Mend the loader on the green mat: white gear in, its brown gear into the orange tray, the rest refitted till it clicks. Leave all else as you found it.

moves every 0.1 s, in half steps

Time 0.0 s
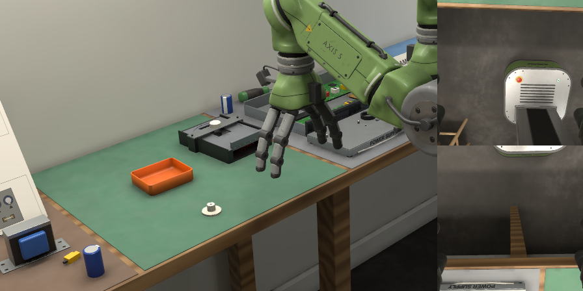C523 R595617544500600500422500438126t518426647i518574647m482574647r482426647e654580502 L528613506500600500578500562126t518574647i518426647m482426647r482574647e572576448

R501498498 L501498498
hold
hold
R501500498
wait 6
B503498502
B510493507
B521485513
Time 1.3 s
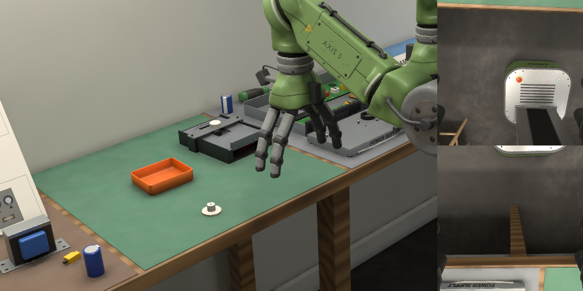C523 R594616545500600500422500437126t518426647i518574647m482574647r482426647e653580504 L527612506500600500578500563126t518574647i518426647m482426647r482574647e572576450

B532478520
B541472525
B548467530
B553464533
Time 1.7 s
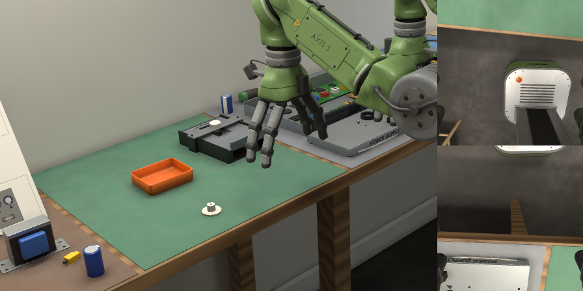C523 R587616562500600500427500432126t518426647i518574647m482574647r482426647e648580525 L523612518500600500573500568126t518574647i518426647m482426647r482574647e571577465

B555463535
B555463535
B553465534
B548468530
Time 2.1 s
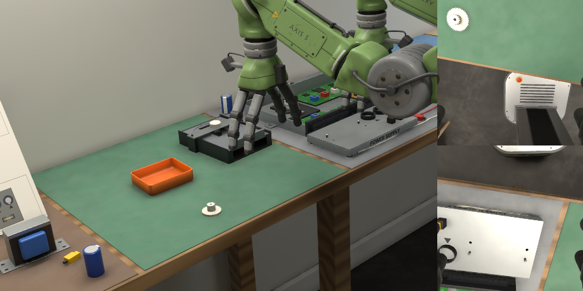C523 R573617585500600500434500425126t518426647i518574647m482574647r482426647e639580553 L514613535500600500566500575126t518574647i518426647m482426647r482574647e567576486

B542472526
B534477521
B524484515
B512491508
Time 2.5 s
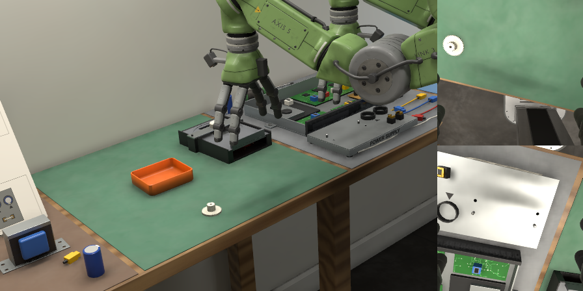C523 R563617599500600499439500421126t518426647i518574647m482574647r482426647e631580571 L507613546500600500561500579126t518574647i518426647m482426647r482574647e564576499

hold
hold
hold
hold
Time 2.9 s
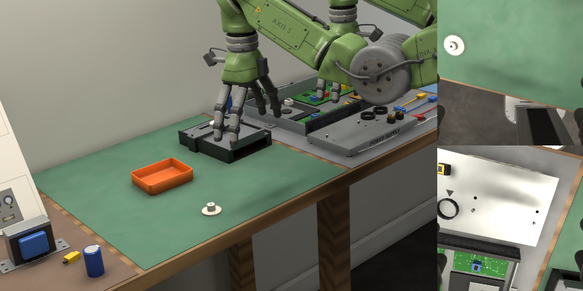C523 R563616598500600500439500421126t518426647i518574647m482574647r482426647e630580572 L507612545500600500561500579126t518574647i518426647m482426647r482574647e564576500

hold
hold
L502500501
hold
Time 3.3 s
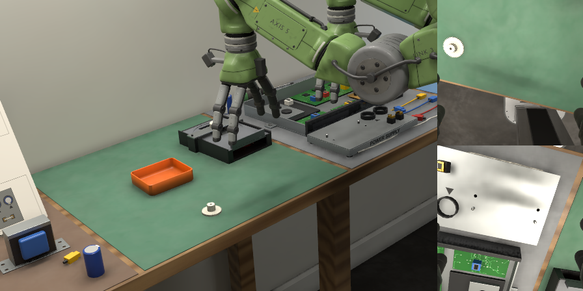C523 R562617599500600500439500421126t518426647i518574647m482574647r482426647e630580573 L507613546500600500561500579126t518574647i518426647m482426647r482574647e564577500

hold
hold
R487500502502490501500t500503500i500498500m500498500r500502500 L496500517500512500500t500497500i500503500m500503500r500497500
R473500503502480504500t500508500i500492500m500492500r500508500 L489502535500526500500t500492500i500509500m500509500r500491500
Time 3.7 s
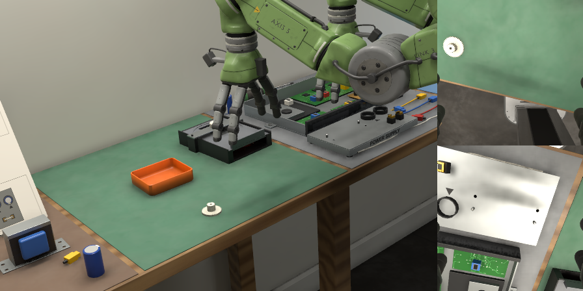C523 R562616599500600500441500419126t518427647i518573647m482573647r482427647e629580573 L507613546500600500563500578126t518573647i518427647m482427647r482573647e563577501

R466502505502474504500t500512500i500488500m500488500r500512500 L485504545500532500500t500488500i500512500m500512500r500488500
R466502505502474504500t500511500i500489500m500489500r500511500 L485504545500532500500t500489500i500511500m500511500r500489500
R468500504502474504500t500508500i500489500m500489500r500511500 L486502544502530501500t500492500i500511500m500511500r500489500
R469498502502476507500t500506500i500489500m500489500r500511500 L488500542502530501500t500494500i500511500m500511500r500489500
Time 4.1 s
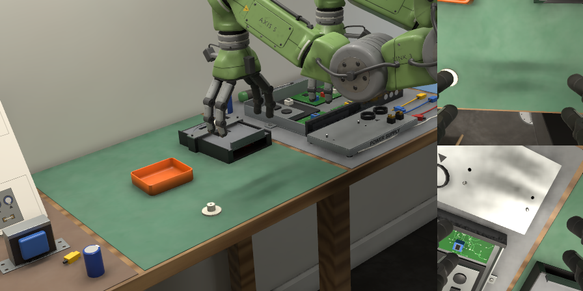C523 R554617600497600501457500410104t518440647i518560647m482560647r482440647e624580575 L503614556500600500579500561104t518560647i518440647m482440647r482560647e557577507

R470500504502476507500t500504500i500489500m500489500r500511500 L488500542502532501500t500495500i500511500m500511500r500489500e477496530
R470500504503474505500t500505500i500489500m500489500r500511500 L488502542500532500500t500495500i500511500m500511500r500489500e478492529
R468500504502474504500t500507500i500491500m500491500r500509500 L488504542500530500500t500493499i500511496m500511496r500489496e478492529
R468500504502474504500t500508500i500496500m500496500r500504500 L486502544502530501500t500492499i500511492m500511492r500489492e478494529
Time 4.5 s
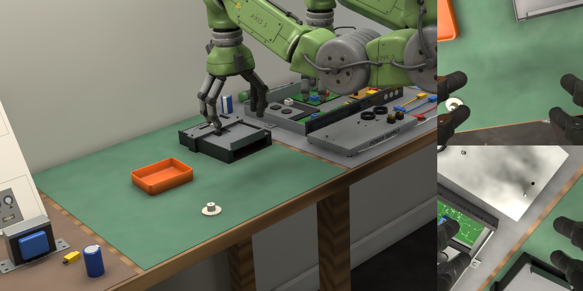C523 R547617601493600502474500403085t518447647i518547647m482547647r482453647e620581576 L500614565500600499591500542083t518553647i518454646m482454646r482546646e552576514

R468500504503476505500t500509500i500497500m500497500r500503500 L486502544503532500500t500491500i500512487m500512487r500488487e481490528
R468500504503476505500t500501500i500493499m500493499r500507499 L488502542503532500500t500491497i500512487m500512487r500488487e481488528
R469500502502476507500t500516499i500470495m500470495r500530495 L488502542502530501500t500491494i500510491m500510491r500490491
R470498504500474506500t500501500i500500499m500500499r500500499 L488502542502530501500t500491490i500504496m500504496r500496496
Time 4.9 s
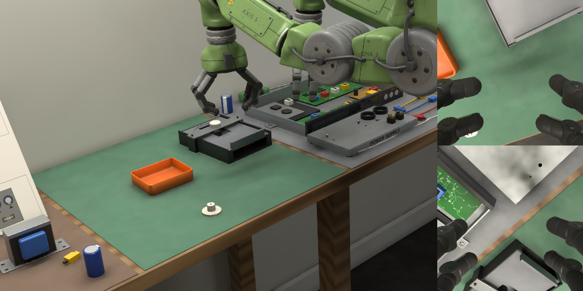C523 R540618602490599502492501400067t518455647i518537646m482537646r482463646e615582578 L497615574500600500598500521056t518541644i518469632m482469632r482531632e548574520

R469500505502474504500t500501499i500507500m500507500r500493500 L489502543500532500500t500489487i500503499m500503499r500497499
R466500505503476505500t500495500 L486502544500532500500t500489491i500501500m500501500r500499500
R468500504503476505500 L486502544502530501500t500489499i500512496m500512496r500488496
R469498505502474507500 L488502542502530501500t500506505i500501500m500501500r500499500
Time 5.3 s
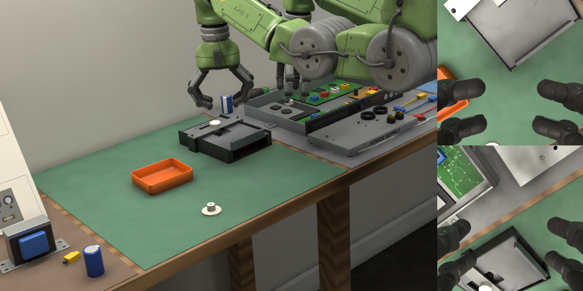C523 R534618603487599501508502400071t518456647i518543646m482543646r482457646e610581579 L495616583501600499600499501042t518530632i518472631m482472631r482528631e543573528

R470500504500474506500 L489500541502532501500t500503500i500499500m500499500r500501500
R470500504502476504500 L488500542502532501500t500501495
R469502502503476505500 L486502544502530501500
R468506504502474507500 L486502544502530501500t500499498i500501500m500501500r500499500
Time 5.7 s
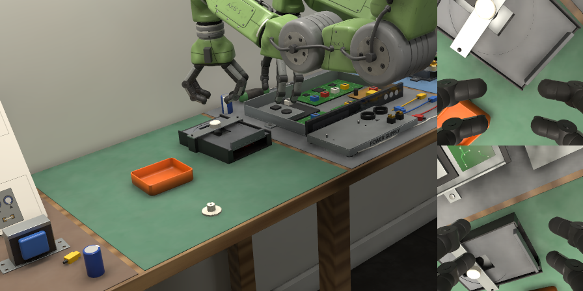C523 R526618605484599499528504404072t518456647i518544646m482544646r482456646e606581581 L491617593500600499597500476041t518530631i518473630m482473630r482527630e539572535

R469510505503474505500 L488502542502532501500t500493498i500515494m500515494r500485494
R472512505503476505500 L488502542503532500500t500499500i500499500m500499500r500501500
R475516502502476504500 L488504542500530500500t500499500
R480522502500476506500 L489506541500530500500
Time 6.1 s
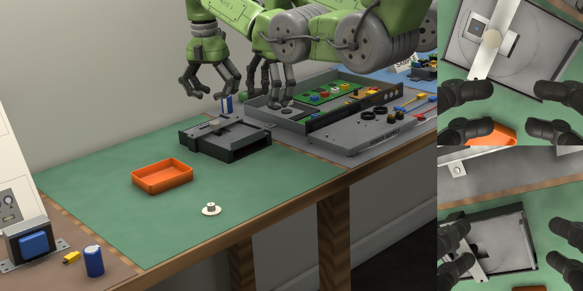C523 R520621606481598498543507410072t518456647i518544646m482544646r482456646e602581582 L489618601501600500590499457032t518526630i518479628m482479628r482521628e535569542

R485526503502474507500 L489514538502532501500
R489530501503474505500 L489520535502532501500
R493530499502478504500 L492528530502530501500
R497530500502482504500 L495532525502530501500
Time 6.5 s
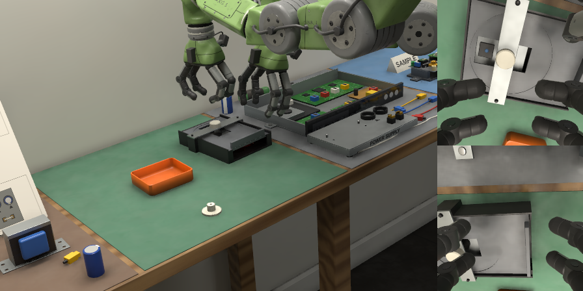C523 R517627606478598495560509420072t518456647i518544646m482544646r482456646e601584583 L486622610500600499577499436040t518528631i518472630m482472630r482528630e532567549

R500520500 L495540515503528500500
L498538506503524500500
L500526500502514501500
hold
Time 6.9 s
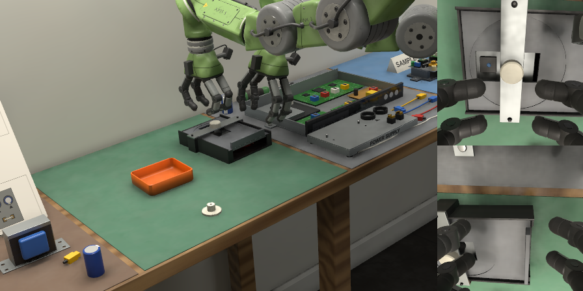C523 R516630606477597494563510423072t518456647i518544646m482544646r482456646e602585583 L485629612501600500565499424040t518528631i518472630m482472630r482528630e531568550

hold
hold
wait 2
R503498497 L503498497
L504496498
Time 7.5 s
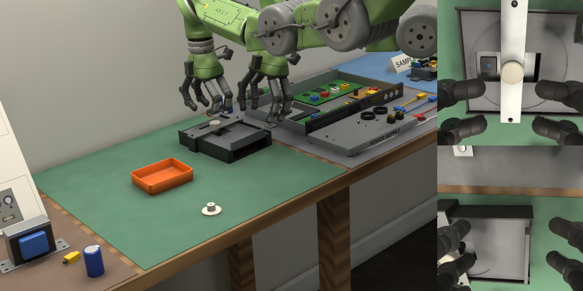C523 R516630606477597495563510423072t518456647i518544646m482544646r482456646e602585583 L485630612500600500565500424040t518528631i518472630m482472630r482528630e531568550

R503498497500498500500
L503498497
hold
hold
R500528497 L502524494
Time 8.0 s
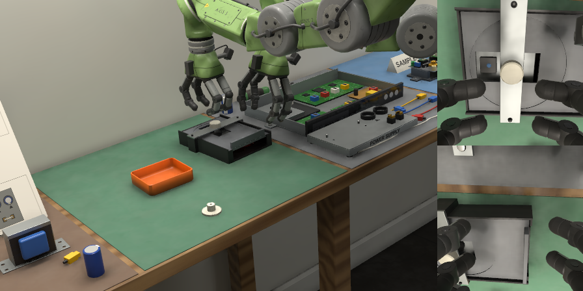C523 R517630606478597494564510423072t518456647i518544646m482544646r482456646e602585583 L485630612500600500565500424040t518528631i518472630m482472630r482528630e531568550

R500558497 L501550493
R500564497 L501562493
R501548498 L500552497
R501526498 L503532497
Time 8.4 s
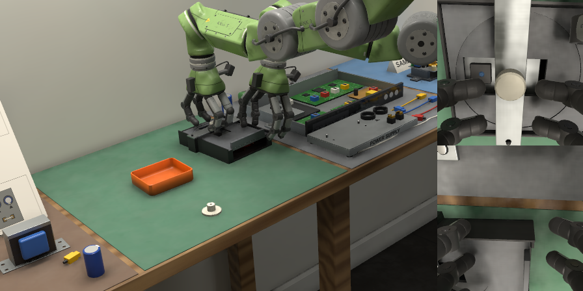C523 R516641606478597494564510423072t518456647i518544646m482544646r482456646e602589583 L485641612500600500565500424040t518528631i518472630m482472630r482528630e531571550

hold
hold
Rr500500502
Lt500496499i500502500m500502500r500498500
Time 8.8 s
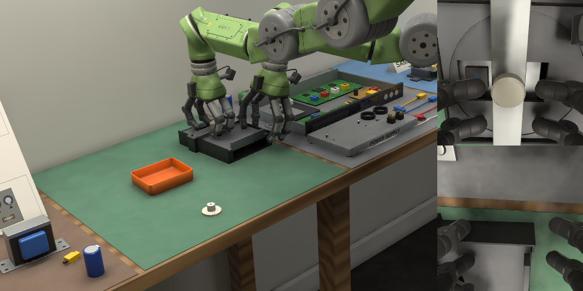C523 R516642606476597495564511424072t518456647i518544646m482544646r482456646e603589582 L485642611500600500565500424040t518528631i518472630m482472630r482528630e531571550

R503508497r500500502 Lt500494499i500505500m500505500r500495500
R503510497 Lt500494500
R503514497 Li500505500m500505500r500495500
R503516497r500499501 Li500505500m500505500r500495500
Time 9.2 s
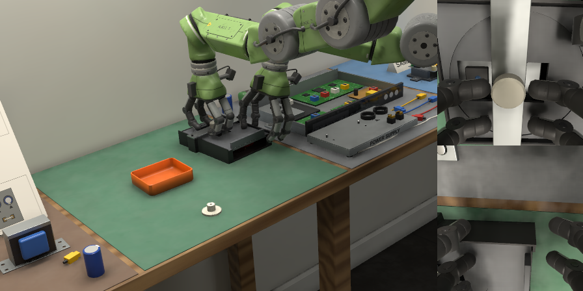C523 R516641606476597495563512424072t518456647i518544646m482544646r482457646e603589582 L485642611500600500565500424030t518522630i518476630m482476630r482524630e531571550

R504518498 L498500499i500505500m500505500r500495500
R504520498 Lt500499500i500499500m500505500r500495500
R504522498r500498502 Lt500497500i500499500m500499500r500495500
R505524497 Lt500497500r500495500
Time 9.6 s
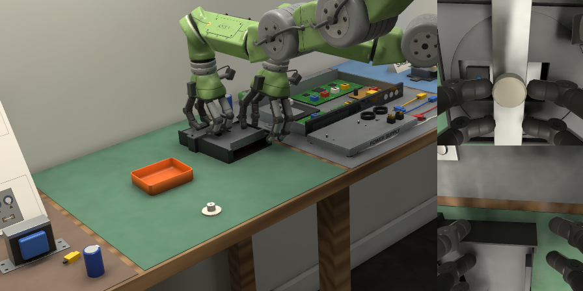C523 R516642606474597496563513424072t518456647i518544646m482544646r482457646e604590582 L485642611500600500565500424027t518520631i518478631m482479631r482519630e531571550

R505526497 Lt500496500r500501500
R505528497 Lt500496500
Lr500502500
Rr500497503 Lt500497498i500509497m500508497r500491497
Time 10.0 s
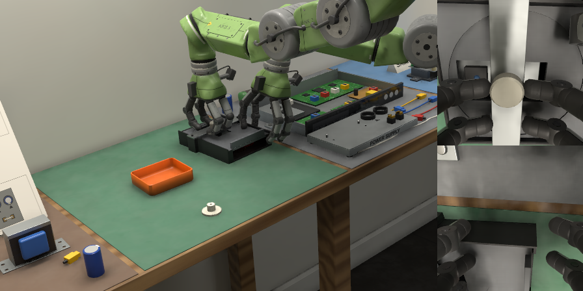C523 R516642606473596496563514424072t518456647i518544646m482544646r482457646e604590582 L485642611500600500565500424024t518517631i518477631m482477631r482519631e531571550

Lt500488491i500523487m500523487r500476486
Lt500479484i500534476m500533476r500467475
Lt500477482i500535473m500535473r500466471
Rr500496503 L500496500r500466472
L500488500i500535474
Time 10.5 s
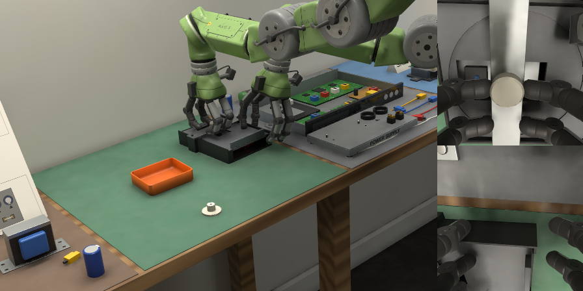C523 R516642606473596496563515424072t518456647i518544646m482544646r482457646e604590582 L485642611500600500565500424022t518516630i518478630m482478630r482516630e531571550

L499482502
Rr500495503 L499476502i500535473r500466471
Rr500494503 L500478500
L500486500
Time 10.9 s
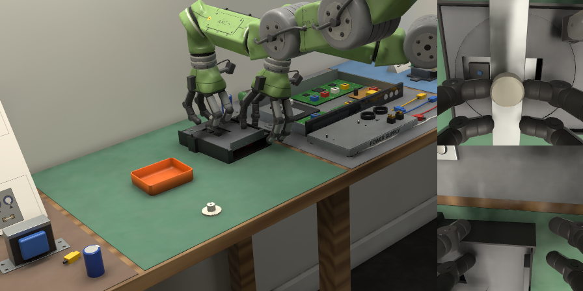C523 R516642606473596497563515424072t518456647i518544646m482544646r482456647e604590582 L485638611500600500565500424022t518516631i518478630m482478630r482516630e531570550

L499492502
hold
Rr500495502
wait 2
Rr500494502
L497502500
L496504502
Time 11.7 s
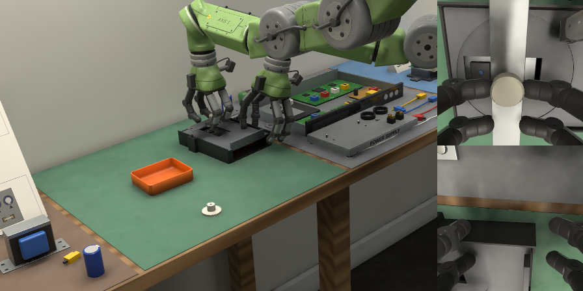C523 R516642606473596497563515424072t518456647i518544646m482544646r482456647e604590582 L485637611500600500565500424022t518516631i518478630m482478630r482516630e531570550

hold
hold
L497500500
Rr500494502
R505510497t500504500i500495501m500495501r500503501e489486504 L492496493e500502500
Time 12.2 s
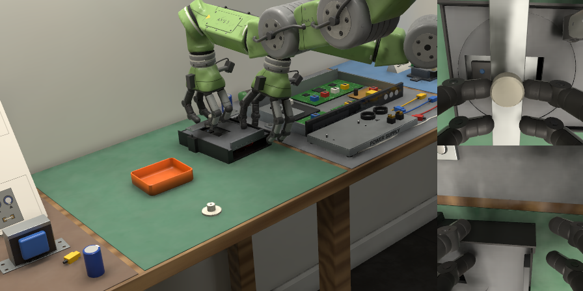C523 R516642606473596496563515424072t518456647i518544646m482544646r482456647e604590582 L485637611500600500565500424022t518516631i518478630m482478630r482516630e531569550

R509468492t500510500i500490501m500490501r500510501 L478486473e492512485
R508438488t500512500i500488501m500488501r500511500 L464480450
R500438487501500493500t500512500i500488500m500488500r500511499 L455484427
R499466483504500493500t500512500i500488500m500488500r500511499 L460490411
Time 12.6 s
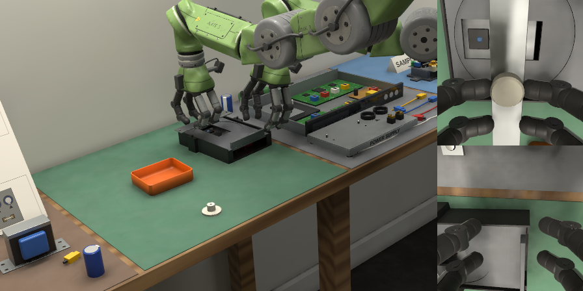C523 R517634605477597495563511424050t518468647i518533647m482533647r482465647e603586582 L478635603500600500565500424022t518516631i518478630m482478630r482516630e529573544

R493482481505500491500t500504499i500495499m500495499r500506499 L478494400
R484488479507502492500t500516495i500476492m500476492r500525493 L502498399
R480492477507502492500t500502500i500497500m500497500r500503500 L524500402
R478494476508500491500t500504500i500493499m500493499r500506499 L542502407
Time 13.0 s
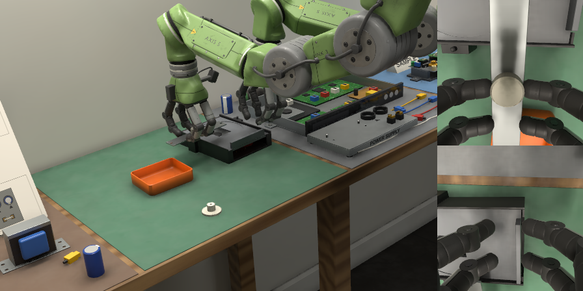C523 R514631600483599500563511423019t518481644i518516643m482516643r482482644e598583581 L476634582500600501565501424022t518516631i518478630m482478630r482516630e533583530

R478494473508500491500t500495502i500508503m500508503r500494503 L555502411i500535474r500466470
R479498472508500491500 L561500413
R482498474507500492500 L563500414
R483498480507500492500 L563512420
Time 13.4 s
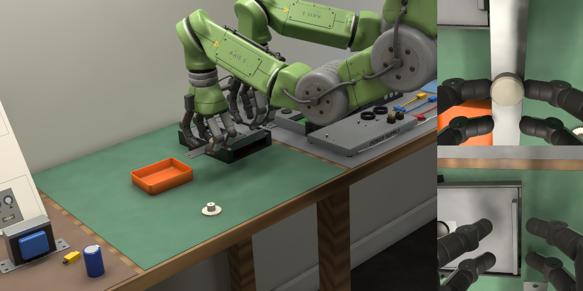C523 R509630595490599505564510424031t518476646i518523646m482523646r482477646e591580579 L488634564499600501565501424022t518516631i518478630m482478630r482516630e546591516

R486500483505500494500r500499500 L557534428
R489498485504500495500 L547554442
L530568465
L515566486
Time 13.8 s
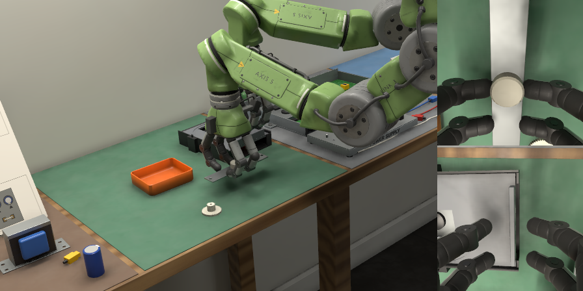C523 R507630592494599508565510424031t518476646i518524646m482524646r482476646e587577577 L497644552500600500565501424022t518516631i518478630m482478630r482516630e557597506

R502500501 L505550497
L503528500
hold
hold
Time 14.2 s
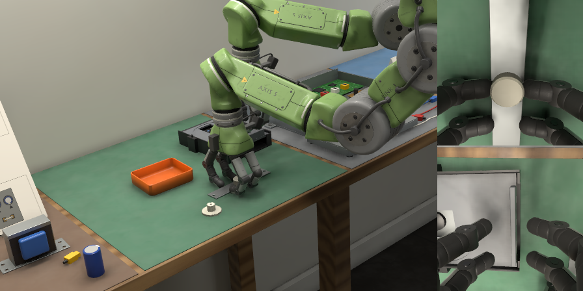C523 R507630593493599508565510424031t518476646i518524646m482524646r482476646e587578577 L497651552500600500565500424022t518516631i518478630m482478630r482516630e558600505

hold
hold
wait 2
R503500503 L504498501
hold
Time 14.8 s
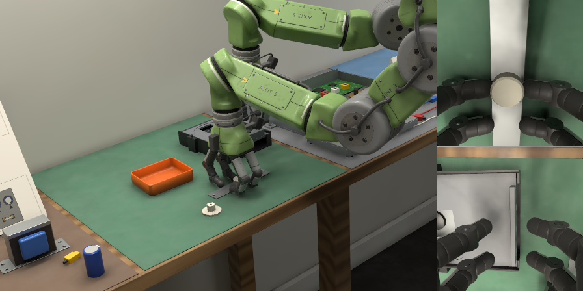C523 R507630593493599508565510424031t518476646i518524646m482524646r482476646e587578577 L498651552500600500565500424022t518516631i518478630m482478630r482516630e558600505

hold
hold
R503514497t500503500i500496500m500496500r500504500 Lt500485490i500524487m500524486r500476483
R503530497502502501500t500504500r500505500 Lt500497499i500505499m500505499r500495498
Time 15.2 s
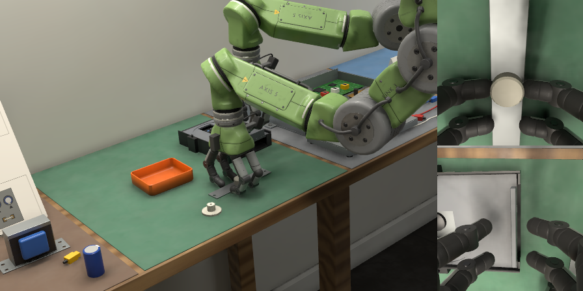C523 R507631593493599508564510424031t518476646i518523646m482523646r482477646e587578577 L498651552500600500565500424022t518516631i518478630m482478630r482516630e558600505

R504540498i500496500m500496500 Lt500501500i500500501m500500501r500500501
R503536500t500504500i500496500m500496500r500505500 Lt500502500i500499500m500499500r500501500
R503522500t500504500i500496500m500496500r500505500 Lt500503500i500498500m500497500r500502500
Rt500504500i500496500m500496500r500505500 Li500497500m500496500r500503500
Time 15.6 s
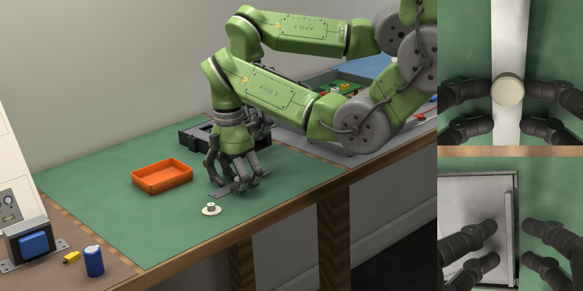C523 R507639592493599509564511424020t518482646i518518646m482518646r482483647e588581577 L498651552500600500565500424026t518519631i518477631m482478631r482517631e558600505

Rt500504500i500496500m500496500r500505500 Lt500508500i500494500m500494500r500509500
Rt500504500i500496500m500496500r500505500 Lt500506500i500493500m500496500
Rt500504500i500496500m500496500r500505500
Rt500504500i500496500m500496500r500505500 L503498500i500495500
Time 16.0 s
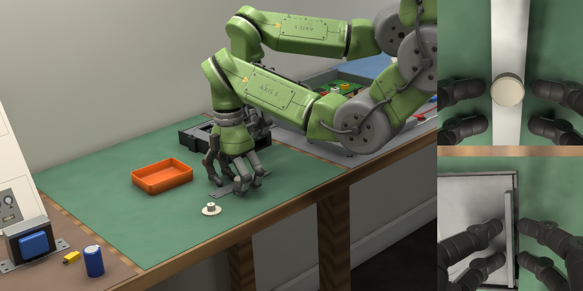C523 R507639592493599509564511424011t518487646i518514646m482514646r482488647e588581577 L498651552500600500565500424038t518525631i518471631m482473631r482525631e558600505

Rt500504500i500496500m500496500r500505500 L503488500i500497500
Rt500504500i500496500m500496500r500505500 L501476498i500500499m500501500
R503488500t500504500i500496500m500496500r500500499 L501468498i500503500m500502500
R503474500t500504500i500501500m500501500r500500499 L503468500i500505500e493496505
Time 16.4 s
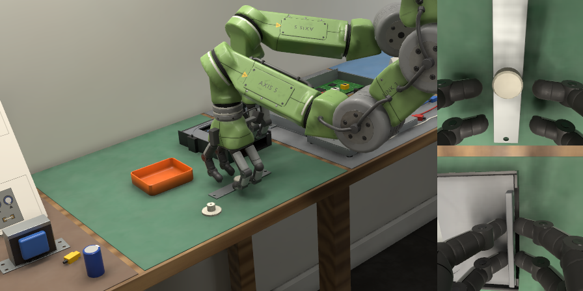C523 R507638593493599509564511424004t518491647i518511647m482511647r482491647e588581577 L498647551500600500565500424040t518525631i518470630m482473631r482526631e558598505

R501458498t500514493i500479489m500478489r500523488 L503462503503500497500
R504448501t500528482i500460471m500460471r500543470 L502454507505500494500i500503500
R511442512t500537470i500449452m500449452r500551452 L504450520508500491500
R522442524i500450454m500450453r500549453 L508450536509500489500i500501500
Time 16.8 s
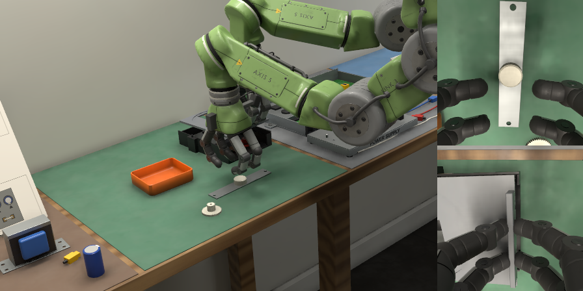C523 R508628593493599509564511424000t518494645i518509645m482509646r482494645e588578577 L498638553504600504565500424036t518525631i518474631m482474631r482526631e556595506

R539450544t500534472i500451455m500450454r500548454 L511462554508502488500
R553460564t500534473r500548455 L513478564508500488500
R560470575 L514490570509500489500
R561474576e539486523 L515496571512500489500e487496518
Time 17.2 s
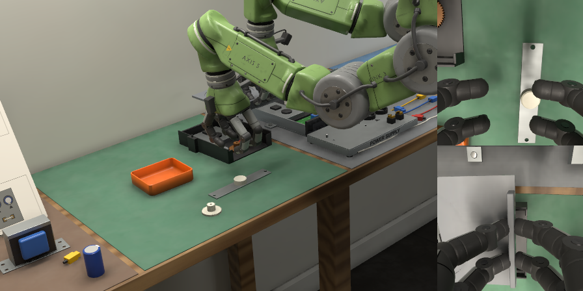C523 R517619605492599508564511424000t518494645i518509645m482509645r482494645e594576581 L501633566512599509565499424035t518525631i518474631m482475631r482526631e550590512

R564476576 L514498570512500489500e474498533
R564476573 L514498570510500488500e474496536
R556480567 L512498569509500489500e474494536
R545482555 L514498570511500491500e479490534
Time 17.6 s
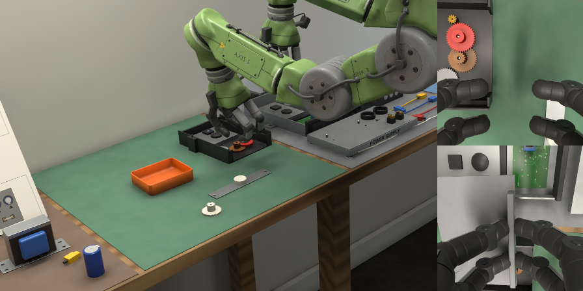C523 R529615620492599508564511424000t518494645i518509645m482509645r482494645e602573585 L503633581520597516564499424035t518525631i518474631m482475631r482526631e546589519

R528490532 L514500570512500489500
L514500570512500489500
R503498500500500500500 L514502567512500489500
L512508563511500491500
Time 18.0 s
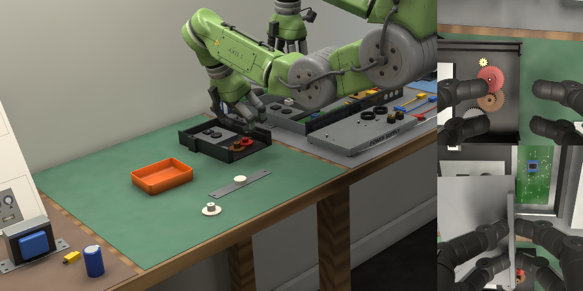C523 R533614624493599508564511424000t518494645i518509645m482509645r482494645e604573586 L506633596528593523564499423035t518525631i518474631m482475631r482526631e541586526

R501498498 L509518548509498492500
L507524532508498494500
L505518515
hold
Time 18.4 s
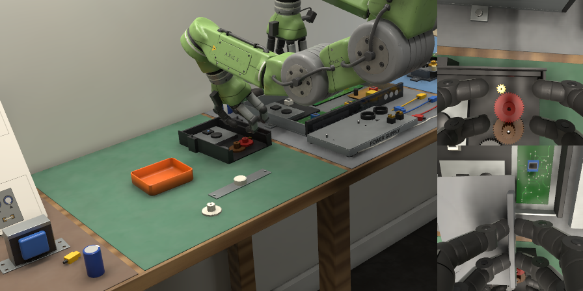C523 R533614624493599508564511424000t518494645i518509645m482509645r482494645e604573586 L508637604532591527565500424035t518525631i518474631m482475631r482526631e540586530

hold
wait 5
Rm500450453r500548456
hold
hold
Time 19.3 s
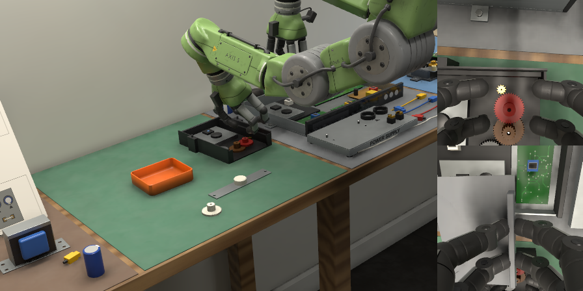C523 R533614624493599508564511424000t518494645i518509645m482509645r482494645e604573586 L508637604532591527565500424035t518525631i518474631m482475631r482526631e540586530

R501498498 L506514502t500495500i500505500m500505500r500495500
L510530506
L509532505i500505500m500505500r500495500
L504522501t500499498i500503498m500504498r500496498
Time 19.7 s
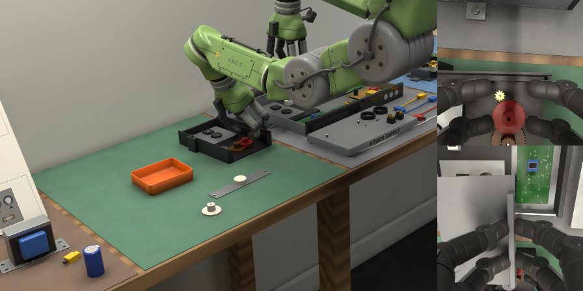C523 R533614624493599508564511424000t518494645i518509645m482509645r482494645e604573586 L509642605532591527565500424026t518521631i518479631m482479631r482522631e540587530

L503518500501500498500t500494496i500511494m500512494r500488494
L501516498t500502500i500501500m500501500r500499500
L501510498500500500500t500497499i500507498m500507498r500493498
Lt500502502i500495503m500494503r500506503
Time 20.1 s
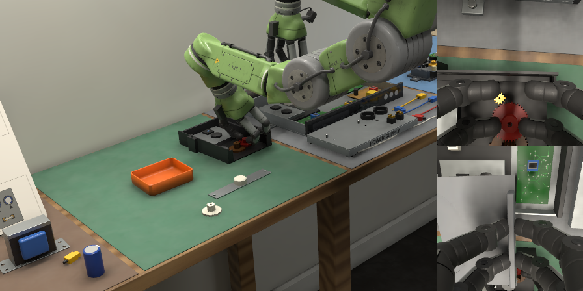C523 R533614624493599508564511424000t518494645i518509645m482509645r482494645e604573586 L509645605533590527565500424020t518520630i518484628m482485629r482516629e540588530

L501498498i500496502m500495502r500504502
Lm500493502r500506502
Lt500497501i500502502m500501502r500499502
Lt500494500i500504500m500504501r500496501
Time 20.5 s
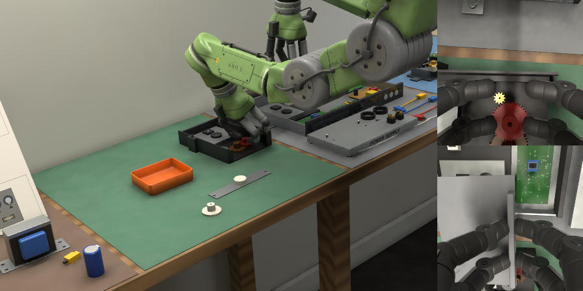C523 R533614624493599508564511424000t518494645i518509645m482509645r482494645e604573586 L509645605533591527565500424022t518519631i518481630m482481630r482519630e540588530

Lt500494500i500505500m500504501
Ri500450454r500547457 Lt500495500i500505500m500505500r500495500
Li500505500m500505500r500495500
Lt500497500i500505500r500501500
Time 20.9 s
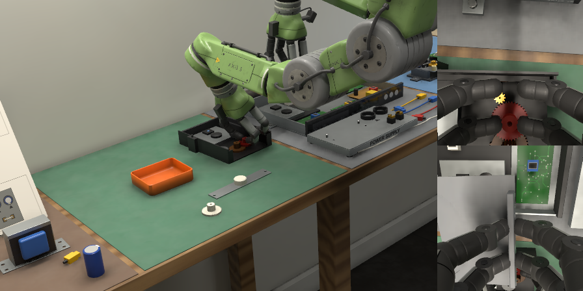C523 R533614624493599508564511424000t518494645i518509645m482509645r482494645e604573586 L509645605532591527565500424010t518512631i518487631m482486630r482514630e540588530

Lt500497500i500505500m500499500r500501500
Lt500497500i500505500
Lt500496500i500505500
Lt500496500i500505500
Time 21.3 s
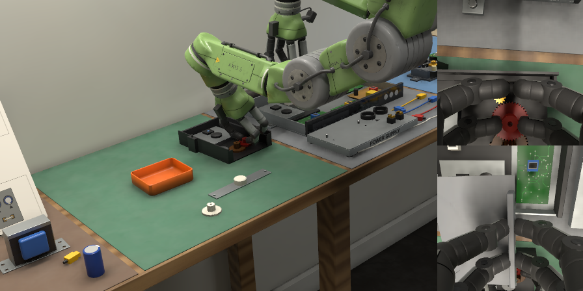C523 R533614624493599508564511424000t518494645i518509645m482509645r482494645e604573586 L509645605532591527565500424001t518509631i518492631m482486630r482515630e540588530

Lt500496500
Lt500499498i500503498m500503499r500497499
Lt500497496i500507495m500507497r500493497
Lt500500498i500503497m500503499r500497499
Lt500499499i500503498
Li500503499m500502500r500498500
hold
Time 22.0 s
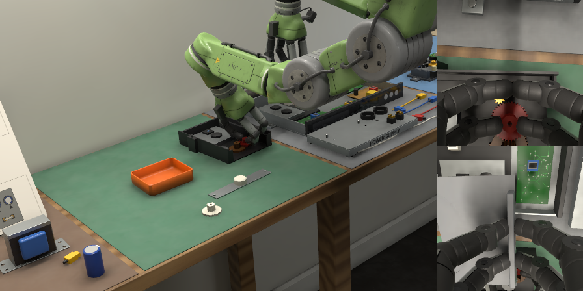C523 R533614624493599508564511424000t518494645i518509645m482509645r482494645e604573586 L509645605533591527565500424000t518508630i518495630m482486630r482514630e540588530

L501496498
L501478498
L500458497m500503499
L491444489
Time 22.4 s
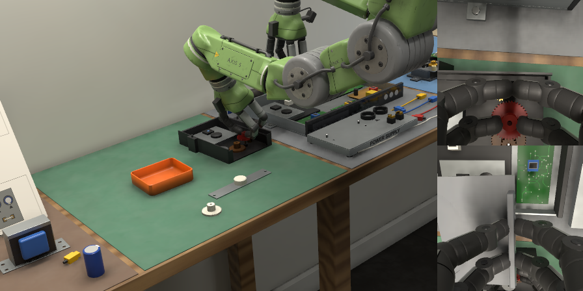C523 R533614624493599508564511424000t518494645i518509645m482509645r482494645e604573586 L509640605533591527565500424000t518508630i518495630m482486630r482514630e540587530

L475444476i500502499
L454458458
Rm500450452r500547459 L434476441
L424492435
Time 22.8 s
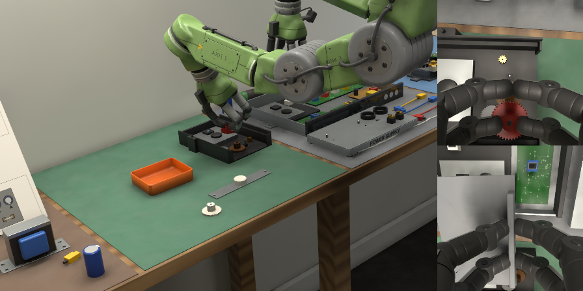C523 R533614624493599508564511424000t518494645i518509645m482509645r482494645e604573586 L498633596533590528565500424000t518508630i518495630m482486630r482514630e536583528

L423500434
Re499498502 L428516436e459500483
L436534443
L457554461
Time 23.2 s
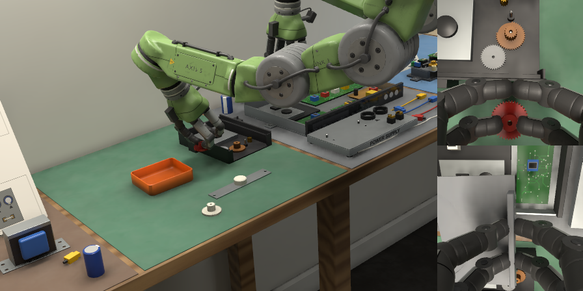C523 R533614624493599508564511424000t518494645i518509645m482509645r482494645e604573586 L483638583533590527565500424000t518508630i518495630m482486630r482514630e528583524

L477558478
L495546490
L500524497
L503512500
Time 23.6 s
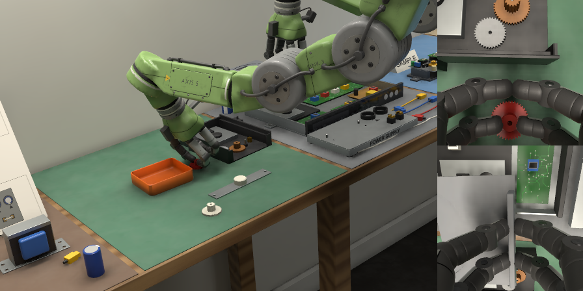C523 R533614624493599508564511424000t518494645i518509645m482509645r482494645e604572586 L481646582533590527564499424000t518508630i518495630m482486630r482514630e526585523

L503510500
Lt500499500
hold
Lt500499499
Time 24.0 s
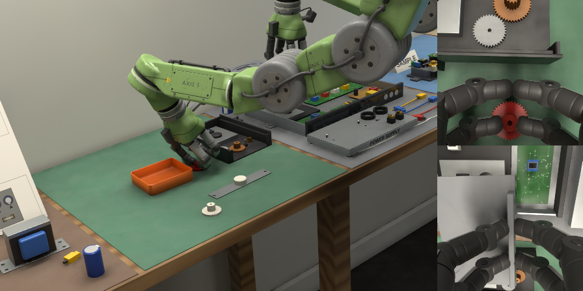C523 R533614624493599508564511424000t518494645i518509645m482509645r482494645e604572586 L481647582533591527565500424000t518508630i518495630m482486630r482514630e526585523

hold
Lt500499499i500501499
Lt500502499i500497499m500500499r500500499
L503496500t500508500i500490500m500496500r500503500
L503494500t500512501i500485501m500494501r500506501
L503492500i500487501m500494501r500506501
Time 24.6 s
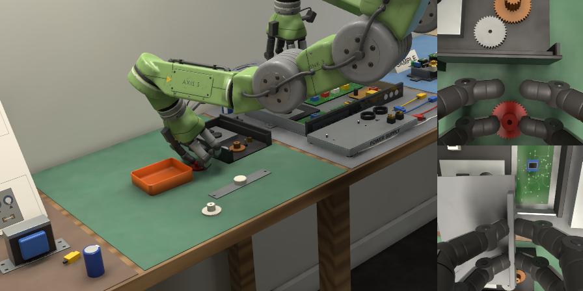C523 R533614624493599508564511424000t518494645i518509645m482509645r482494645e604572586 L481647582533591527565500424016t518517630i518485630m482483630r482517631e526585523

L501478498
L503460500i500497500m500498500r500502500
L512444508
L525438516
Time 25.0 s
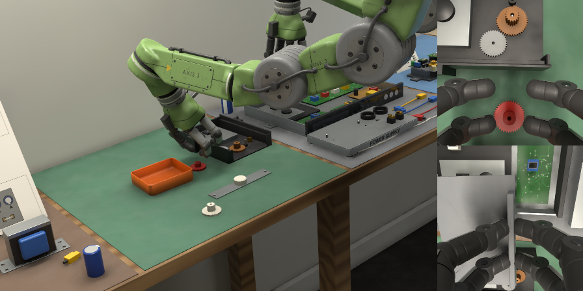C523 R533614624493599508564511424000t518494645i518509645m482509645r482494645e604572586 L483638583532591527565500424025t518520631i518480631m482480631r482520631e527584523

L547450538
L567468554
L577488564
L579500565
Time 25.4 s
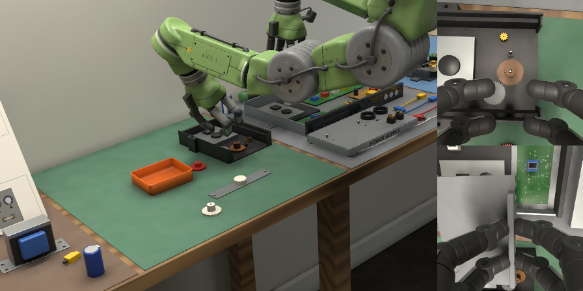C523 R533614624493599508564511424000t518494645i518509645m482509645r482494645e604572586 L496633594532591527565500424025t518520631i518480631m482480631r482520631e533583526

L566522552
L548534536
L524528518
L509510505
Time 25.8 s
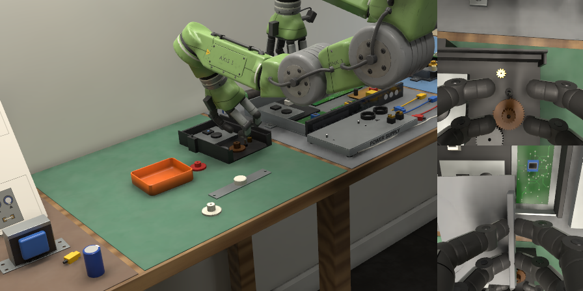C523 R533614624493599508564511424000t518494645i518509645m482509645r482494645e604572586 L504638601533591527565500424025t518520631i518480631m482480631r482520631e538585529

hold
hold
Ri500450453m500450451r500547460 L501514498
L503530500502500501500
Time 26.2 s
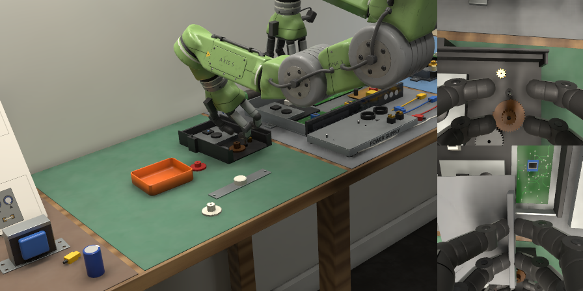C523 R533614624493599508564511424000t518494645i518509645m482509645r482494645e604572586 L504640601533591527565500424025t518520631i518480631m482480631r482520631e538586529

L503532500
L501522498
L501518498
L503516497
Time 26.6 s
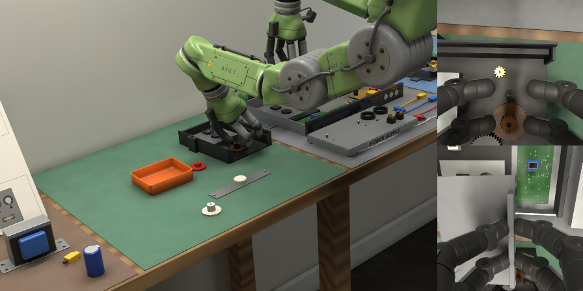C523 R533614624493599508564511424000t518494645i518509645m482509645r482494645e604572586 L504645601532591528565500424025t518520631i518480631m482480631r482520631e538588528

L501508498
hold
L501500498
hold
Lt500496500i500503500m500503500r500497500
Lt500493500i500505500m500505500r500495500
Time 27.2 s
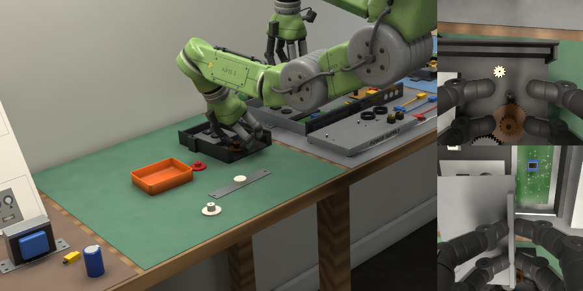C523 R533614624493599508564511424000t518494645i518509645m482509645r482494645e604572586 L504646601532591528565500424024t518520631i518480631m482480630r482520630e538588528

Li500505500
Li500505500m500505500r500495500
Lt500498500i500505500m500505500r500495500
Lt500498500i500505500m500505500r500495500
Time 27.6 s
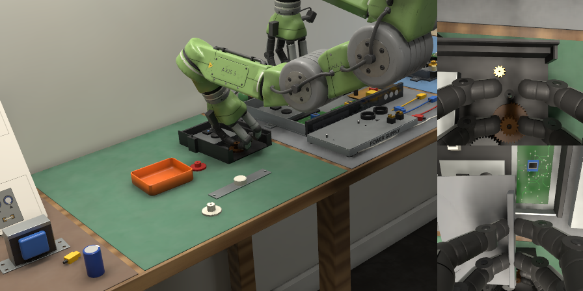C523 R533614624493599508564511424000t518494645i518509645m482509645r482494645e604572586 L504646601532591528565500424012t518514631i518485631m482485630r482515630e538588528

Lt500497500i500505500m500499500r500501500
Lt500496500i500505500r500501500
Lt500496500i500505500
Lt500496500i500505500
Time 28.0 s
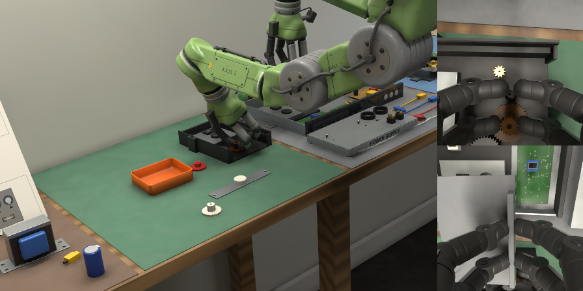C523 R533614624493599508564511424000t518494645i518509645m482509645r482494645e604572586 L504646601532591528565500424003t518510631i518491631m482485630r482514630e538588528

Lt500496500i500504500
Lt500496499
Lt500498498i500504497m500504498r500496498
Lt500500498m500503499r500497499
Lt500499498m500504499r500496499
Li500504498
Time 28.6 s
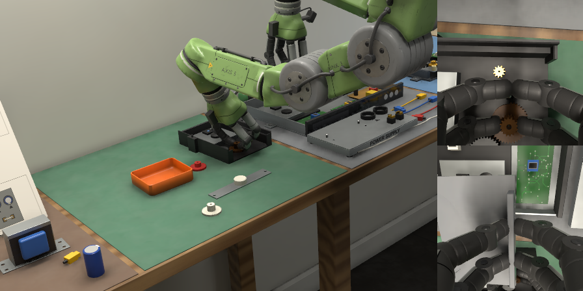C523 R533614624493599508564511424000t518494645i518509645m482509645r482494645e604572586 L504647601532591528565500424000t518507630i518495630m482485630r482513630e538588528

hold
hold
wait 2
L501478498
L500456497500498500500
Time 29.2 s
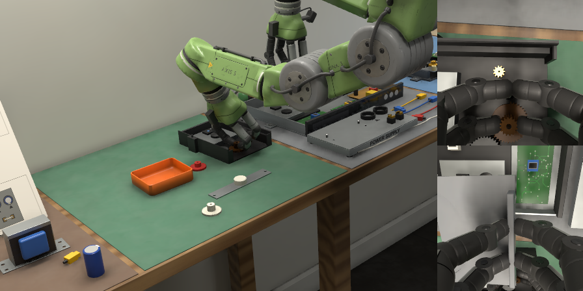C523 R533614624493599508564511424000t518494645i518509645m482509645r482494645e604572586 L504645601532591528565500424000t518507630i518495630m482486630r482513630e538588528

L491440489500486500500
L477438478500472500500
L453452460500460500500t500499499
L430472443500456500500i500503498
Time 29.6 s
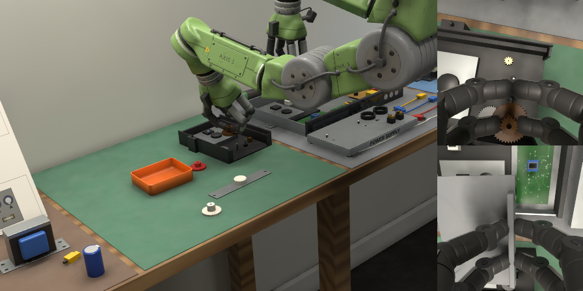C523 R533614624493599508564511424000t518494645i518509645m482509645r482494645e604572586 L499634597526591533577501436000t518508630i518495630m482486630r482513631e539586524

L420490434500452500500
L417496431500452500500i500502499
L420498434500452500500
Rm500450450r500547461 L420498434500452500500
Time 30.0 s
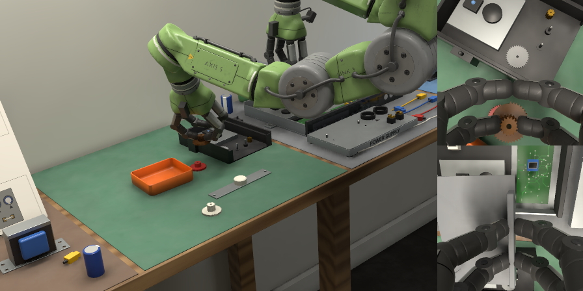C523 R533614624493599508564511424000t518494645i518509645m482509645r482494645e604572586 L481632584514590540594500466000t518508630i518495630m482486630r482513631e537586517

L420500434499452502500
L421504435499454502500
L435520447499458502500
L452532461499466502500
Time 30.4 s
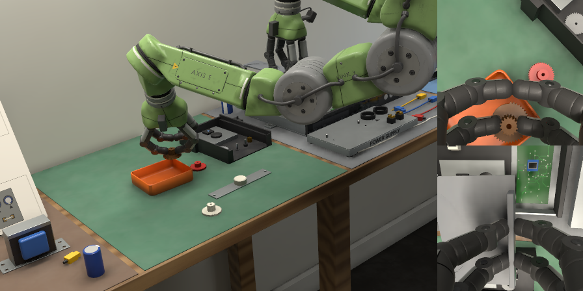C523 R533614624493599508564511424000t518494645i518509645m482509645r482494645e604572586 L465634571501590543600500498000t518508630i518495630m482486630r482513631e534587512

L474526478499480502500
hold
hold
hold
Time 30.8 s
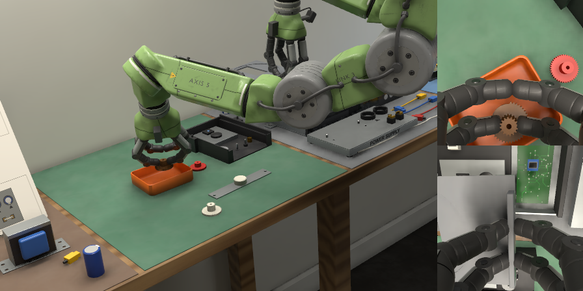C523 R533614624493599508564511424000t518494645i518509645m482509645r482494645e604572586 L461638568497591542600500507000t518508630i518495630m482486630r482513631e533588510

L503498500500500500500
hold
L503500500500498500500
L499508504500492500500
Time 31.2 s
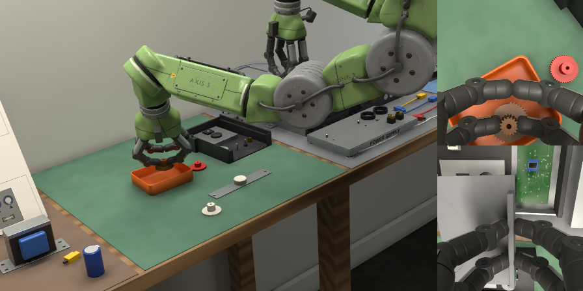C523 R533614624493599508564511424000t518494645i518509645m482509645r482494645e604572586 L461638568496591542600500508000t518508630i518495630m482486630r482513631e534588510

L495518512500486500500
L497528510
L500534503500496500500
L501528498
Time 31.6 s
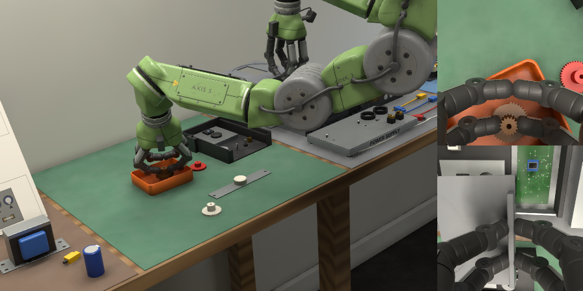C523 R533614624493599508564511424000t518494645i518509645m482509645r482494645e604572586 L460644570494591542599500514000t518508630i518495630m482486630r482513631e534589511

L501520498
L503510500
hold
L503498500
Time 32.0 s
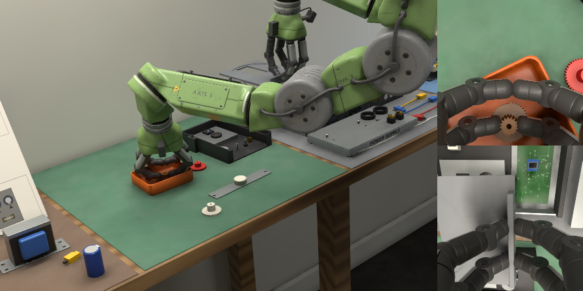C523 R533614624493599508564511424000t518494645i518509645m482509645r482494645e604572586 L460646570494591542599500514000t518508630i518495630m482486630r482513631e534590511

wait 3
Lt500500499i500500499m500502499r500498499
L503496500t500506500i500494500m500499499r500501499
L503494500t500511501i500487500m500496500r500505500
L503492500t500512501i500485501m500495500r500506500
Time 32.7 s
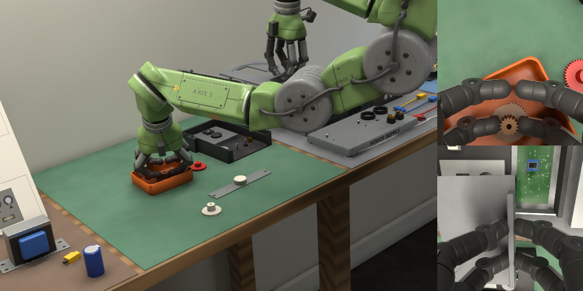C523 R533614624493599508564511424000t518494645i518509645m482509645r482494645e604572586 L460646570494591542599500514007t518513630i518490630m482484630r482515630e534590511

L501478498m500495501r500506501
L503460497m500497500
L509446489502510501500t500501500i500498500
L519444474500522500500t500499500
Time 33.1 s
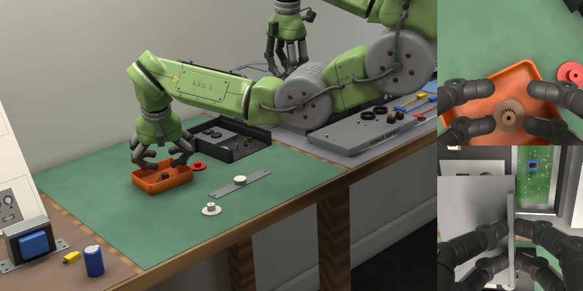C523 R533614624493599508564511424000t518494645i518509645m482509645r482494645e604572586 L460640570494591542599500514026t518521631i518479631m482480631r482520631e534588511

L535456453500530500500i500501500
L549472437500534500500
L558490426498536499500
L559496422498536499500
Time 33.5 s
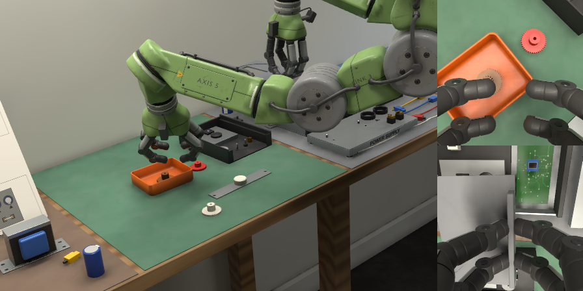C523 R533614624493599508564511424000t518494645i518509645m482509645r482494645e604572586 L469633557504591542599501489024t518520631i518480631m482480630r482520631e539588505

L559498422500536497500
L561500423500536497500
L559504424500536497500
L557512428498536499500e531506479
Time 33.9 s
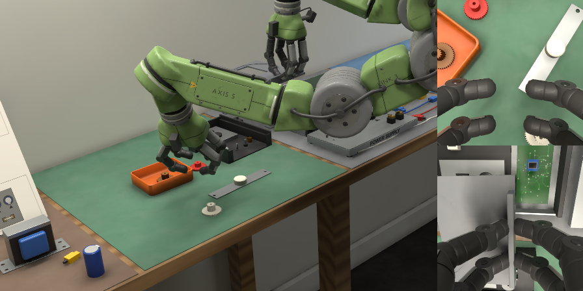C523 R533614624493599508564511424000t518494645i518509645m482509645r482494645e604572586 L482633541514590540594501465024t518520631i518480631m482480630r482520631e547589499

L548528441498532499500e523512485
L532540459498528499500
L518532479
L507514492500506500500
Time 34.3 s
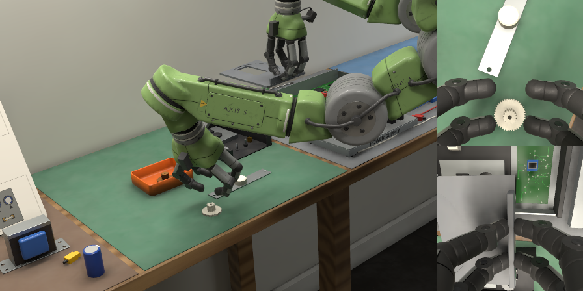C523 R533614624493599508564511424000t518494645i518509645m482509645r482494645e604573586 L489639532522591536586500448024t518520631i518480631m482480630r482520631e551591497

L504502498500502500500
L503498500
hold
L501500498
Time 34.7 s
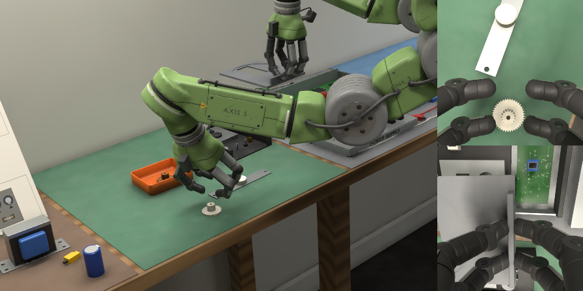C523 R533614624493599508564511424000t518494645i518509645m482509645r482494645e604573586 L489639532522591536585500448024t518520631i518480631m482480630r482520631e551591497

L501516498
L503530500
L502530501
L502522501
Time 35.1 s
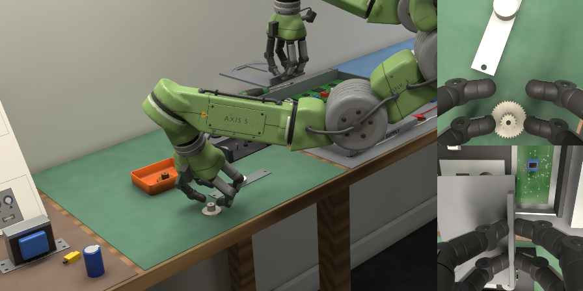C523 R533614624493599508564511424000t518494645i518509645m482509645r482494645e604573586 L489644532522591536585500448024t518520631i518480631m482480630r482520631e551593497

L503518500
L503516500
hold
hold
hold
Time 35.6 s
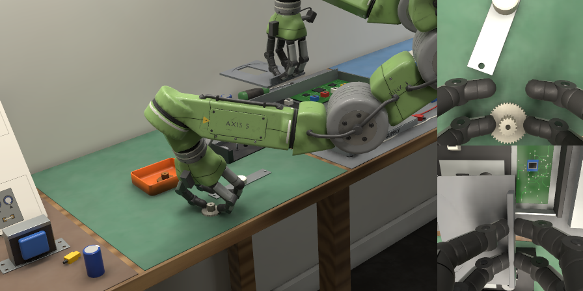C523 R533614624493599508564511424000t518494645i518509645m482509645r482494645e604573586 L489647532522591536585500448024t518520631i518480631m482480630r482520631e551595497

hold
Lt500498500i500503500m500502500r500497500
Lt500495500i500505500m500505500r500495500
Li500505500
Rt500534474m500450449r500546462 L501500498t500496500i500505500m500505500r500495500
Lt500497500i500505500m500499500r500495500
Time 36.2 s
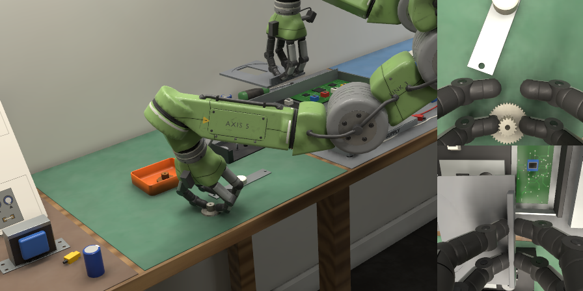C523 R533614624493599508564511424000t518494645i518509645m482509645r482494645e604573586 L489647532522591536585500448014t518515631i518485631m482484630r482516630e551595497

Lt500497500i500505500r500495500
Lt500497500i500505500r500495501
Lt500497500i500505500r500495501
Lt500496500i500505500r500498500
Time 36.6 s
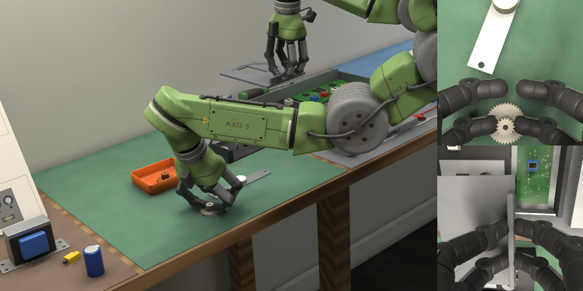C523 R533614624493599508564511424000t518494645i518509645m482508645r482494645e604573586 L489647532522591536585500448005t518512631i518491631m482482630r482510631e551595497

Lt500496500i500505500r500501500
Lt500496500
Lt500496500
Lt500496499
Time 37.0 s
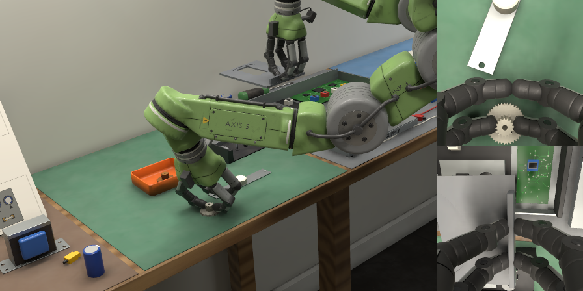C523 R533614624493599508564511424000t518494645i518509645m482508645r482494645e604573586 L489647532522591536585500448000t518507631i518494632m482481630r482511630e551595497

Lt500499498i500504497m500503499r500496498
hold
Lt500499498i500506497m500504499
Li500505498r500496499
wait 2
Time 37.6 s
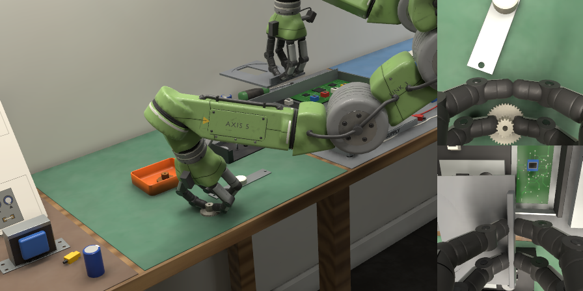C523 R533614624493599508564511424000t518494645i518509645m482508645r482494645e604573586 L489648532522591536585500448000t518508630i518496631m482482630r482510630e551595497

hold
hold
L503500503t500499499i500503498
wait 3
L503478500
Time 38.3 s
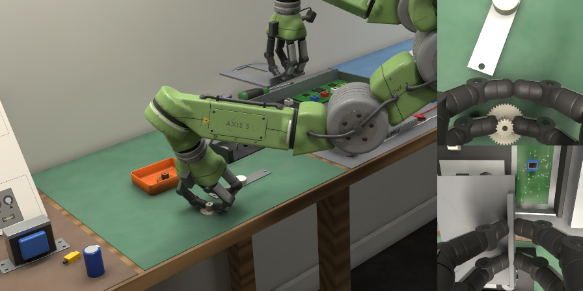C523 R533614624493599508564511424000t518494645i518509645m482508645r482494645e604573586 L489647532522591536585500448000t518508630i518496631m482482630r482509630e551595497

L503456503
L505436515500504500500
L510432535500508500500
Re499498502 L517446567500512500500e485480521
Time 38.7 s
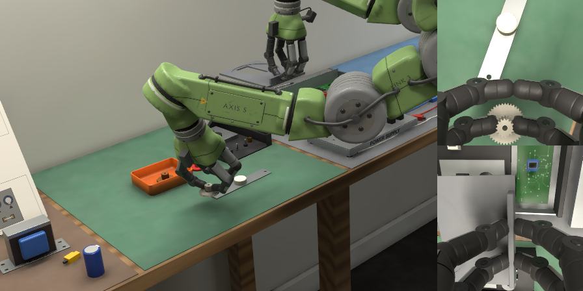C523 R533614624493599508564511424000t518494645i518509645m482508645r482494645e604573586 L490636536523591535584500446000t518508630i518496631m482482630r482509631e551589498

L523470596501512498500
L526488611501514498500
L526494614500514500500i500502498
L526498614500514500500t500499499
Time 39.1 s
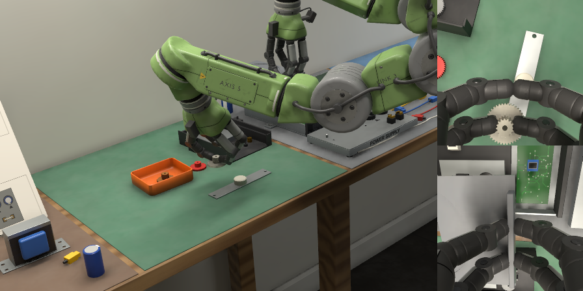C523 R533614624493599508564511424000t518494645i518509645m482508645r482494645e604572586 L494633557527591532578500438000t518508630i518496630m482482630r482509631e547588505

L527498616502512501500
L527498616503512500500
L526498614503512500500
L526502614502514501500
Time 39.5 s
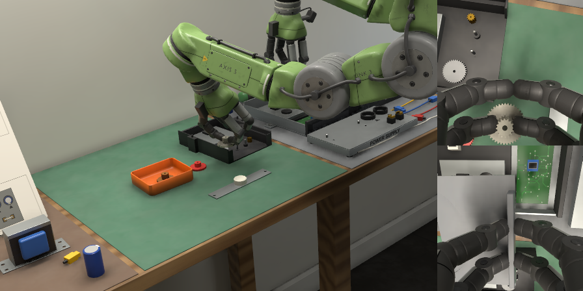C523 R533614624493599508564511424000t518494645i518509645m482508645r482494645e604572586 L500633581530591530572499431000t518509630i518496630m482482630r482509631e542586516

L524508610502514501500
L521528589502512501500
L515544563502508501500
L508534531
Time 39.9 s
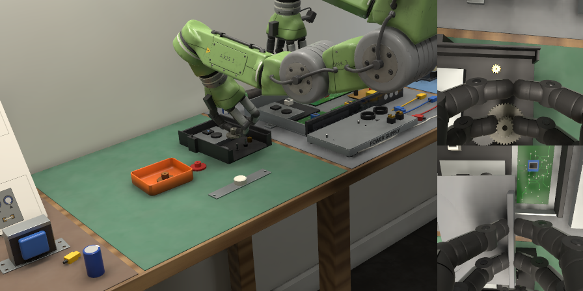C523 R533614624493599508564511424000t518494645i518509645m482508645r482494645e604572586 L505638600533591527565499424000t518509630i518496630m482482630r482509631e538584528

L501512508
hold
L501500496502500501500
hold
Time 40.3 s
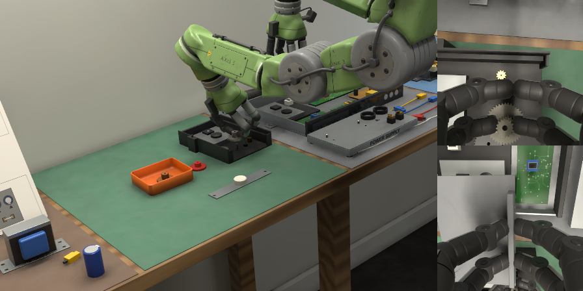C523 R533614624493599508564511424000t518494645i518509645m482508645r482494645e604572586 L505640601532591527565500424000t518509630i518496630m482482630r482509631e538584529

hold
hold
hold
L504500495
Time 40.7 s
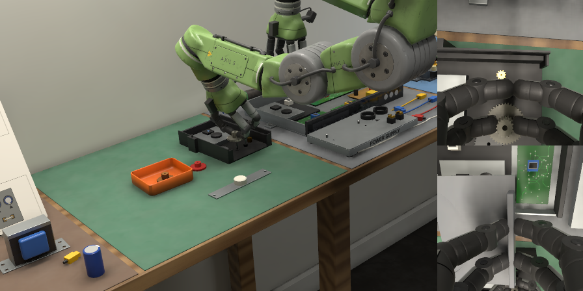C523 R533614624493599508564511424000t518494645i518509645m482508645r482494645e604572586 L505640601532591527565500424000t518509630i518496630m482482630r482509631e538585529

L507502492
L505506494
L503508497
L501508498
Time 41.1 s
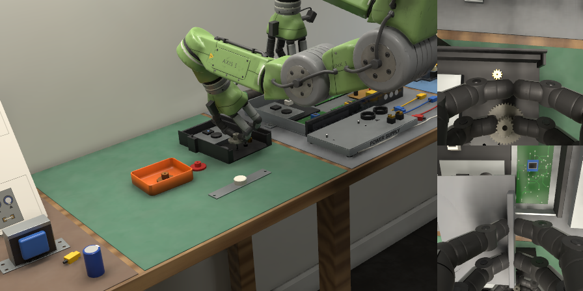C523 R533614624493599508564511424000t518494645i518509645m482508645r482494645e604572586 L505641600532591527565500424000t518509630i518496630m482482630r482509631e539585528

L501508498
L501508498
L501508498
L501508498
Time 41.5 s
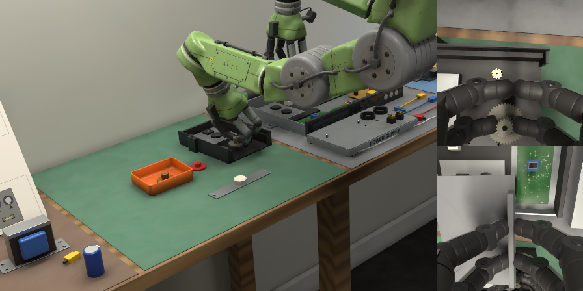C523 R533614624493599508564511424000t518494645i518509645m482508645r482494645e604572586 L505643601532591527565500424000t518509630i518496630m482482630r482509631e539586528

L501510498
L501508498
L501508498
L501508498
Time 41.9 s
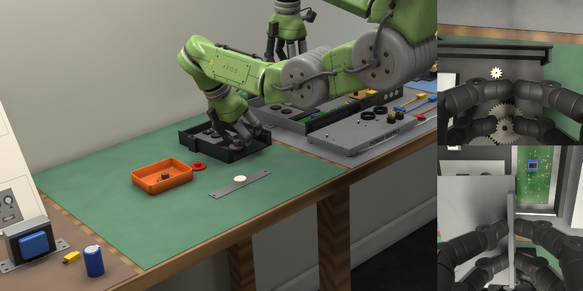C523 R533614624493599508564511424000t518494645i518509645m482508645r482494645e604572586 L505645601532591527565500424000t518509630i518496630m482482630r482509631e539587528

L501508498
hold
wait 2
Lt500500499i500501499m500503499r500498498
Lt500505500i500494500m500501499r500503499
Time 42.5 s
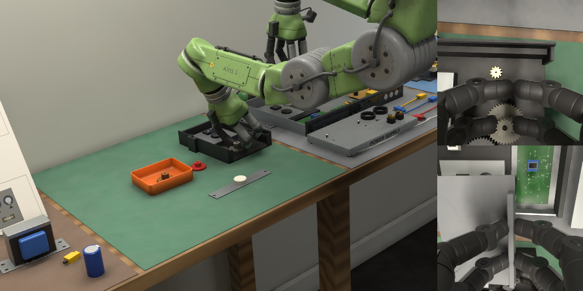C523 R533614624493599508564511424000t518494645i518509645m482508645r482494645e604572586 L505646601532591527565500424000t518509630i518495630m482482630r482509630e539587528

L501496498t500511501i500486501m500499500r500509500
L501492498t500511501i500484501m500498501r500510501
L503476497m500498501
L501460496i500494500m500498500r500504500
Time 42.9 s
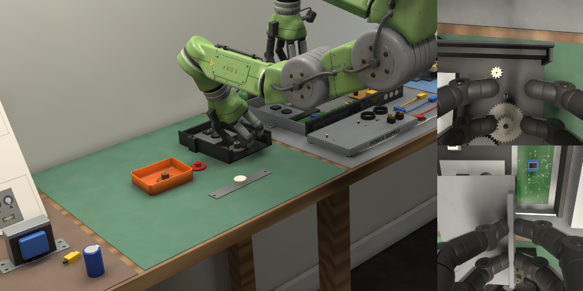C523 R533614624493599508564511424000t518494645i518509645m482508645r482494645e604572586 L505645600532591527565500424023t518520631i518481631m482481631r482518631e539586528

L491446489m500499500
L476442479i500500499
L452454461t500499500i500501500
L432474444500502500500
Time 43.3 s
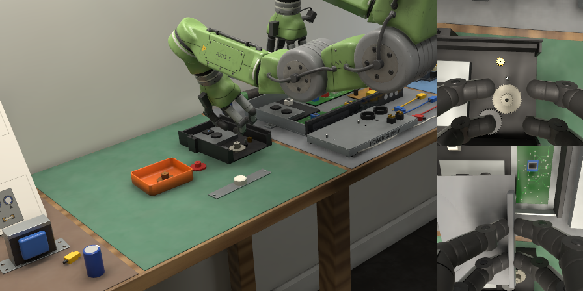C523 R533614624493599508564511424000t518494645i518509645m482508645r482494645e604572586 L500634596532591528565500424025t518521631i518480630m482480631r482520630e537582527

Ri500450452r500546464 L421492435
L423506436
L436526448500500500500
L457540464
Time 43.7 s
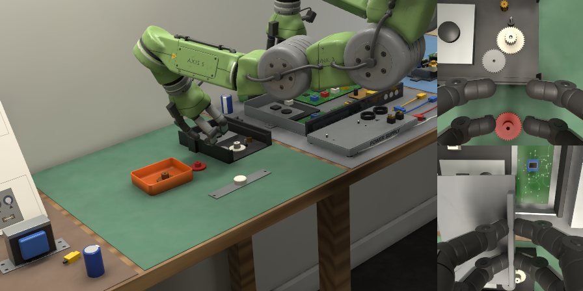C523 R533614624493599508564511424000t518494645i518509645m482508645r482494646e604572586 L484635584533590528565500424023t518520631i518480631m482480631r482520630e528580523

L480530480
Rr500547462
hold
hold
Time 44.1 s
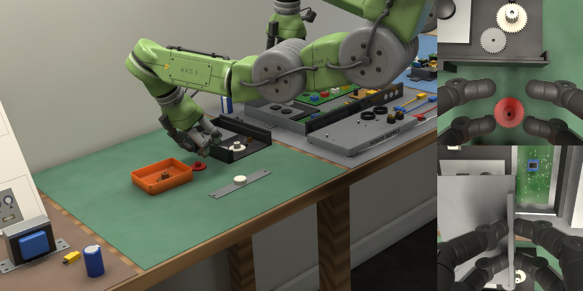C523 R533614624493599508564511424000t518494645i518509645m482508645r482494646e604572586 L481639582532590528565500424023t518520631i518480631m482480631r482520630e526581523

hold
L504516501
L505532504
L506532502
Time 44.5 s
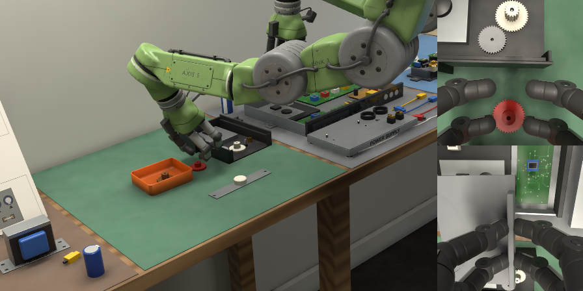C523 R533614624493599508564511424000t518494645i518509645m482508645r482494646e604572586 L482643582532591528565500424023t518520631i518480631m482480631r482520630e526582523

L503522500
L501516498
L501514498
L503510500
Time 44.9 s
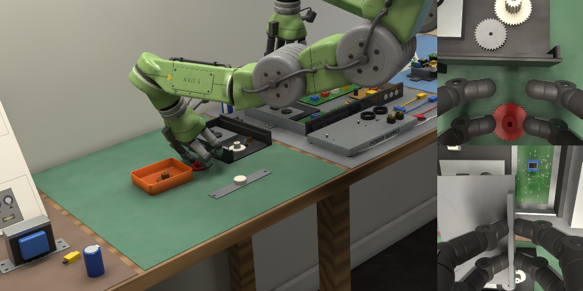C523 R533614624493599508564511424000t518494645i518509645m482508645r482494646e604572586 L482647582532591528565500424023t518520631i518480631m482480631r482520630e526583523

hold
hold
Lt500497500i500503500m500502501r500498501
Lt500495500i500505500m500504501r500496501
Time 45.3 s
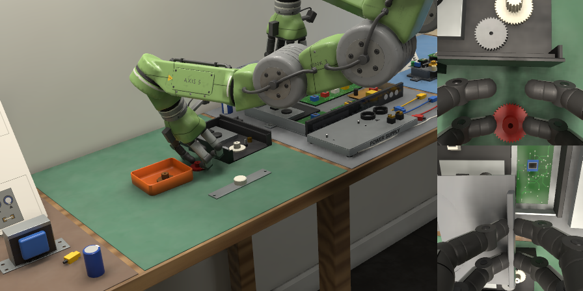C523 R533614624493599508564511424000t518494645i518509645m482508645r482494646e604572586 L482647583532591528565501424023t518519631i518481631m482481630r482519630e526583523

Li500505500m500504501
Lt500496500i500505500m500505500r500495500
Lt500497500i500505500m500505500r500495500
Lt500497500i500505500m500505500r500498500
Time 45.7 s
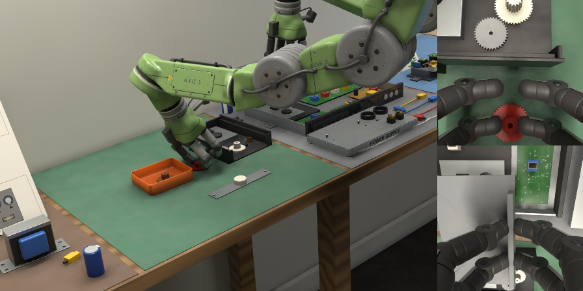C523 R533614624493599508564511424000t518494645i518509645m482508645r482494646e604572586 L482647583532591528565501424010t518513631i518487631m482486630r482515630e526583523

Lt500497500i500505500m500502501r500501501
Lt500497500i500505500m500499500
Lt500496500i500505500r500501500
Lt500496500i500505500
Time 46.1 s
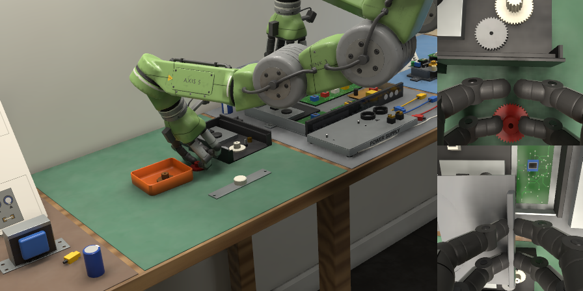C523 R533614624493599508564511424000t518494645i518509645m482508645r482494646e604572586 L482647583532591528565501424000t518509631i518493631m482486630r482515630e526583523

Lt500496500
Lt500496500
Lt500500499i500502499m500500501
Lt500499498i500504497m500503499r500498499
hold
Li500504497r500497499
hold
Li500504499r500497500
hold
L503496497t500498499
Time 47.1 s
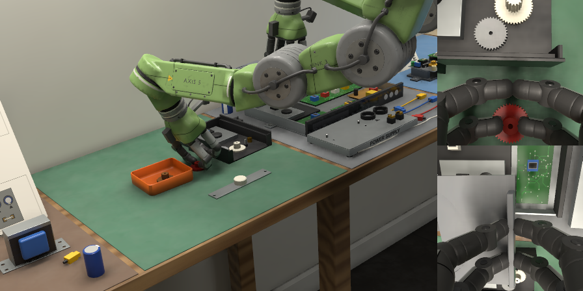C523 R533614624493599508564511424000t518494645i518509645m482508645r482494646e604572586 L482648583532591528565500424000t518508630i518496631m482487630r482515629e526583523

L503478497
L503458500i500503498
L509442508
L521440515
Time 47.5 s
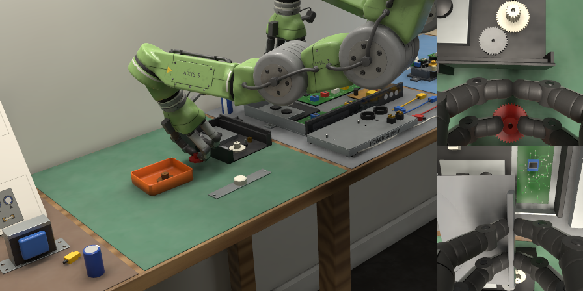C523 R533614624493599508564511424000t518494645i518509645m482508645r482494646e604572586 L482641583532591528565500424000t518508630i518496631m482487630r482515630e527581523

L541448532t500499499
L562464548
L572480557
L576492562i500502498
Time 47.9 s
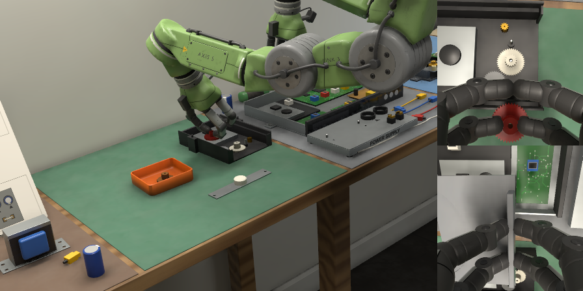C523 R533614624493599508564511424000t518494645i518509645m482508645r482494646e604572586 L493633592532591528565500424000t518509630i518496631m482487630r482515630e533579526

L576504562
L574514558
L557530544
L538542527
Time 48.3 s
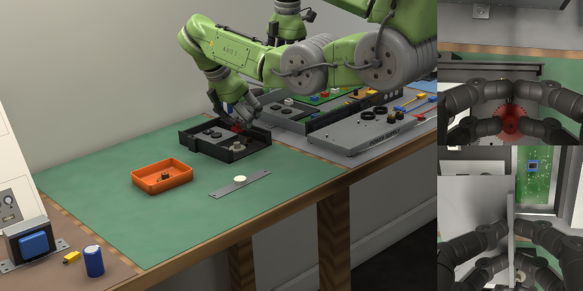C523 R533614624493599508564511424000t518494645i518509645m482508645r482494646e604572586 L507636604532591527565500424000t518508630i518496630m482487630r482515630e540581529

L516530511
hold
L501498498
L501498498
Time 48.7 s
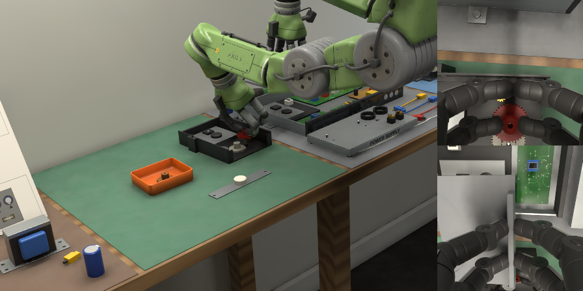C523 R533614624493599508564511424000t518494645i518509645m482508645r482494646e604572586 L509640605532591527565500424000t518508630i518495630m482487630r482515630e540583530

hold
L500500500
L500502500
L500506500
L501508498
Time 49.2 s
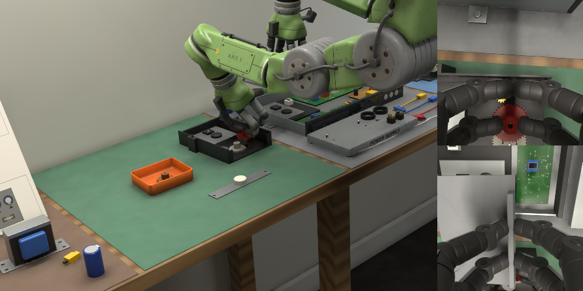C523 R533614624493599508564511424000t518494645i518509645m482508645r482494646e604572586 L509641606532591528565500424000t518508630i518495630m482487630r482515630e540583530

L501510498
L503510497
L501510498
L501510498
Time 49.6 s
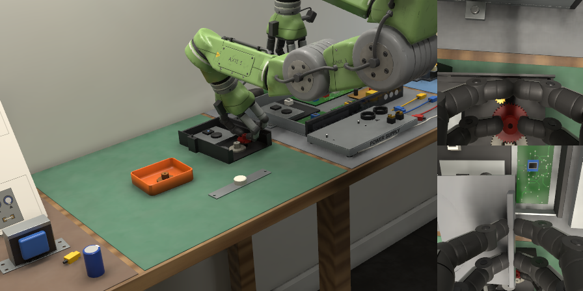C523 R533614624493599508564511424000t518494645i518509645m482508645r482494646e604572586 L509643606532591528565500424000t518508630i518495630m482487630r482515630e540584530

L501510498
L501510498
L501506498
hold
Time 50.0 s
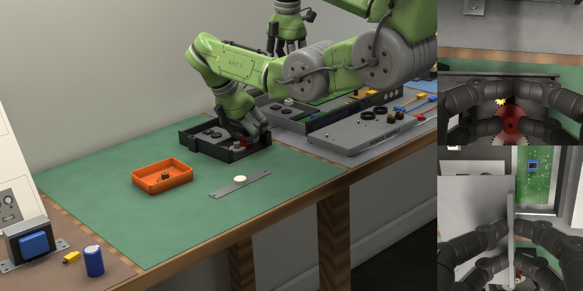C523 R533614624493599508564511424000t518494645i518509645m482508645r482494646e604572586 L509645606532591528565500424000t518508630i518495630m482487630r482515630e540585530

hold
hold
L501498498t500502500i500498500m500500501r500500501
L501496498t500513504i500485504m500490504r500509503
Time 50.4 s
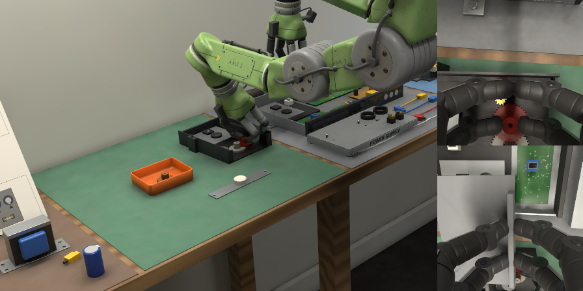C523 R533614624493599508564511424000t518494645i518509645m482508645r482494646e604572586 L509645606532591528565500424000t518510630i518495630m482486630r482515630e540585530

Lt500525506i500472506m500481506r500518506
R500498497 L501494498t500525505i500471505m500479505r500520505
R495500493 L503480497m500479504r500520504
R488504487 L501460496m500490501r500510501
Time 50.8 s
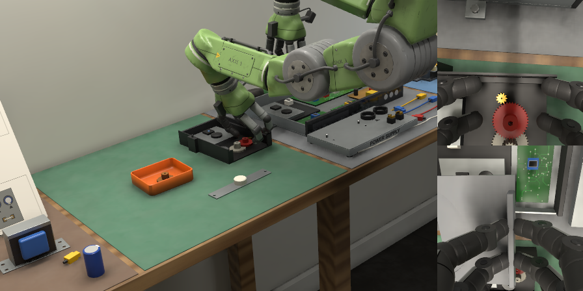C523 R532614624493599508564511424000t518494645i518509645m482508645r482494646e604572586 L509642606532591528565500424053t518535636i518466636m482464636r482536636e540584530

R482506482 L498446480496500505500m500497500r500503500
R478508476 L494444458491500511500i500499500
R475510474502498501500 L487460429487500515500
R474510472 L484478405486500517500r500499500
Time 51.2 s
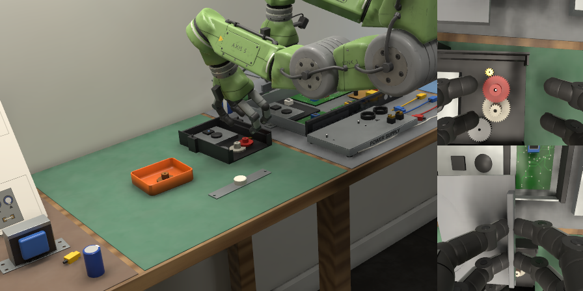C523 R527616619493599508564511424000t518494645i518509645m482508645r482494646e601573585 L507633595524594522565501424056t518536636i518464636m482463636r482537636e543582526

R471510472 L482492392486500517500
R471510472 L480496391484500515500
R471512472 L480500391484500515500
R471512472e489502498 L480502391483500517500e528518455
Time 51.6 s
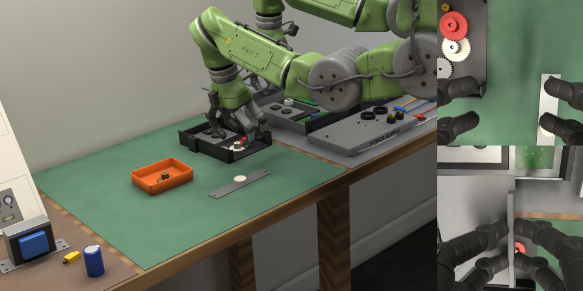C523 R520619613493599509564511424000t518494645i518509645m482508645r482494646e597574584 L502632572513598513565501424056t518536636i518464636m482463636r482536636e550584515

R471510472e478508495 L480506391483500517500e515512476
R472512474 L481512397483502517500
R472514474502498501500 L488534419486502517500
R474518475 L494550445488500514500
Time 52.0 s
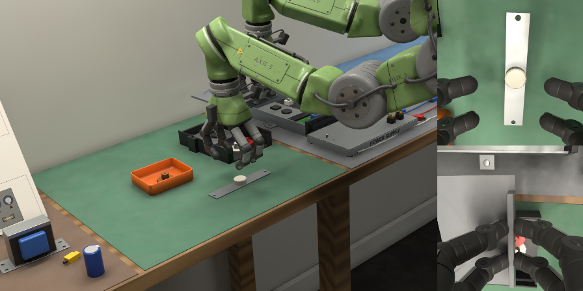C523 R515621609493599509565511425000t518494645i518509645m482508645r482494646e592576583 L499636555503600504565501424056t518536636i518464636m482463636r482536636e557589506

R477522478 L498540472
R480526480
R485528484
R491528489
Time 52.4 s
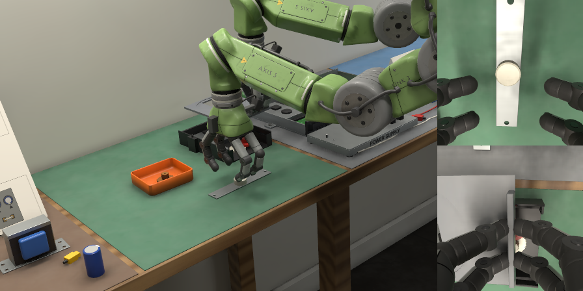C523 R510628604493599509565512425000t518494645i518509645m482508645r482494646e589578582 L498641552500600501565501424056t518536636i518464636m482463636r482536636e558591504

R497526495
R500520497
R501510498
R501504498
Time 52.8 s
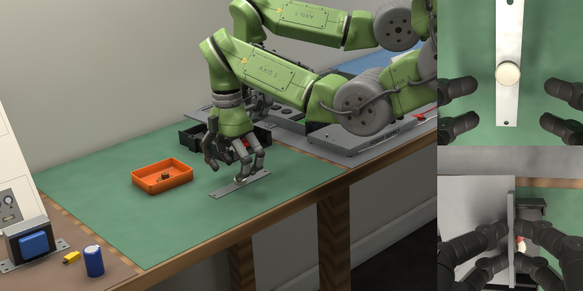C523 R509632604492599509565512425000t518494645i518509645m482508645r482494646e589580581 L498641551500600501565501424056t518536636i518464636m482463636r482536636e558591504

hold
hold
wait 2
R498502477504500501500 L499526502497502500500t500495495i500505495m500505495r500495495
R492508454508500499500 L497550503
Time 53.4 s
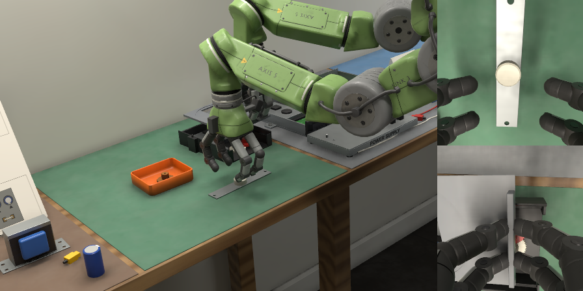C523 R509632602492599510565513425000t518494645i518509645m482508645r482494646e589580580 L498643552500600500565500424054t518535635i518465635m482465635r482535635e558592505

R488512443510502498500 L499552502m500505495r500495495
R489512448510502498500 L500534500t500498498i500504498m500504498r500496498
R495516466 L502516501i500504499m500504499r500496499
R500518484503500500500 Li500505500m500505500r500495500
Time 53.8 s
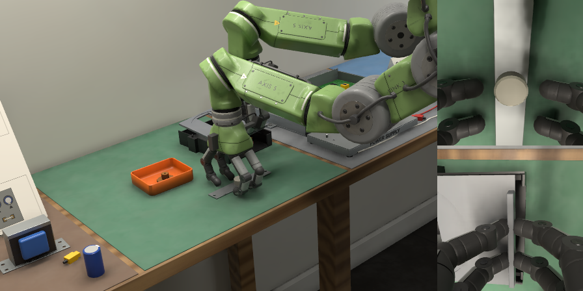C523 R506635593494598516565516426000t518494645i518509645m482508645r482494646e587581575 L497651552500600500564500423044t518531631i518471630m482471630r482529631e558595505

R502514494 Lt500498500i500505500m500505500r500495500
R502508494499500502500 Lt500497500i500505500m500505500r500495500
R503508497493500505500 Lt500494500i500505500m500505500r500495500
R503510500491498508500 Li500505500m500505500r500495500
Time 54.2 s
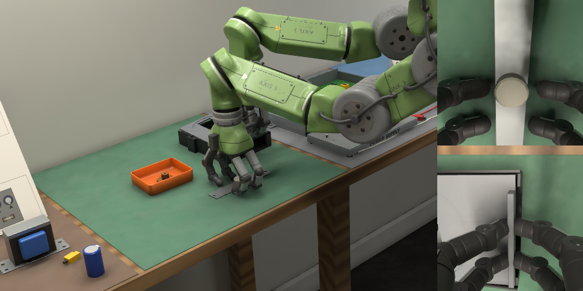C523 R506638591493599515564516425000t519494645i518509645m482508645r482494646e588582575 L497651552500600500564500423035t518528630i518476630m482476630r482524630e558595505

R503508503489498504500 Lt500496500i500505500m500505500r500495500
R503504503490500497500 Lt500496500i500505500m500505500r500495500
R503502503492500493500 Lt500496500i500505500m500505500r500495500
R502502501492500493500 Lt500496500i500499500m500505500r500500501
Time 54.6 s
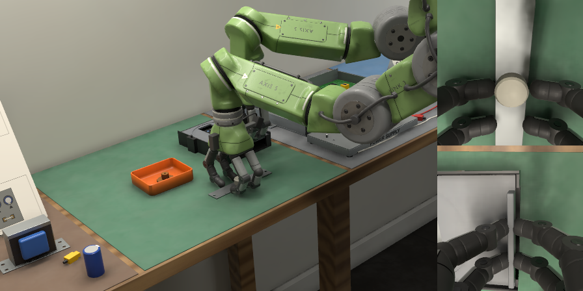C523 R506639592493599508565510424000t519494645i518509645m482508645r482493646e587583577 L497651552500600500564500423026t518522631i518481631m482481631r482520631e558595505

Lt500496500i500499500m500499500r500500499
Lt500497498i500507497m500506497r500493497
hold
Lt500497498i500508497m500508497r500493497
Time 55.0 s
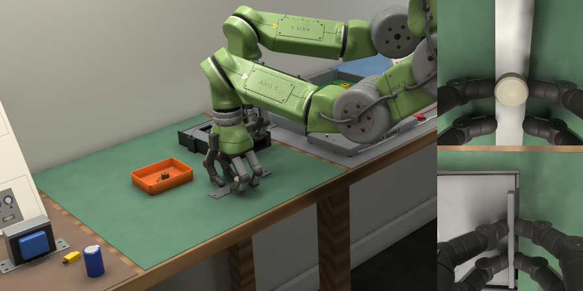C523 R506639592494600506565508424000t519494645i518509645m482508645r482494646e586582578 L497651552500600500564500423023t518520630i518481630m482481630r482519630e558595505

Li500508497m500509496r500492497
Lt500496498r500491496
Rt500527482i500458468m500458465r500538475 Lt500495498i500509496m500510496r500490496
Rt500510495i500483492m500482491r500515494 L501498498i500510496m500511496r500489496
Rt500499500i500500501m500500501r500500501 L501496498t500494498m500512495r500488495
Rt500499500i500501500m500501500r500499500 L503494500t500494497i500511495m500513494r500487494
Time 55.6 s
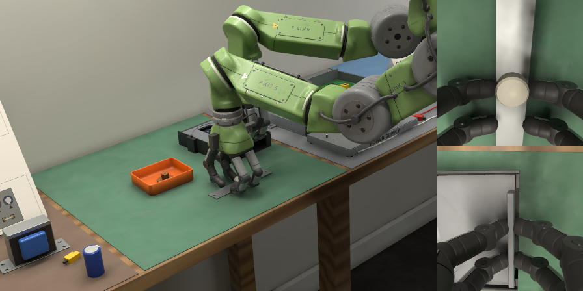C523 R506639592494600506565508424001t519493645i518510646m482509646r482492647e586582578 L497650552500600499564500423022t518520630i518482631m482482631r482520631e558595505

R503502500t500499500i500501500m500501500r500499500 L502492501i500512494m500513493r500486493
R503492500t500499499i500501499m500501499r500499499 L502490501t500493496i500513494m500514493r500485493
R503478500t500494500i500505500m500505500r500494499 L500492500
R502468501500500500500t500486500i500513500m500513500r500485499 L501492498t500492496i500514493m500515492r500483492
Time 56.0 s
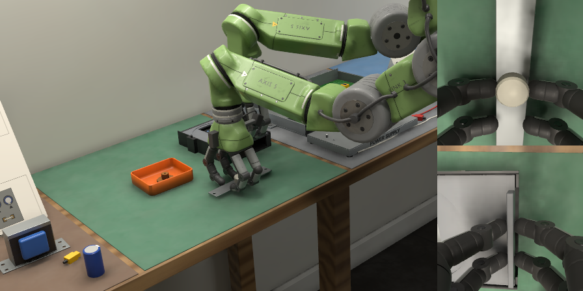C523 R506637592495600506565508424006t519490645i518512646m482512646r482490646e586581578 L497649552500600500564500423022t518520630i518482631m482482631r482520631e558594505

R503464500t500485501i500513501r500485500 L503492500t500491495i500515492m500516491r500482491
R503448500t500490501i500509500r500490500 L503492500
R504432501t500497501 L502488501t500490495i500516491m500518490r500481490
R512418513i500501500r500499500 L500462503i500517490m500519489r500480489
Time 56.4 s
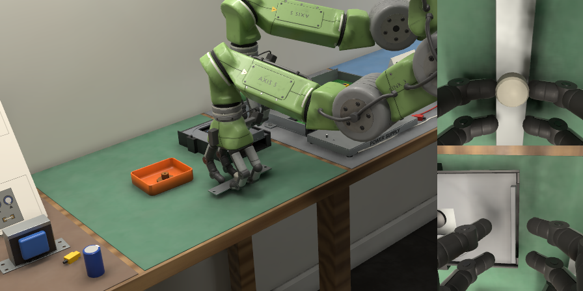C523 R506627592494600506565508424032t519476646i518524646m482523646r482476646e586577578 L497648552500600500564500423022t518520630i518482631m482482631r482520631e558594505

R525416529 L500436513t500489494i500518490e487480512
R542436552502500501500 L494428537i500519490m500520488r500479488
R555464571 L488436566
R564488582503500500500 L484462589t500487493i500520488m500522487r500477487
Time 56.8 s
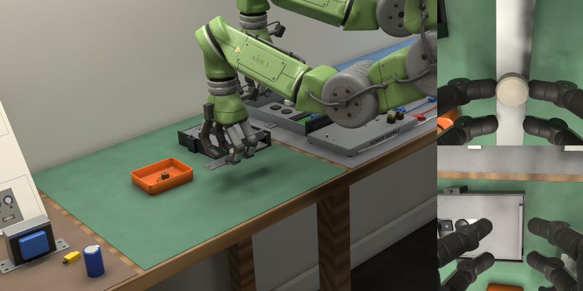C523 R514614601493600506565509424032t519476647i518524646m482524646r482476646e591572581 L496635559500600500564500423022t518520630i518482631m482482631r482520631e553588510

R565496584 L481482602
R558500576 L478496605t500486492i500522487m500523485r500476485
R549500563502500501500 L478498605
R531500534 L478498605t500485492i500523486m500524484r500474484
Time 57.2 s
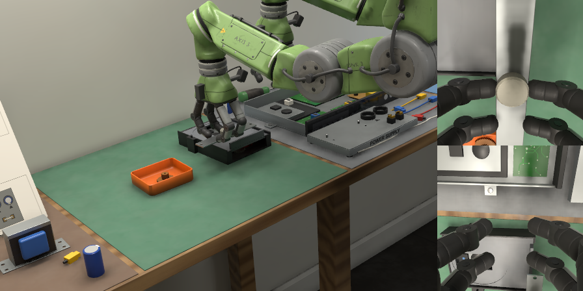C523 R524613616493600507565510424032t519476647i518524646m482524646r482476646e599573585 L492633578500600499564499423022t518520630i518482631m482482631r482520631e543582525

R514500512 L478498605
R503498500 L478500605t500484491i500524485m500526483r500473483
L479506601t500484490i500525484m500526482r500473482
L482520582
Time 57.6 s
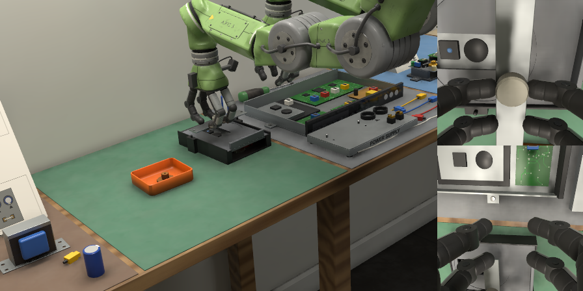C523 R527613619492599508565511425032t519476647i518524646m482524646r482476646e600573585 L487634603501600498564498423022t518520631i518482631m482482631r482520631e534572543

L488534561t500483490i500526483m500528481r500471481
L494528532t500483489i500527482m500528480r500471480
hold
L501500498t500482489i500528481m500529479r500470479
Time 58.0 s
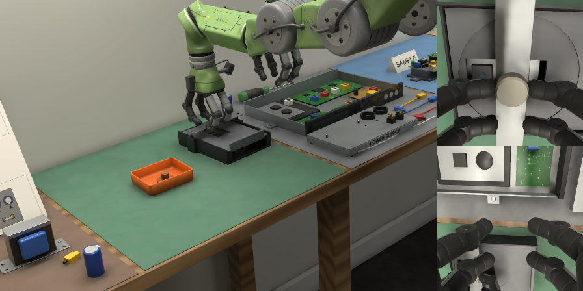C523 R527614619493599508565511425032t519476647i518524646m482524646r482476646e600573585 L485638611500600499564499423022t518520630i518482631m482482631r482520631e531567550

Lt500481488i500529480m500530478r500469478
hold
Lt500480487i500530478m500531476r500468476
hold
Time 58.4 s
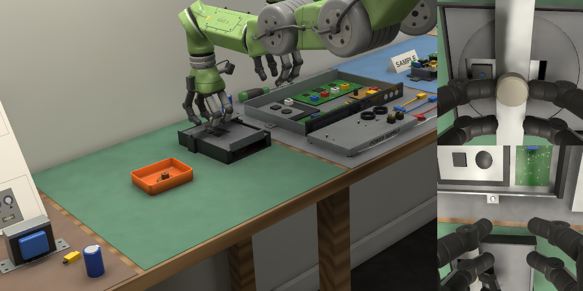C523 R527614619493599508565511425032t519476647i518524646m482524646r482476646e600573585 L485638611500600500564500423022t518520631i518482631m482482631r482520631e531568550

L501498496i500531477m500532475r500467475
L501498496t500479486r500466474
Li500532476m500533474
hold
Lt500478485i500533474m500534472r500465472
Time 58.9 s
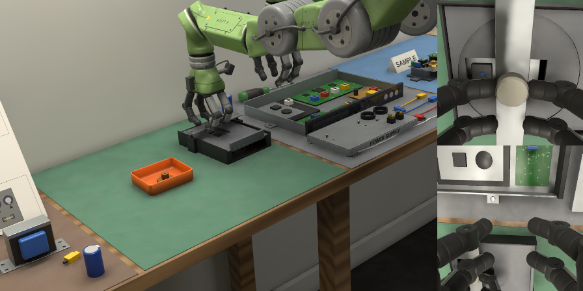C523 R527614619493599508565511425032t519476647i518524646m482524646r482476646e600573585 L485638611500600500564500423022t518520631i518482631m482482631r482520631e531568550

L500498497
L498500496497500500500t500477484i500534473m500535471r500464471
L498502496
L503508497498500499500t500476483i500535471m500536469r500463469
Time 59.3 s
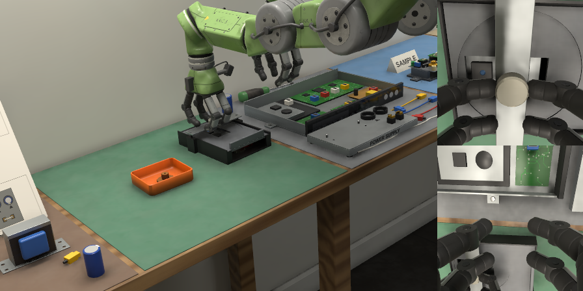C523 R527614619493599508565511425032t519476647i518524646m482524646r482476646e600573585 L484639611500600498564499423022t518520631i518482631m482482631r482520631e530567550

L503512497
L501512498
L501510496
L503504497
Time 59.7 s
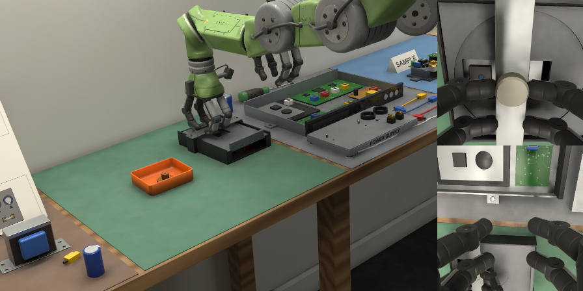C523 R527614619493599508565511424032t519476647i518524646m482524646r482476646e600573585 L484641611500600498564498423022t518520631i518482631m482482631r482520631e530567551

hold
hold
L501510496
L501518496
L503524497
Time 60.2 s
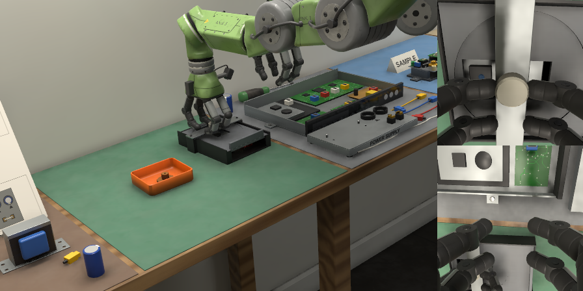C523 R527613619492599508565511425032t519476647i518524646m482524646r482476646e600573585 L484641611500600499564499423022t518520630i518482630m482482631r482520631e530567551

L504530495
L502538494m500536471r500463471
L502542494
L502542494
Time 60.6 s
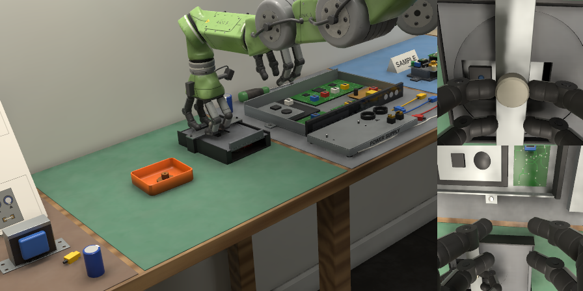C523 R528613618492599508565511425032t519476647i518524646m482524646r482476646e600573585 L484642611499600499564500423022t518520630i518482630m482482630r482520630e529566552

L502540494
L502530494
L502518494
L502508494
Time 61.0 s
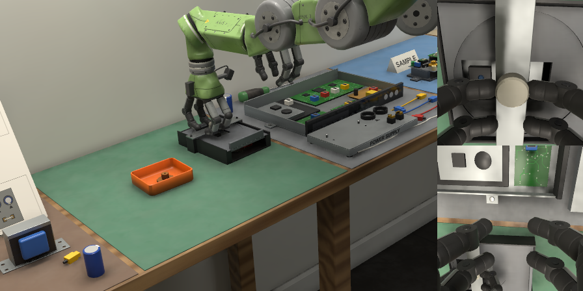C523 R527614619493599508565511424032t519476647i518524646m482524646r482476646e600573585 L484642611500600499564499423022t518520630i518482630m482482630r482520631e529566551

L502498494e505508494
L502496494e504506495
Le501502498
hold
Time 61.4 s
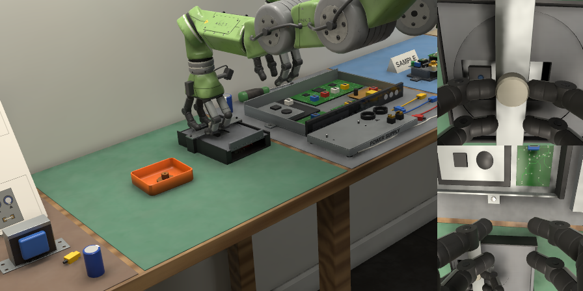C523 R527614619493599508565511424032t519476647i518524646m482524646r482476646e600573585 L484641611500600498564498423022t518520631i518482631m482482631r482520631e530567551

hold
L503496497
hold
Lt500481488i500529479m500530479r500470479
L503498497t500493497i500512495m500512495r500488495
Lt500501500i500500501m500500501r500500501
L503500497i500499500m500499500r500501500
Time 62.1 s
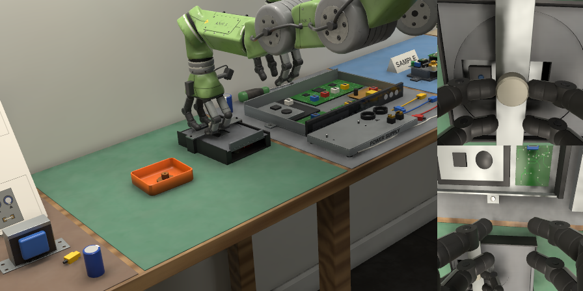C523 R527613619493599508565511425032t519476647i518524646m482524646r482476646e600573585 L484641611500600498564498423022t518520631i518482631m482482631r482520632e530568550

Lt500502500i500498500m500498500r500502500
L503490497t500502499i500497499m500497499r500503499
L501476498t500506500i500494500m500493500r500506500
L501466498t500510499i500488499m500488499r500510499
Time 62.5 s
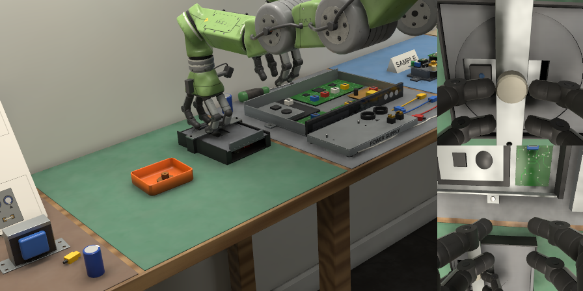C523 R527614619493599508565511424032t519476647i518524646m482524646r482476646e600573585 L484639611500600498564498423029t518524631i518479631m482479631r482522631e530567550

L503460497t500512504i500485505m500485505r500514506
L502444494r500511505
L496428486
L483426462e494490479
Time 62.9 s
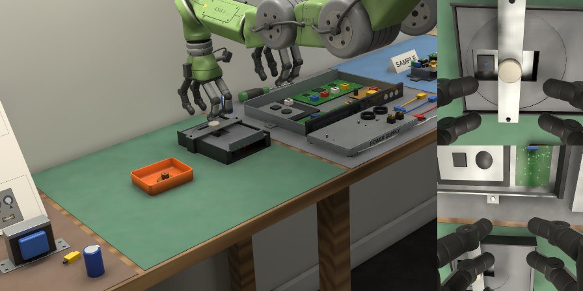C523 R527614619493599508565511424032t519476647i518524646m482524646r482476646e600573585 L484628610500600498564499423055t518535634i518464636m482465636r482535636e531564549

L471438433
L460462411
L454484400t500500501
L457498405
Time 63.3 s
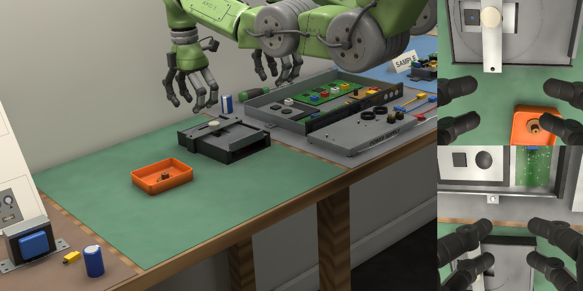C523 R527614619493599508565511424032t519476647i518524646m482524646r482476646e600573585 L476620594500600499564499423056t518535635i518464636m482464636r482536636e529566539

L464502419
L481500452t500501500
hold
hold
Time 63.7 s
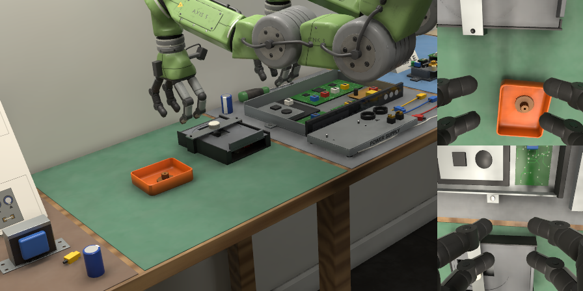C523 R527614619493599508565511425032t519476647i518524646m482524646r482476646e600573585 L471620583501600499564499423056t518536636i518464636m482464636r482536636e528568533

L503498500
hold
hold
hold
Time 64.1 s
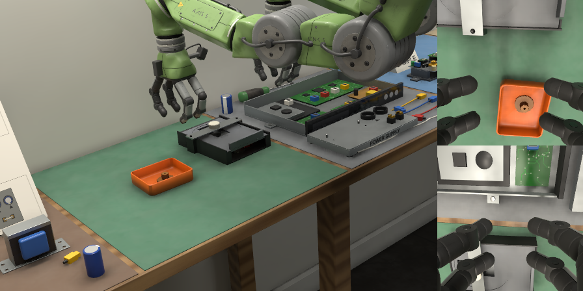C523 R527614619493599508565511425032t519476647i518524646m482524646r482476646e600573585 L471620583501600498564498423056t518536636i518464636m482464636r482536636e528568533

hold
hold
hold
hold
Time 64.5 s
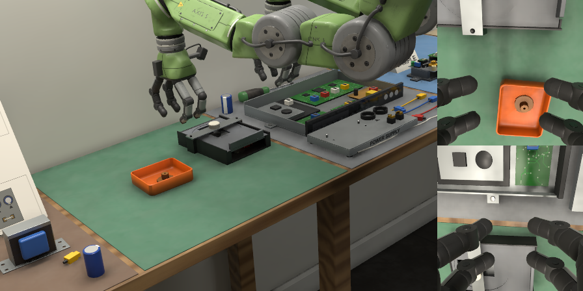C523 R527614619493599508565511425032t519476647i518524646m482524646r482476646e600573585 L471620583501600498564498423056t518536636i518464636m482464636r482536636e528568533

hold
hold
hold
hold
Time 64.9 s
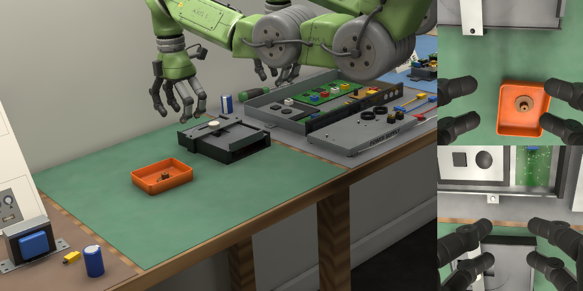C523 R527614619493599508565511425032t519476647i518524646m482524646r482476646e600573585 L471620583501600498564498423056t518536636i518464636m482464636r482536636e528568533

done
